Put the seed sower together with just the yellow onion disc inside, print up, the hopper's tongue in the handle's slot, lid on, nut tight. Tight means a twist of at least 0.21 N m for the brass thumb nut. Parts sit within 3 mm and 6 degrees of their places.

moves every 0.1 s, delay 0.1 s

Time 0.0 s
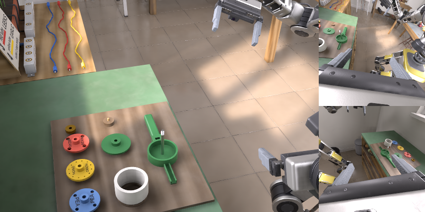C537 R553619484478545414406466506110e624635542 L562619374495548588599492510110e624629309

hold
B505500499
B518500495
B533500491
B545500488
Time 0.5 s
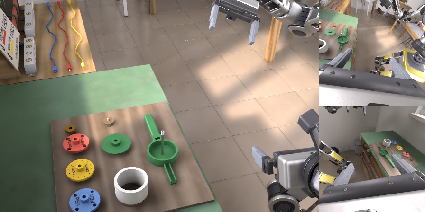C537 R547619486477545414406465507110e618635543 L555618376496548588599492509110e616630310

B550499487
B548499488
B539500490
B524500493
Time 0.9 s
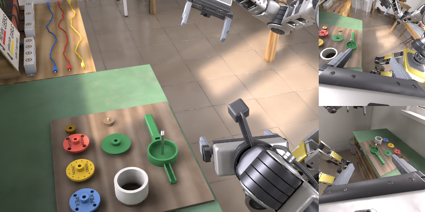C537 R528619493474545415407466511110e602635547 L532619383500548588600492505110e591629314

hold
hold
hold
hold
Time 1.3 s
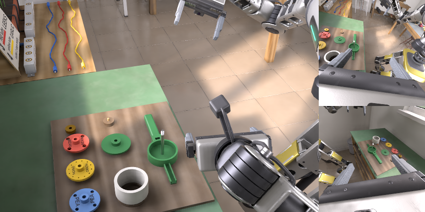C537 R527619494473545415407465511110e601635548 L530618383500548588600492504110e589629314

hold
hold
L489506504499496500460
L476512509497492499460
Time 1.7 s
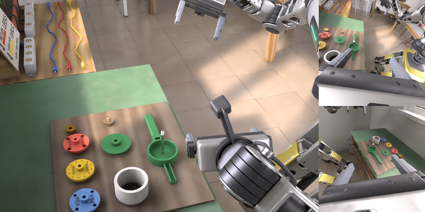C537 R527619494473545415407466511110e601635548 L528620384498548587599492507105e588629314

L464518514495488498460
L456523517494484498468
L453524517495483498500
L454523516495483498500e472475494
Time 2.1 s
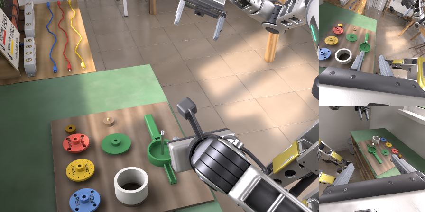C537 R527619494473545415407466511110e601635548 L511629391482556581595489528042e579621311

L456522515494484499500e469483500
L458521514495485499500e468500509
L457522515495484499500e467517518
L454524516494483498500e465527527
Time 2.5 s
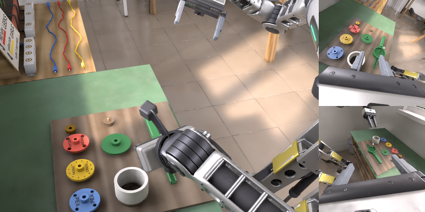C537 R527619494473545415407466511110e601635548 L492639397466563570586491550042e565620314

L452524517494482498500
L451524518494482498500
L452525517494482498500
L452525517494482498500
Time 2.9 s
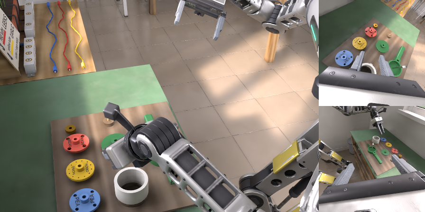C537 R527619494473545415407466511110e601635548 L471650405452570553570493571042e550631330

L453525517493482498500
L454524516493483498500
L463521513495485499500
L479519507497490500500
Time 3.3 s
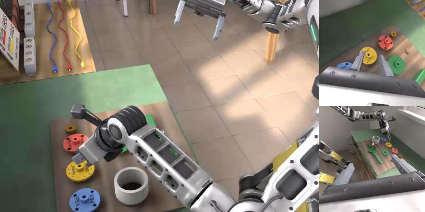C537 R527619494473545415407466511110e601635548 L452660411444575534550498586042e538635349

L491514503498494500500
hold
hold
L500500500
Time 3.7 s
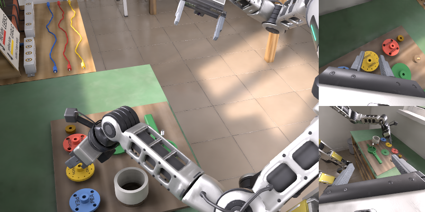C537 R527619494473545415407466511110e601635547 L449664412442576530546500589042e537636352

hold
L500503500
L500509499
L500514499
L501514500
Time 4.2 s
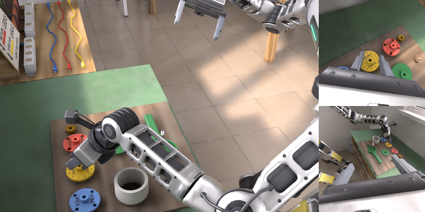C537 R527619494473545415407466511110e601635547 L449667411442576530546500589042e538637352

L501511500
hold
L500501500
L500500500500500500460
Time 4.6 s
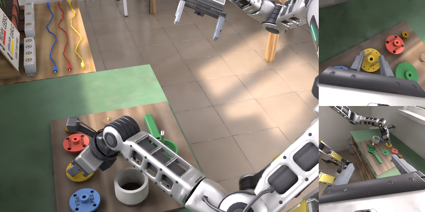C537 R527619494473545415407466511110e601635547 L450670411442576530546500589042e538638352

L500500500500500500460
L500500500500500500469
hold
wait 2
L500489500500501500500
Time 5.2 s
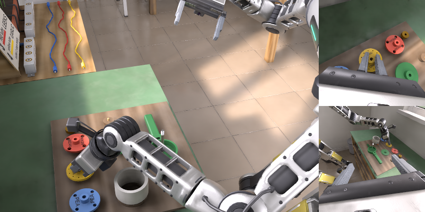C537 R527619494473545415407466511110e601635547 L450670411442576530546500589018e538638352

L502478501500502500500
L514473505500504500500
L528475509500505500500
L539478512500506500500
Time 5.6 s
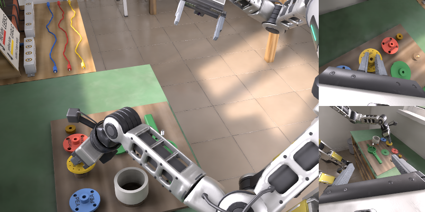C537 R527619494473545415407466511110e601635547 L454661413443576532550500587018e538636348

L544482513500507499500
L546484514500507499500
L546485514500507500500
L546485514500507500500
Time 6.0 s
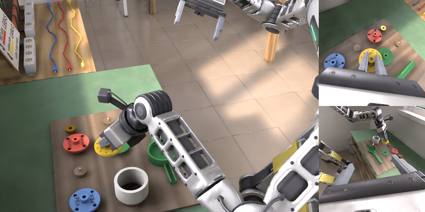C537 R527619494473545415407466511110e601635547 L471654418446576537557500582018e542636344

L547485515500507499500
L546484515500507499500
L544486514500507499500
L534496511500506499500
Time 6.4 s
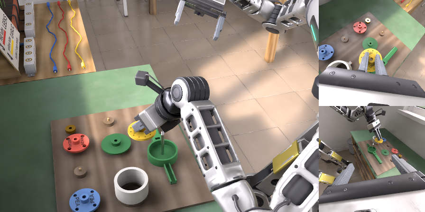C537 R527619494473545415407466511110e601635547 L493646425451576543566500575018e544636342

L522506507500505500500
L510510503
L503509501
hold
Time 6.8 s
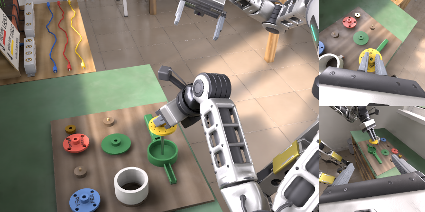C537 R527619494473545415407466511110e601635547 L501648428454576546570500571018e546638341

L500502500
hold
hold
L499502501
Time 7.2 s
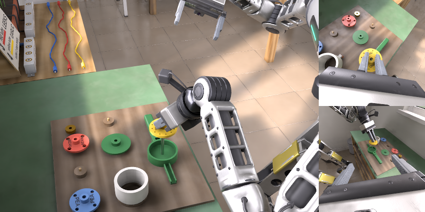C537 R527619494473545415407466511110e601635547 L502649428454576546570500571018e547638341

L498505502
L499507502
L500506500
L500504500
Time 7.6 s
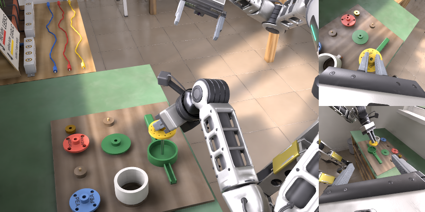C537 R527619494473545415407466511110e601635547 L501651428454576546570500571018e547639341

hold
L500500500
hold
L500501500
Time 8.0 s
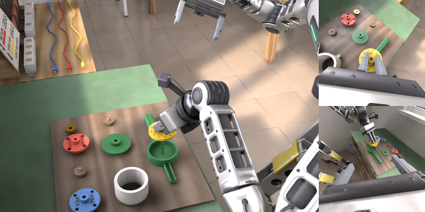C537 R527619494473545415407466511110e601635547 L501652428454576546570500571018e547639341

L500509500
L500518500
L500527500
L500539500
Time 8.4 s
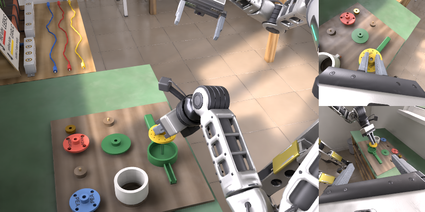C537 R527619494473545415407465511110e601634547 L502658428453576546571501571019e551641339

L498537501
L500523500
L500516500
L500511500
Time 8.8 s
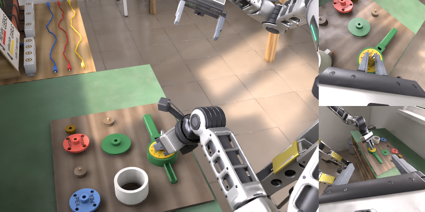C537 R527619494473545415407466511110e601635547 L501669428454576546570500571018e555643339

L500505500
L500501500
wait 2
L500501500500500499513
hold
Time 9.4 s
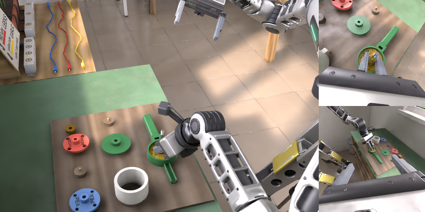C537 R527619494473545415407466511110e601635547 L501671428454576546570500571018e556644339

hold
hold
hold
hold
L500488500
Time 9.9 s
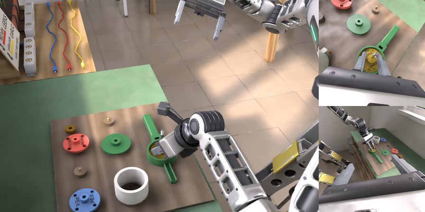C537 R527619494473545415407466511110e601635547 L501672428454576546570500571031e556644339

L500474500500499500500
L500461499499498500500
L499453498499496500540
L496451494499495499540
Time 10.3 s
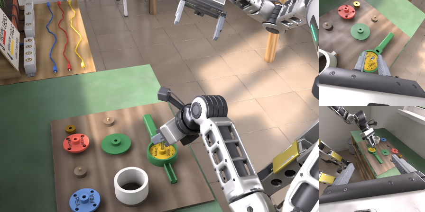C537 R527619494473545415407466511110e601635547 L501656428452576544568500573036e549641341

L492455487499494499540
L484476473500493499535
L477499461500494499500
L474514457499495499500
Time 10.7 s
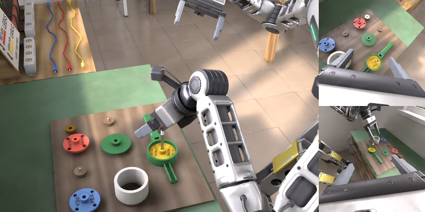C537 R527619494473545415407466511110e601635547 L494645417450577539561500579102e547635336

L474520457499495499500
L476522459499495500500
L478521463500496500500
L486519475500497500500
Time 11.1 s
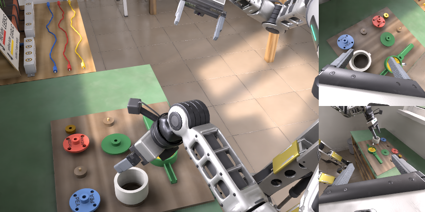C537 R527619494473545415407466511110e601635547 L484654399448578535555500583102e555631326

L493515488
L498509497499499500500
hold
hold
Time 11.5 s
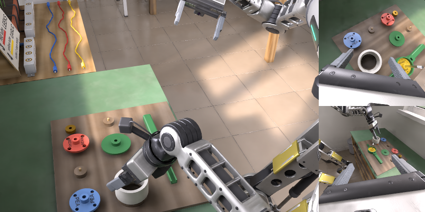C537 R527619494473545415407466511110e601635547 L482658396448579533554500584102e557631325

hold
L500500500
L500502500
L501510500
L501518500
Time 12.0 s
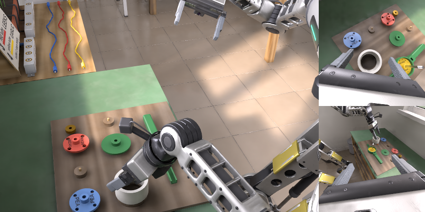C537 R527619494473545415407466511110e601635547 L482660396448578533554500584102e558631325

L501521500
L500519499
L500512500
hold
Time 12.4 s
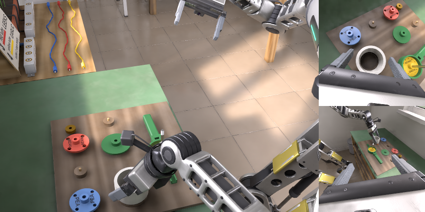C537 R527619494473545415407466511110e601635547 L482667396448579533554500584102e559633325

hold
L500500500500500500460
L500500499500500500460
L500500499500500500460
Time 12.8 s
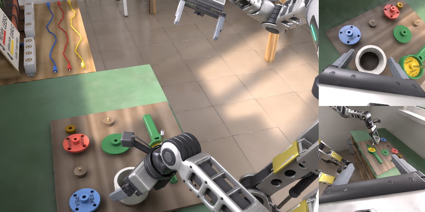C537 R527619494473545415407466511110e601635547 L482667396448578533554501584077e560634325

L500500500500500500490
L500500500500500500490
L500500500500500500490
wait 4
L500489500
L501477501
L503465506
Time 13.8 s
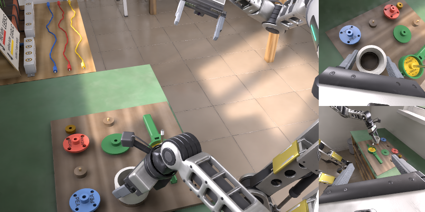C537 R527619494473545415407466511110e601635547 L482664396447578533554501584077e559632325

L507460513
L514466525
L520475536
L522479541
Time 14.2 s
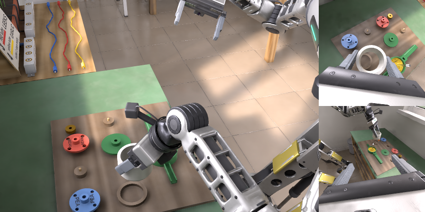C537 R527619494473545415407466511110e601635547 L487649404447578533554501584077e551633331

L523481542
L523485542
L522493539
L515515528
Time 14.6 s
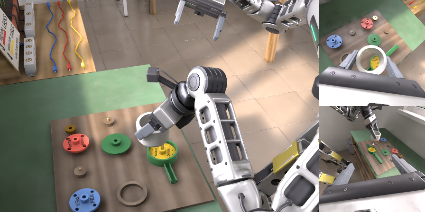C537 R527619494473545415407466511110e601635547 L496642420447578533554501584077e543636343

L508536515501500499500
L503540506
L501533501
L501522500
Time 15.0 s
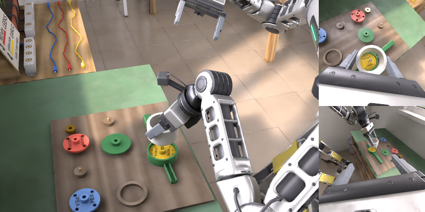C537 R527619494473545415407466511110e601635547 L500656428448579533553500584077e547643346

L500513500
L500505499
hold
L500500500
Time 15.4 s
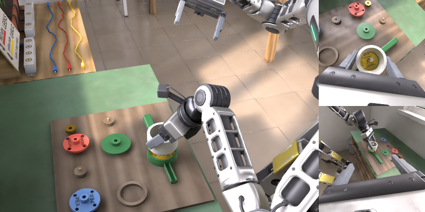C537 R527619494473545415407466511110e601635547 L500661428448579533554500584077e548643346

hold
hold
L500502500
L499505499500499501500
L499507499
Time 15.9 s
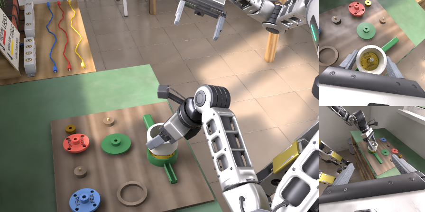C537 R527619494473545415407466511110e601635547 L500662428447578533553500585077e549644346

L500507500
L500507500
L500508500
L500505500
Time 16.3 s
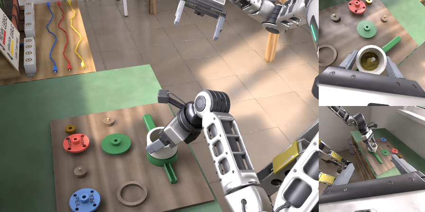C537 R527619494473545415407466511110e601635547 L500665428447578533553500585077e550645345

hold
hold
L500501500500500499517
hold
hold
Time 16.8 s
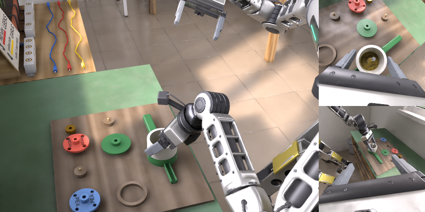C537 R527619494473545415407466511110e601635547 L500666428448579532553500585094e550645345

hold
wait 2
L500489500
L500477500
L497467501
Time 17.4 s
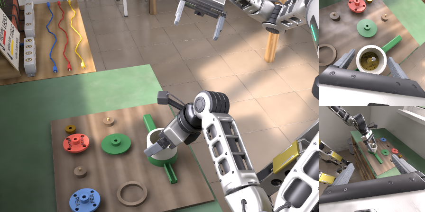C537 R527619494473545415407466511110e601635547 L500664428447579533553500585094e550644345

L491464503499500499500
L477483507498500498500
L463508511498500497460
L457519513499501497460
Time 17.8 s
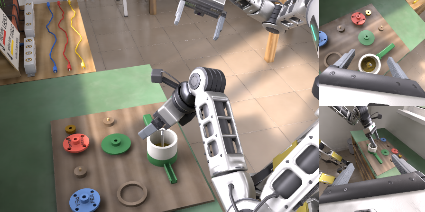C537 R527619494473545415407466511110e601635547 L493653430449580531553501585094e540640353

L456520513499501498462
L459521512
L463520511499500499500
L476517507
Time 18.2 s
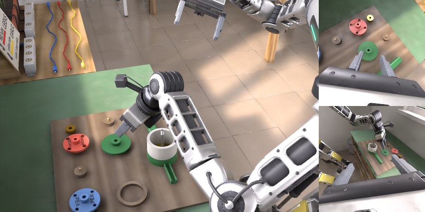C537 R527619494473545415407466511110e601635548 L474662436452583530554500584048e535638361

L489514503
L497509500
L499504500500500500500
L500501500
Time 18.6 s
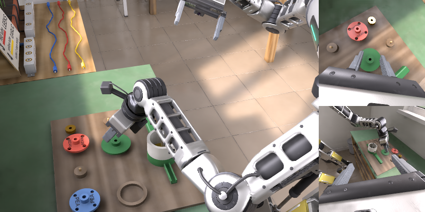C537 R527619494473545415407466511110e601635547 L469666437453583530554500584048e535639363

hold
hold
hold
L500506499
L500512499
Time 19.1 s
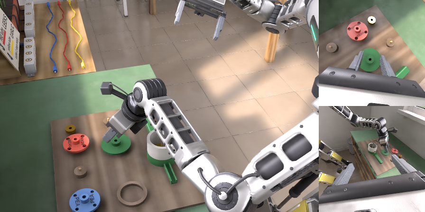C537 R527619494473545415407466511110e601635547 L469667437453583530554500584048e535639363

L500514500
L500511500
L500506500
hold
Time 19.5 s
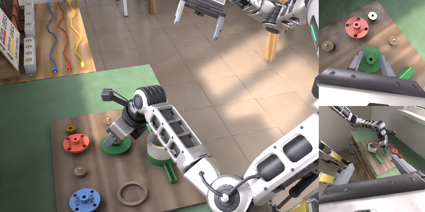C537 R527619494473545415407466511110e601635547 L470672437453583530554500584048e536640363

hold
L500500500500500500460
L500500500500500500460
L500500500500500500469
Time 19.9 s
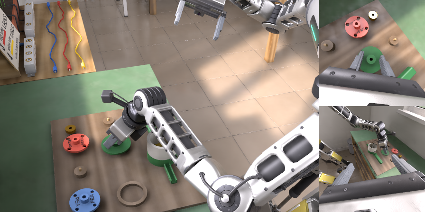C537 R527619494473545415407466511110e601635547 L469672437453583530554500584024e536640363

hold
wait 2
L500487500500501500500
L502474500500502500500e495495500
L509463498500505500500
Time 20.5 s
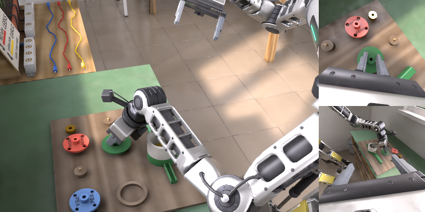C537 R527619494473545415407466511110e601635547 L469668437453583530554500584024e535639363

L520459495500507500500
L533463491500507500500
L543472488500506500500
L548477486500506500500
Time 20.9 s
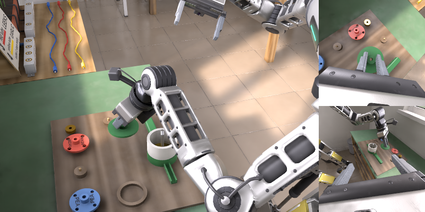C537 R527619494473545415407466511110e601635548 L480652434456583535562500578024e535636355

L547479486499507499500
L539488489499507499500
L529499492500505499500
L515506496500503499500
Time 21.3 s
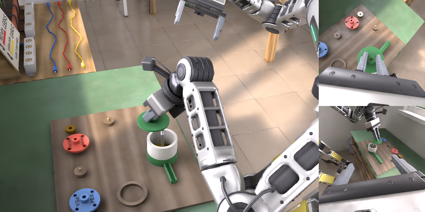C537 R527619494473545415407466511110e601635548 L497645429459583538569501573024e538635348

L505509499
L500507500
hold
hold
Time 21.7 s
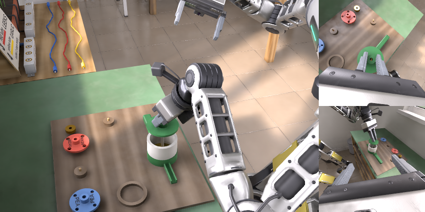C537 R527619494473545415407466511110e601635548 L501648428460583539571500571024e541636346

hold
L500502501
L500505502
L500507501
L500507500
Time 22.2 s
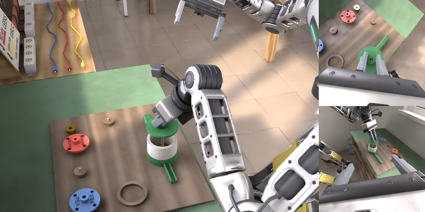C537 R527619494473545415407466511110e601635548 L501649428460583539571500571024e541637346

hold
L500502500
hold
hold
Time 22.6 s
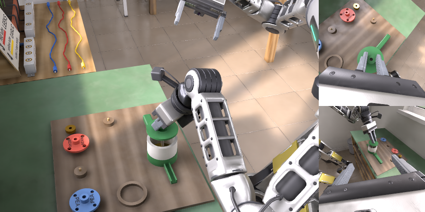C537 R527619494473545415407466511110e601635548 L501651428460583539571500571024e542638345

L500509500
L500517500
L500517500
L500512500
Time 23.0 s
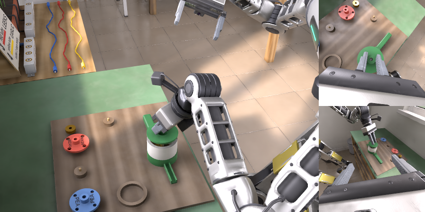C537 R527619494473545415407466511110e601635548 L501656428460583539571500571024e544639344

L500507500
hold
hold
L500502500500500500516
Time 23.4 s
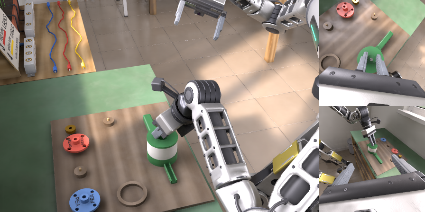C537 R527619494473545415407466511110e601635548 L501658428460583539571500571024e545640344

hold
L500501500
hold
hold
hold
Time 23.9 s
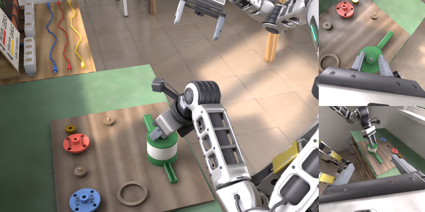C537 R527619494473545415407466511110e601635548 L501658428460583539571500571040e545640344

L500489500
L498480501
L485481506501499501500
L471487511502499501512
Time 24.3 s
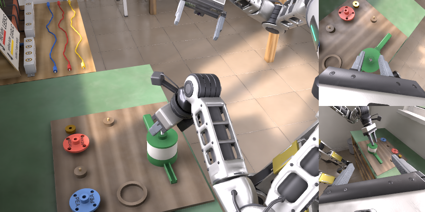C537 R527619494473545415407466511110e601635548 L500653429460583540571500571040e543638345

L461496514502499502500
L456505516
L454508517501500502500
L454508517502499502500
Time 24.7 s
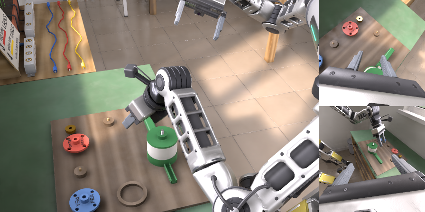C537 R527619494473545415407466511110e601635548 L480653436458581541570500572052e535636355

L454509517502499502500
L454509517502499503500
L454508517
L454509517502499502500
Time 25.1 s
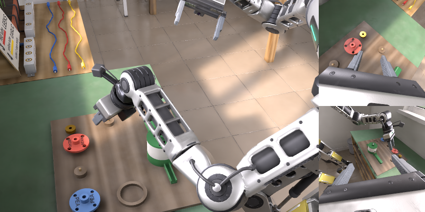C537 R527619494473545415407466511110e601635548 L460656444455579542569500573052e529633367

L454509517502499503500
L455510517
L461514515501499502500
L470519511502499502500
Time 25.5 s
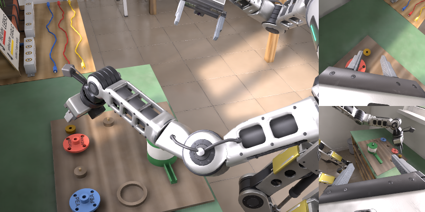C537 R527619494473545415407466511110e601635548 L440661451453577544568500573052e524625384

L483520505
L494517502501500502500
L499510500
hold
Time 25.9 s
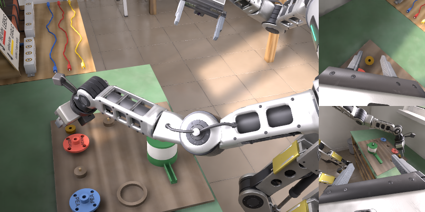C537 R527619494473545415407466511110e601635548 L436668452451575545568500574052e524624389

L500501500
hold
L500502500
L500506500
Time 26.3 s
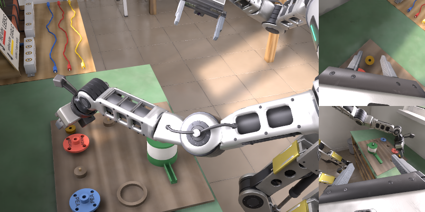C537 R527619494473545415407466511110e601635548 L436668452451575545568500574052e524624389

L500512499
L501515499
L500513500
L500507500
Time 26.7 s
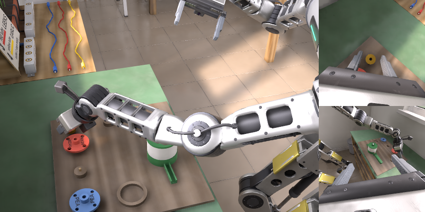C537 R527619494473545415407466511110e601635548 L436674452451575545568500574052e525625391

hold
hold
L500501499500499500460
L500501500500499500460
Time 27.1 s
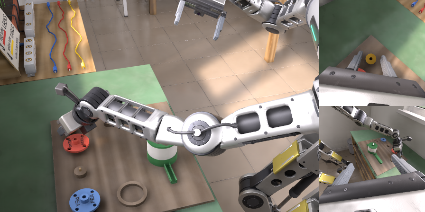C537 R527619494473545415407466511110e601635548 L436674452451575545568500574052e525625391

L500500500500500500460
hold
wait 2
L500489500
L502478499
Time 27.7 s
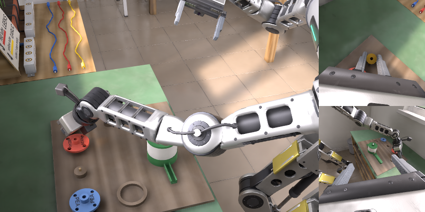C537 R527619494473545415407466511110e601635548 L436674452451575545567500574029e525625390

L513477495500501500500e503511478
L526483490
L534485486
L541485485
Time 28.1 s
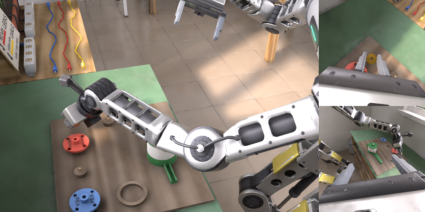C537 R527619494473545415407466511110e601635548 L444665449451575545568500573029e527632377

L545486484500501499500
L546486483
L546486483500501500500
L547486483500501500500
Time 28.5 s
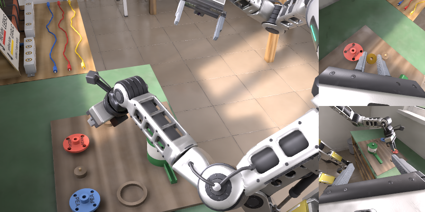C537 R527619494473545415407466511110e601635548 L463658442451575545568500573029e534637361

L547486483500501499500
L546486483500501499500
L545485483
L545485483500501499500e515502478
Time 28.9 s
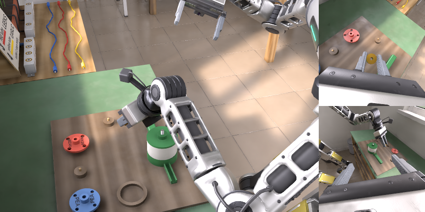C537 R527619494473545415407466511110e601635548 L481653435452575546569500572029e539639351

L542488485500502499500
L533494489
L521500493
L509506497
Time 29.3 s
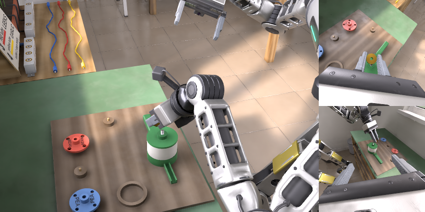C537 R527619494473545415407466511110e601635548 L499648429453575547570500571029e546639342

L502507499
L500504500
hold
hold
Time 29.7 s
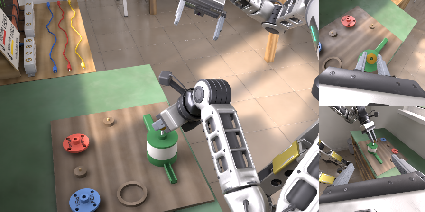C537 R527619494473545415407466511110e601635548 L501650428453575547571500571029e548640341

L500504500
L499507501
L499507501
L500506500
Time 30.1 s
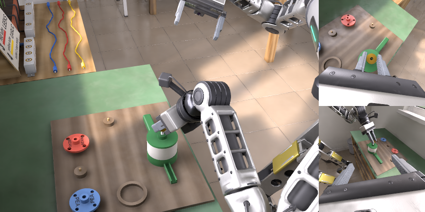C537 R527619494473545415407466511110e601635548 L501652428453575547570500571029e549640340

L501506500
L500507500
hold
L500502500
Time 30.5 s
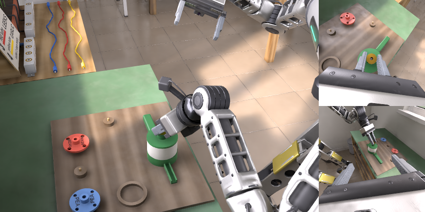C537 R527619494473545415407466511110e601635548 L501654428453575547571500571029e550641340

hold
hold
L500502500499500500510
hold
hold
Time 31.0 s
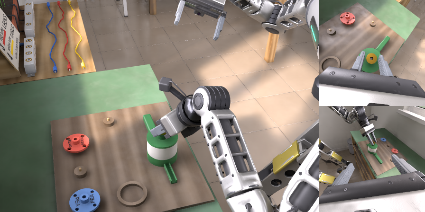C537 R527619494473545415407466511110e601635548 L501654428453575546571500571039e550641340

hold
L500500500497500497500
L501500500492500491500
L501501499488500488500
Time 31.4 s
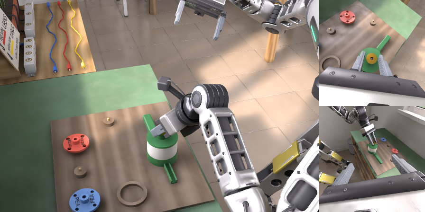C537 R527619494473545415407466511110e601635548 L501654428458580542571500571039e546640343

L501501499487500487500
L502501499486500486500
L502501499486500486500e475483521
L502501499487500487500e475476515
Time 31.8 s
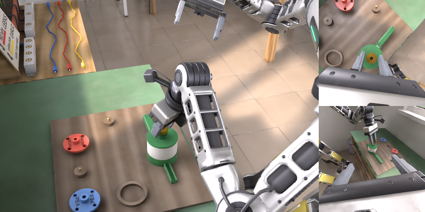C537 R527619494473545415407466511110e601635548 L502655428476594524571500571039e535635353

L501500498487500487500e476473512
L501501498487500486500e477472515
L501501499487500487500e479471516
L501500499490490490500e484473511
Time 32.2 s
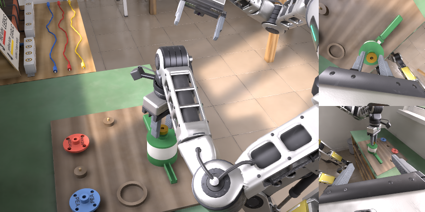C537 R527619494473545415407466511110e601635548 L502655427493600507570500571039e527626357

L501499499496472494500e489474501
L500500500500460498500e492474494
L500500500500456500500e494478493
L500500500500456500500
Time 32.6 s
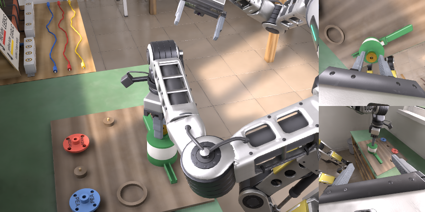C537 R527619494473545415407466511110e601635548 L503655427500600500525500597039e521612358

L500500500500456500500
L500500500500456500500
L500500500500456500500e501503500
L500500500500456500500e499494498
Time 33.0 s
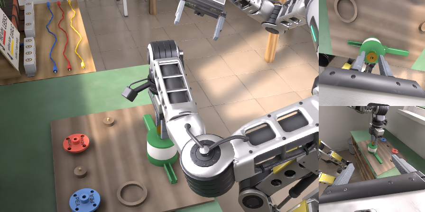C537 R527619494473545415407466511110e601635548 L503655427500600500459500591039e522613359

L500500500500456500500
L500500500500466500500
L500500500500483500500
hold
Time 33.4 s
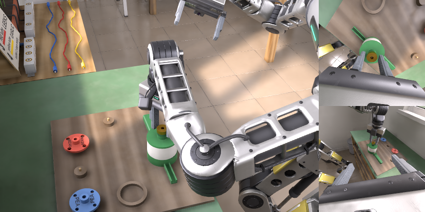C537 R527619494473545415407466511110e601635548 L503655427500600500421500562039e521612358

hold
hold
L500500500500501500461
hold
L500500500500500500500
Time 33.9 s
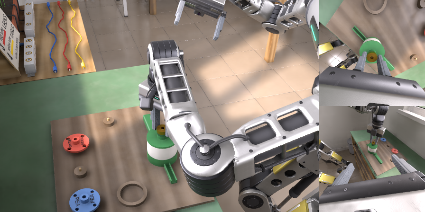C537 R527619494473545415407466511110e601635548 L503655427500600500421500562029e521613358

hold
R499501499 L500500500500503500500
R494506494502499499500 L500500500500522500500
R488513489504497497500 L500500500500542500500
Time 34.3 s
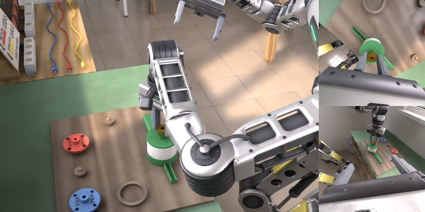C537 R526620493474546415407466510110e600635547 L503655427500600500431500572029e521612358

R480521483505495495500 L500501500500551500500
R474528478507494495460 L500501500500552500500
R472530475508494494460 L499501500500552500500
R472530474508494494460 L499501500500552500500
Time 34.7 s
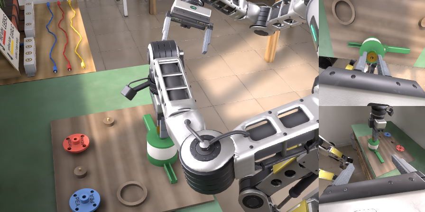C537 R516631483486556418404473499080e585635542 L503655426500600500502500600029e521609358

R472530475508494494466 L499501500500552500500
R471530475508493494500 L500501501500552500500
R471530475508493494500 L500501501500552500500
R472531475508494494500 L500501501500553500500
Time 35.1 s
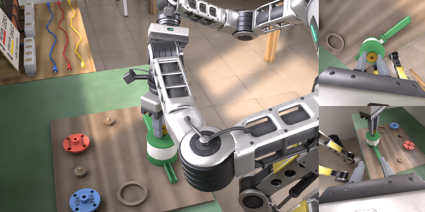C537 R503645472500566425402484485046e568634531 L503655426500600500572500569029e520607357

R472531475508494494500 L500501501500553500500
R474530475508494494500 L500501501500552500500
R484531475508494495500 L500501501500552500500
R496531477507495495500 L500501501500552500500
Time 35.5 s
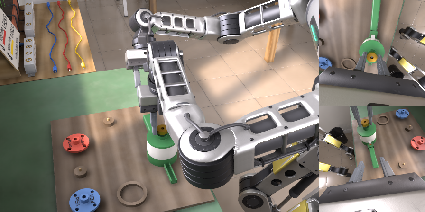C537 R493658461514574434404495474046e554630517 L503655426500600500600500497029e520605357

R501525484505497497500 L500501501500552500500
R501516492503498499500 L500501501500553500500
R501508497 L500502501500553500500
L501502501500552500500
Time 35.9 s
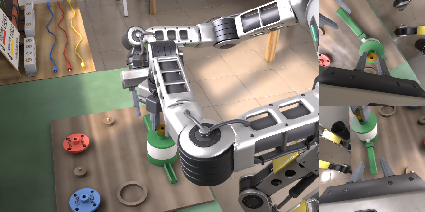C537 R494666456519577439405500470046e551630512 L502655426500600500567500426029e520603357

L501502501500552500500
L501502501500553500500
L501502501500553500500
L501502501500552500500
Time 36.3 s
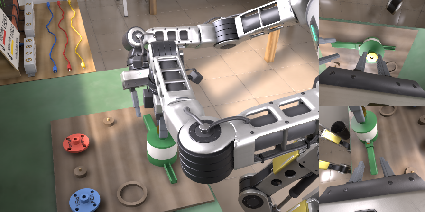C537 R494666456519577439404500470046e552630512 L502655426500600500494500400029e519602357

L501502500500552499500
L501502500500552499500
L501502500500552500500
L501502500500550500500
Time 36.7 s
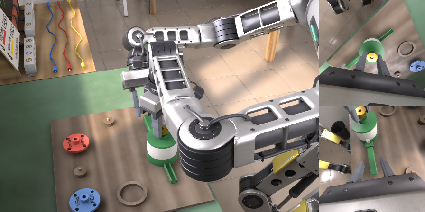C537 R494666456519577439404500470046e552630512 L502655427500600500425500434029e519600357

L501502500500534500500
L501502500500517500510
L500502500500507500500
hold
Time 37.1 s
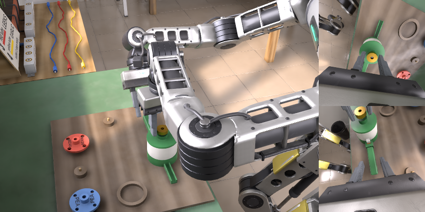C537 R494666456519577439404500470046e552630512 L503656427500600500407500463039e519600357

L500500500
L500500500500496500500
L500500500500477500500
L500500500500457500500
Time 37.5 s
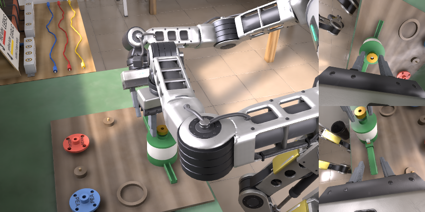C537 R494666456519577439404500470046e552630512 L503656427500600500414500450039e519600357

L500500500500449500500
L500500500500447500500
L500500500500446500500e500500500
L500500500500447500500
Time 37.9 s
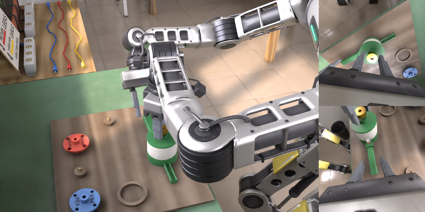C537 R494666456519577439404500470046e552630512 L503656427500600500476499403039e519601357

L500499500501447500500
L500500500501447500500
L500500500500447500500
L500500500500447499500
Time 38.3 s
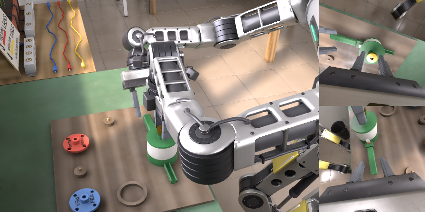C537 R494666456519577439404500470046e552630512 L503656427500600500544500410039e520602357

L500500500500447500500
L500500500500446500500
L500500500500446500500
L500500500500447500500
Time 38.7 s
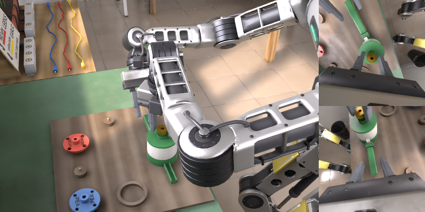C537 R494666456519577439404500470046e552630512 L503656427500600500598500481039e520605357

L500501500500447500500
L500500500500447500500
L500500500500447500500
L500500500500447500500
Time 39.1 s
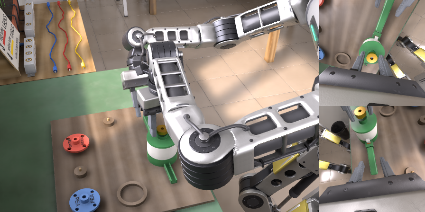C537 R494666456519577439404500470046e552630512 L503656427500600500582500558039e520607357

L500500500500447500500
L500500500500447500500
L501500500500447500500
L500500500500447500500
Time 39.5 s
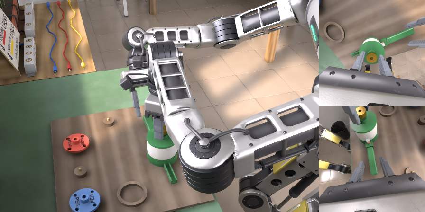C537 R494666456519577439404500470046e552630512 L503656427500600500515500599039e521610358

L500500500500446500500
L500500500500446500500e500502502
L500500500500447500500
L500500500500451500500
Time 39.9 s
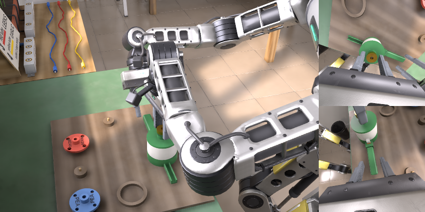C537 R494666456519577439404500470046e552630512 L503656427500600500438500578039e521611358

L500500500500469500500
hold
hold
L500501500500500500461
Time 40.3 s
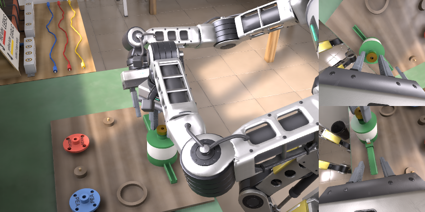C537 R494666456519577439404500470046e552630512 L503656427500600500419500559039e521612358

hold
hold
hold
hold
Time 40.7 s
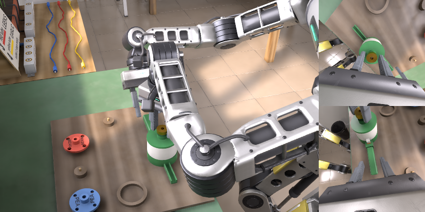C537 R494666456519577439404500470046e552630512 L503656427500600500419500559029e522612358

hold
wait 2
R500506500 L500500500500522500500
R500511500 L500500500500545500500
R501513500 L500500500500552500500
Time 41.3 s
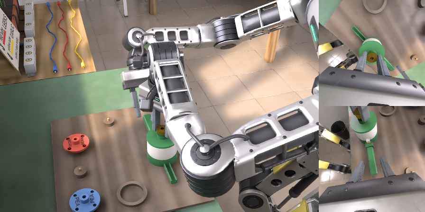C537 R494668456519577439404500470046e552631512 L503656427500600500435500576029e521611358

R501513500 L500500500500552500500
R500513500500501500500 L500500500500553500500
R500511500500501500460 L500500500500553500500
R500507500500500500460 L499500500500552500500
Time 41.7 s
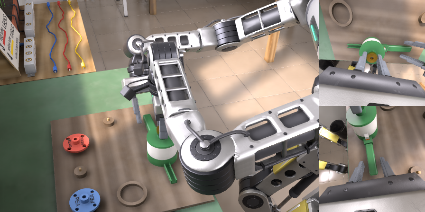C537 R494673456518577438404500471044e553632511 L503656426500600500509500600029e521609357

R500502500500500500471 L499500501500552501500
L500500501500553501500
L500500501500553500500
L500500501500553500500
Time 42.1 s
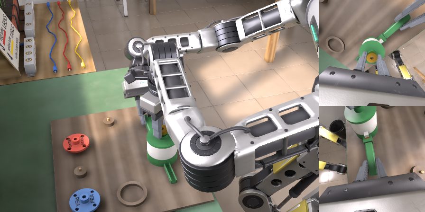C537 R494674456519577438404500471023e553632511 L503656426500600500577500563029e520607357

L500500501500553500500
L500500501500553501500
L500500501500553501500
L500500501500553500500
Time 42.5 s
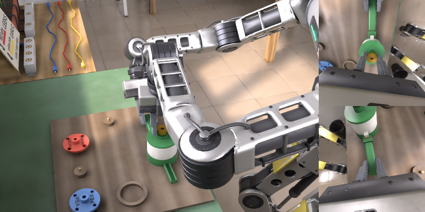C537 R494674456518577438404500471023e553632511 L503656426500600500599500488029e520605357

L500500501500552500500
L500500501500552500500
L501500501500553500500
L501500501500553500500
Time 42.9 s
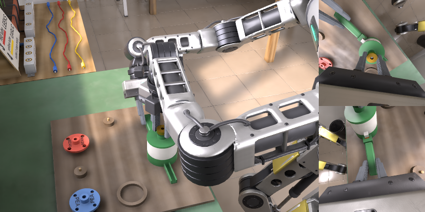C537 R494674456519577438404500471023e553632511 L502656426500600500561500421029e520603357

L501500501500553500500
L501500501500553500500
L501500500500553500500
L501500500501553500500
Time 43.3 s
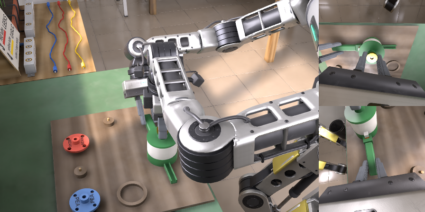C537 R494674456518577438404500471023e553632511 L502656427500600499485499401029e519601357

L501500500500553500500
L501500500500553499500
L501500500500549499500
L501500500500534500500
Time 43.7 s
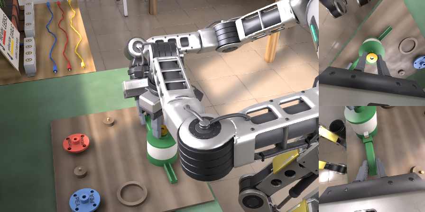C537 R494674456519577438404500471023e553632511 L502656427500600500419500441029e519600357

L501500500500517500510
L500500500500507500500
hold
hold
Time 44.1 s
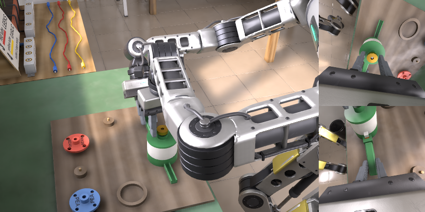C537 R494674456519577439404500471023e553632511 L503656427500600500407500463039e519600357

L500500500500496500500
L500500500500477499500
L500500499500457499500
L500500499500448500500
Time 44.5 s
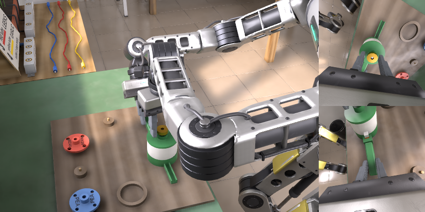C537 R494674456519577439404500471023e553632511 L503656427500600500418500442039e519601357

L500501500500447500500
L500501500500447500500
L499500500500447500500
L499500500500447500500
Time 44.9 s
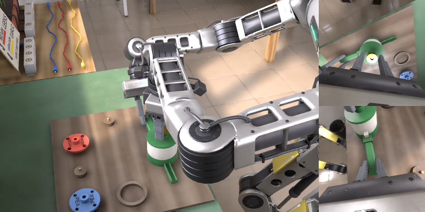C537 R494674456519577439404500471023e553632511 L503656427500600500485500401039e520602357

L500500500500446500500e500500500
L500500500500446500500
L500500500500447500500
L500501500500447500500
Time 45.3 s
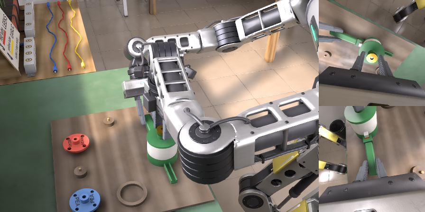C537 R494674456519577439404500471023e553632511 L503656426500600500562500422039e520603357

L500500501501447500500
L500500500501447500500
L500500500500447500500
L500500500500447500500
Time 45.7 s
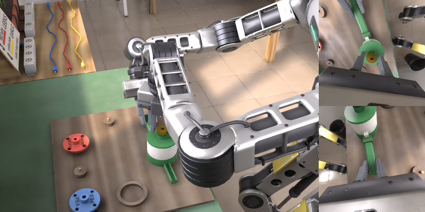C537 R494674456519577439404500471023e553632511 L503656426500600500600500491039e520605357

L500500500500447500500
L499500500500447500500
L499500500500447500500
L500501500500446500500
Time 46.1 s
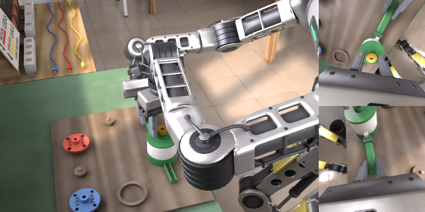C537 R494674456519577439404500471023e553632511 L503656427500600500582500558039e520607357

L500500500500446500500
L500500500500447500500
L500501500500447500500
L500500500501447500500
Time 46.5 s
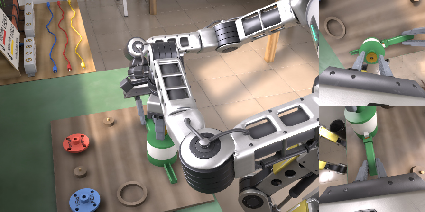C537 R494674456519577439404500471023e553632511 L503656427500600500504500600039e521610358

L500500500500447500500
L499500500500447500500
L499500500500450500500
L500500500500469500500e500501500
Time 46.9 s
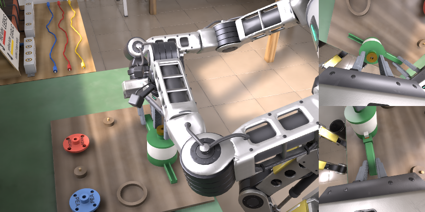C537 R494674456519577439404500471023e553632511 L503656427500600500438500579039e521612358

hold
L500500500500499500500
L500501500500500499461
hold
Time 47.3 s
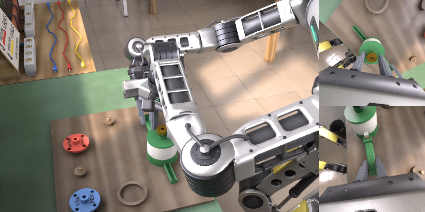C537 R494674456519577439404500471023e553632511 L503656427499600500419500559039e521613358

L500500500500500500500
hold
hold
hold
L500500500500522500500
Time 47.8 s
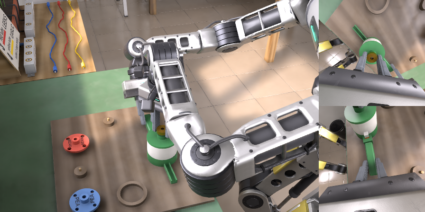C537 R494674456519577438404500471023e553632511 L503656427500600500419500559029e521613358

L500500500500545500500
L500500500500552500500
L500500500500552500500
L500500500500553500500
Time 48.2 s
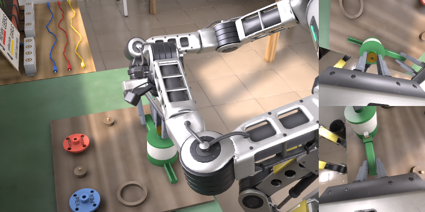C537 R494674456519577438404500471023e553632511 L503656426500600500478500598029e521610358

L500500500500553500500
L500500500500552500500
L500500501500552500500
L500500501500553500500
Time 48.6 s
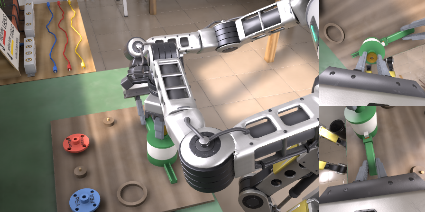C537 R494674456519577438404500471023e553632511 L503656426500600499555500584029e520608357

L500500501500553500500
L500500501500553500500
L500500501500553500500
L500500501500553500500
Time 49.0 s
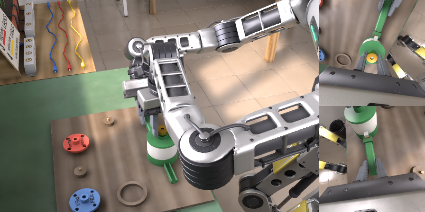C537 R494674456519577438404500471023e553632511 L503656426500600499598500518029e520606357

L500500501500553500500
L500500501500552500500
L500500501500552500500
L500500501500553500500
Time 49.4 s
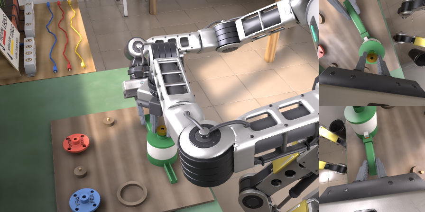C537 R494674456519577438404500471023e553632511 L503656426500600499582500442029e520604357

L500500501500553500500
L500500501500553500500
L500500501500553500500
L501500501500552500500
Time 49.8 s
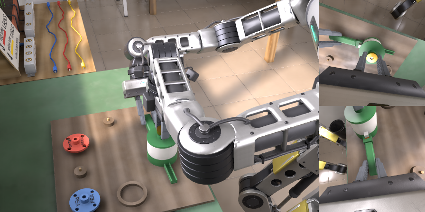C537 R494674456519577438404500471023e553632511 L503656426500600500515500401029e519602357

L501500500500552500500
L501501500500553499500
L500501500500553499500
L501500500500553500500
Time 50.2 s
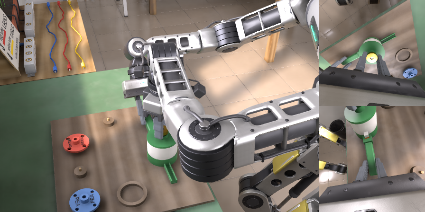C537 R494674456519577439404500471023e553632511 L502656427500600500440500420029e519601357

L501500500500550500500
L501500500500534500500
L500500500500517500510
L500500500500507500500
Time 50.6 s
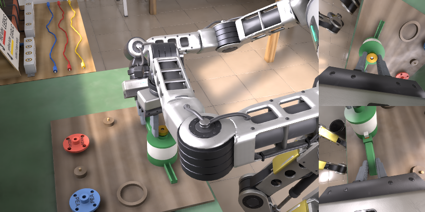C537 R494674456519577438404500471023e553632511 L503656427500600500408500461030e519600357

hold
hold
L500500500500496500500
L500500500500477500500
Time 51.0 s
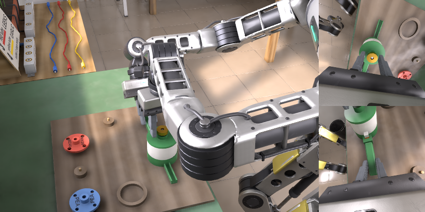C537 R494674456519577439404500471023e553632511 L503656427500600500408500461039e519600357

L500501500500457500500
L500501500500448499500
L499500500500447499500
L499500500500447500500
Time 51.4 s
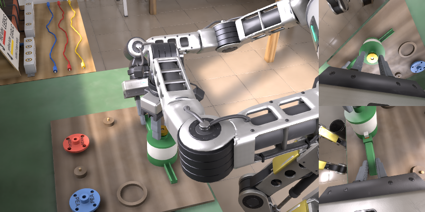C537 R494674456519577439404500471023e553632511 L503656427500600500457500410039e519602357

L500500500500447500500e500500500
L500500500500447500500
L500500500500447500500
L500500500500447500500
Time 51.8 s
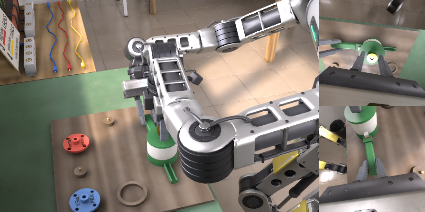C537 R494674456519577439404500471023e553632511 L503656427500600500535500406039e519602357

L500500500500446500500
L500501500500446500500
L500501500500447500500
L500500500500447500500
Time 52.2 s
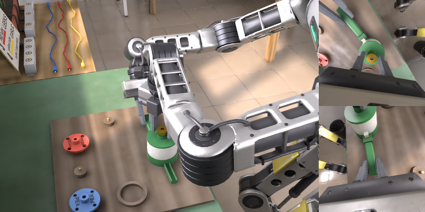C537 R494674456519577439404500471023e553632511 L503657427500600500592500461039e520604357

L500500500500447500500
L500500500500447500500
L500500500500447500500
L500500500500447500500
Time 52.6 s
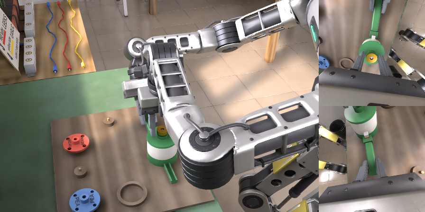C537 R494674456519577439404500471023e553632511 L503656427500600500595500531039e520606357

L499500500500447500500
L499500500500447500500
L500500500500446500500
L500500500500446500500
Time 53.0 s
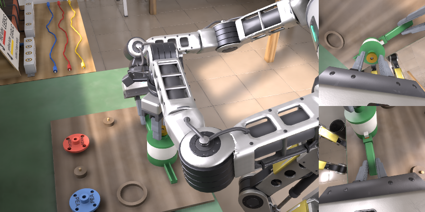C537 R494674456519577439404500471023e553632511 L503656427500600500534500594039e521609357

L500501500500447500500
L500500500500447500500
L500500500500447500500
L500500500500447500500
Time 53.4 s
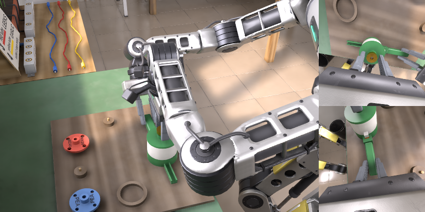C537 R494674456519577439404500471023e553632511 L503656427500600500455500589039e521612358

L500500500500450500500
L499501500500469500500
hold
L500500500
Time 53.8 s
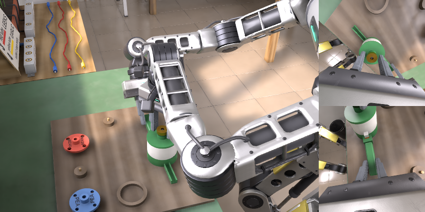C537 R494674456519577439404500471023e553632511 L503657427500600500419500559039e522613358

L500500500500500500461
L500500500
hold
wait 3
L500500500500522500500
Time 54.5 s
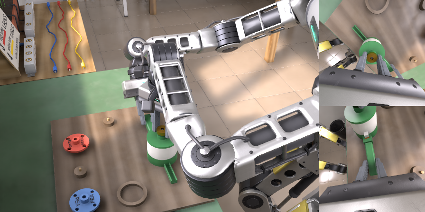C537 R494674456519577439404500471023e553632511 L503656427500600500419500559029e522613358

L500500500500545500500
L500500500500552500500
L500500500500552500500
L500500500500553500500
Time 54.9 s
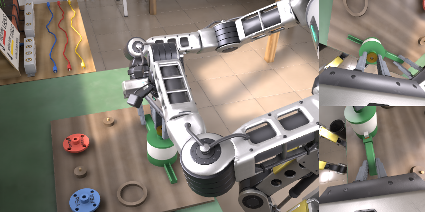C537 R494674456519577438404500471023e553632511 L503656426500600500469500595029e521611357

L500500500500553500500
L500500500500552500500
L500500501500552500500
L500500501500553501500
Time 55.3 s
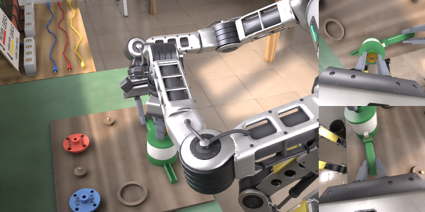C537 R494674456519577438404500471023e553632511 L503656426500600500546500589029e521608357

L500500501500553501500
L500500501500553500500
L500501501500553500500
L500501501500553500500
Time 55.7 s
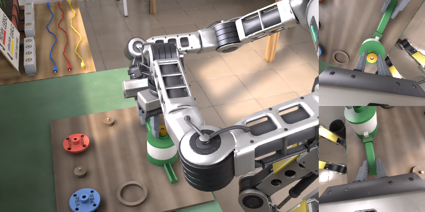C537 R494674456519577438404500471023e553632511 L503657426500600500596500528029e520606357

L500501501500552500500
L500501501500552500500
L500501501500553500500
L500501501500553501500
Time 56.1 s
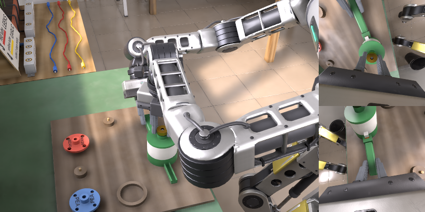C537 R494674456519577438404500471023e553632511 L503657426500600500592500460029e520605357

L500501501500553500500
L500501501500553500500
L501501501501553500500
L501501501500553500500
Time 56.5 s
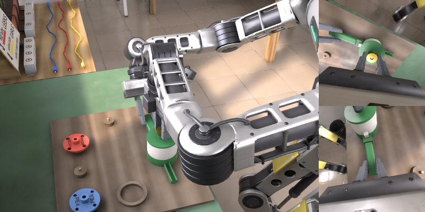C537 R494674456519577438404500471023e553632511 L502657426500600499535500406029e520603357

L501501501500552500500
L501501500500552500500
L500501500500553500500
L500501500500553499500
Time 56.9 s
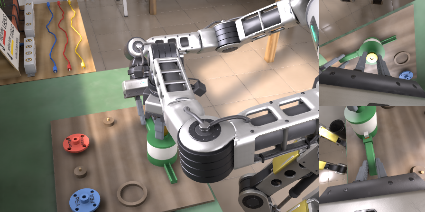C537 R494674456519577438404500471023e553632511 L503657427499600500448500414029e519601357

L500501500500550500500
L501501500500534500500
L500501500500517500510
L500501500500507500500
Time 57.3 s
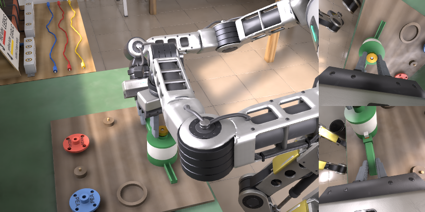C537 R494674456519577438404500471023e553632511 L503657427500600500409500459029e519600357

L500500500
hold
L500500500500496500500
L500500500500477500500e500498500
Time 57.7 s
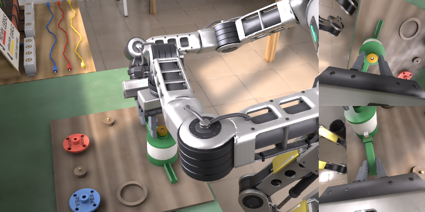C537 R494674456519577439404500471023e553632511 L503657427500600500407500463039e519600357

Re501503497 L500500500500457500500
L499500500500448500500
L499501500500447499500
L500500500500447500500
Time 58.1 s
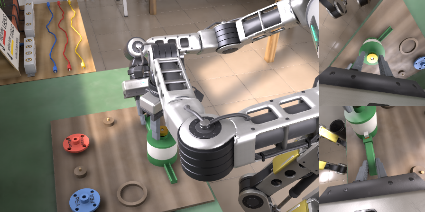C537 R494674456519577439404500471023e553633510 L503657427500600500448500415039e519601357

L500500500500447500500
L500500500500447500500
L500500500500447500500
L500500500500447500500
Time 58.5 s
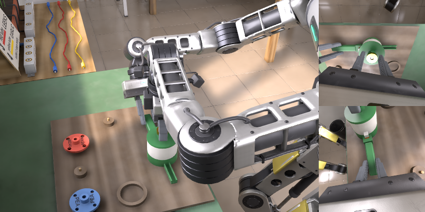C537 R494674456519577439404500471023e553633510 L503657427500600500526500403039e520603357

L500500500500447500500
L500500500501446500500
L500500500501446500500e500500500
L499501500500447500500
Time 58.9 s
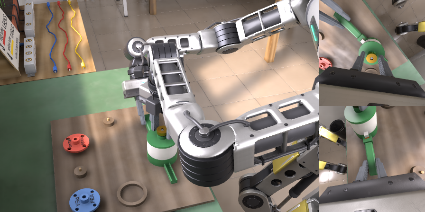C537 R494674456519577439404500471023e553633510 L503657427500600500588500452039e520604357

L499500500500447500500
L500500500500447500500
L500501500500447500500
L500500500500447500500
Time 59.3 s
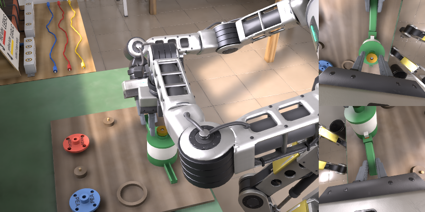C537 R494674456519577439404500471023e553633510 L503657427500600500595500531039e520606357

L500500500500447500500
L500500500500447500500
L500500500500446500500
L500500500500446500500
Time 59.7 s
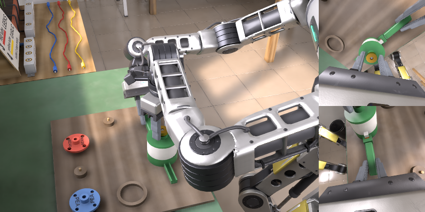C537 R494674456519577439404500471023e553633510 L503657426500600500543500590039e521608357

L500500500500447500500
L500501500500447500500
L499501500500447500500
L499500500500447500500
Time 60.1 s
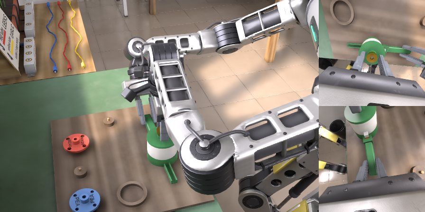C537 R494674456519577438404500471023e553633510 L503657427500600500464500593039e521611358

L500500500500450500500
L500500500500469500500
hold
hold
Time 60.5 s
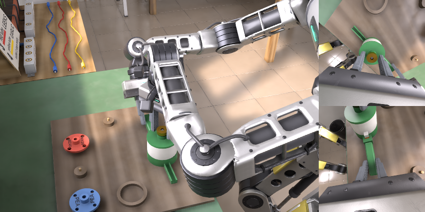C537 R494674456519577438404500471023e553633510 L503657427500600500419500559039e521613358

L500500500500500500461
hold
hold
hold
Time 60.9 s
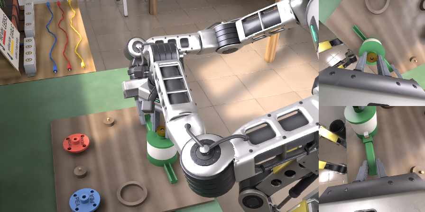C537 R494674456519577438404500471023e553633510 L503657427500600500419500558029e521613358

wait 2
L500500500500522500500
L500500500500543500500
L500500500500550500500
L500500500500551500500
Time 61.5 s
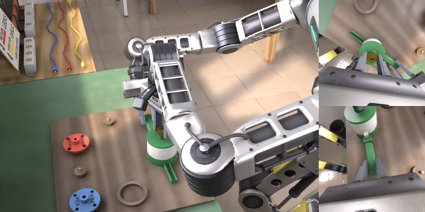C537 R494674456519577438404500471023e553633510 L503657427500600500449500586029e521611358

L500500500500551500500
L500500500500551500500
L500500500500551500500
L500500501500551500500
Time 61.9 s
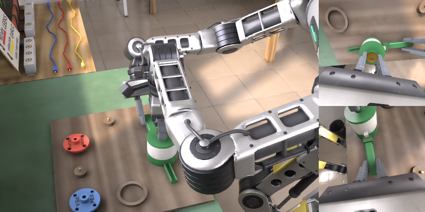C537 R494674456519577438404500471023e553633510 L503657426500600500524500597029e521609357

L500500501500551500500
L500500501500551500500
L500500501500551500500
L500501501500551500500
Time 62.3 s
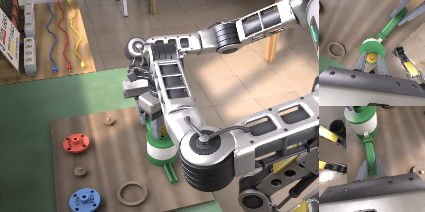C537 R494674456519577438404500471023e553633510 L503657426500600500585500552029e520606357

L500501501500551500500
L500501501500551500500
L500501501500551500500
L500501501500551500500
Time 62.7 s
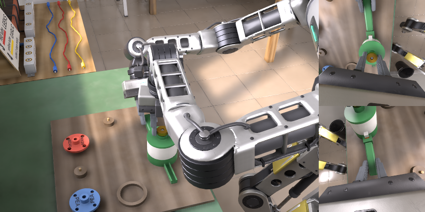C537 R494674456519577438404500471023e553633510 L503657426500600500597500478029e520605357

L500501501500551500500
L500501501500551500500
L500501501500551500500
L500501501500551500500
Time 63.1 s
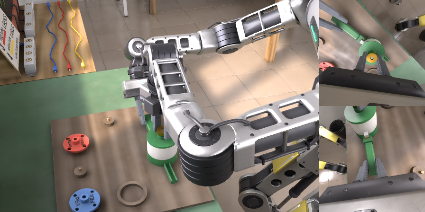C537 R494674456519577438404500471023e553633510 L503657426500600500554500416029e520603357

L501501501500551500500
L501501501500551500500
L501501500500551500500
L501501500500548500500
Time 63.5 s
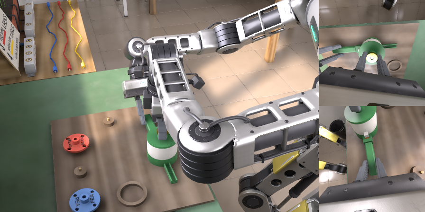C537 R494674456519577438404500471023e553633510 L503657427500600500480500402029e519602357

L500501500500534500500
L500501501500518500500
L500500501500507500500
hold
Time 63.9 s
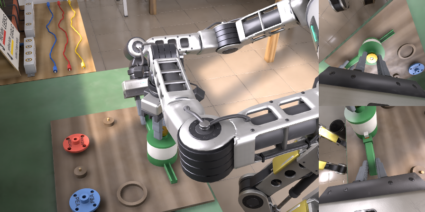C537 R494674456519577438404500471023e553633510 L503657426500600500442500418028e519601357

hold
L500500501500510500500
L500500501500518500500
L500500501500514500500
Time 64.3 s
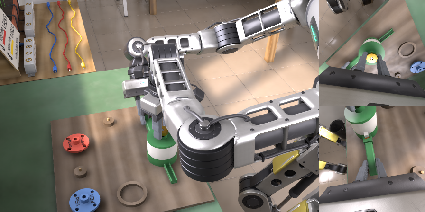C537 R494674456519577438404500471023e553633510 L503657426500600500434499425028e519601357

hold
hold
R500502500500500500525 L500500501501501500520
hold
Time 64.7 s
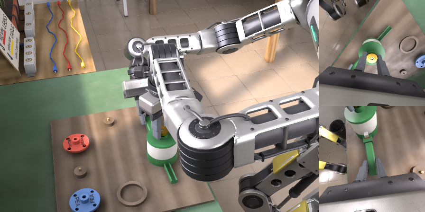C537 R494674456519577438404500471023e553633510 L503657426500600500428499430030e519601357

hold
hold
hold
hold
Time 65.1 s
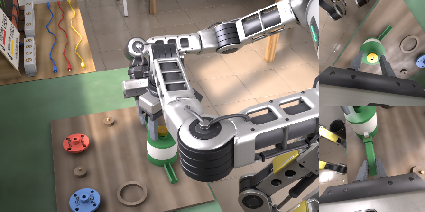C537 R494674456519577439404500471037e553633510 L503657427500600500428500431048e519601357

hold
R500499500
R500498501 L500498499
R499492504 L500488499
R497485507 L501476499
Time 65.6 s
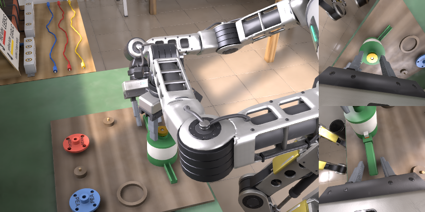C537 R494674457519577438404500471048e553633511 L503656426500600500428500431048e519600356

R496475512 L506464494
R495468515 L511458489
R495465516 L512464488
R495467516 L510477490e503486491
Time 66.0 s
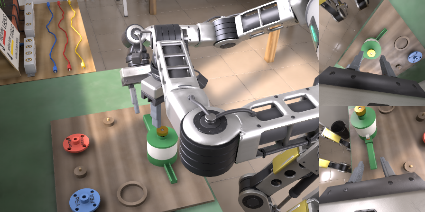C537 R492662462518577438404500471048e551627515 L506640423499600501428500431048e520593352

R496475512 L506489494499500499500
R498484508
R499493504
hold
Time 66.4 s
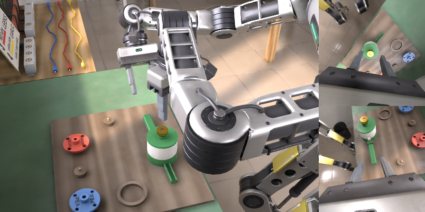C537 R491652467519577438404500471048e550623516 L508636421500600500428500431048e521590351

hold
hold
hold
hold
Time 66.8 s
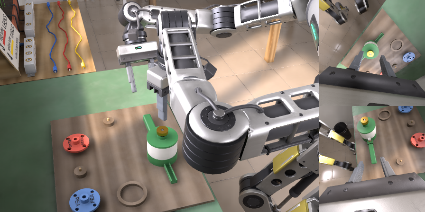C537 R491652467519577438404500471048e550623516 L508636421500600500428500431048e521590351

hold
hold
hold
hold
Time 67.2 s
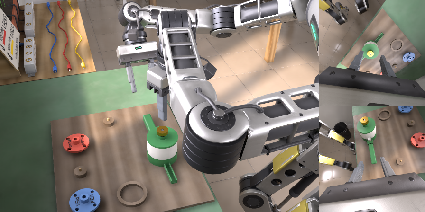C537 R491652467519577438404500471048e550623516 L508636421500600500428500431048e521590351

done
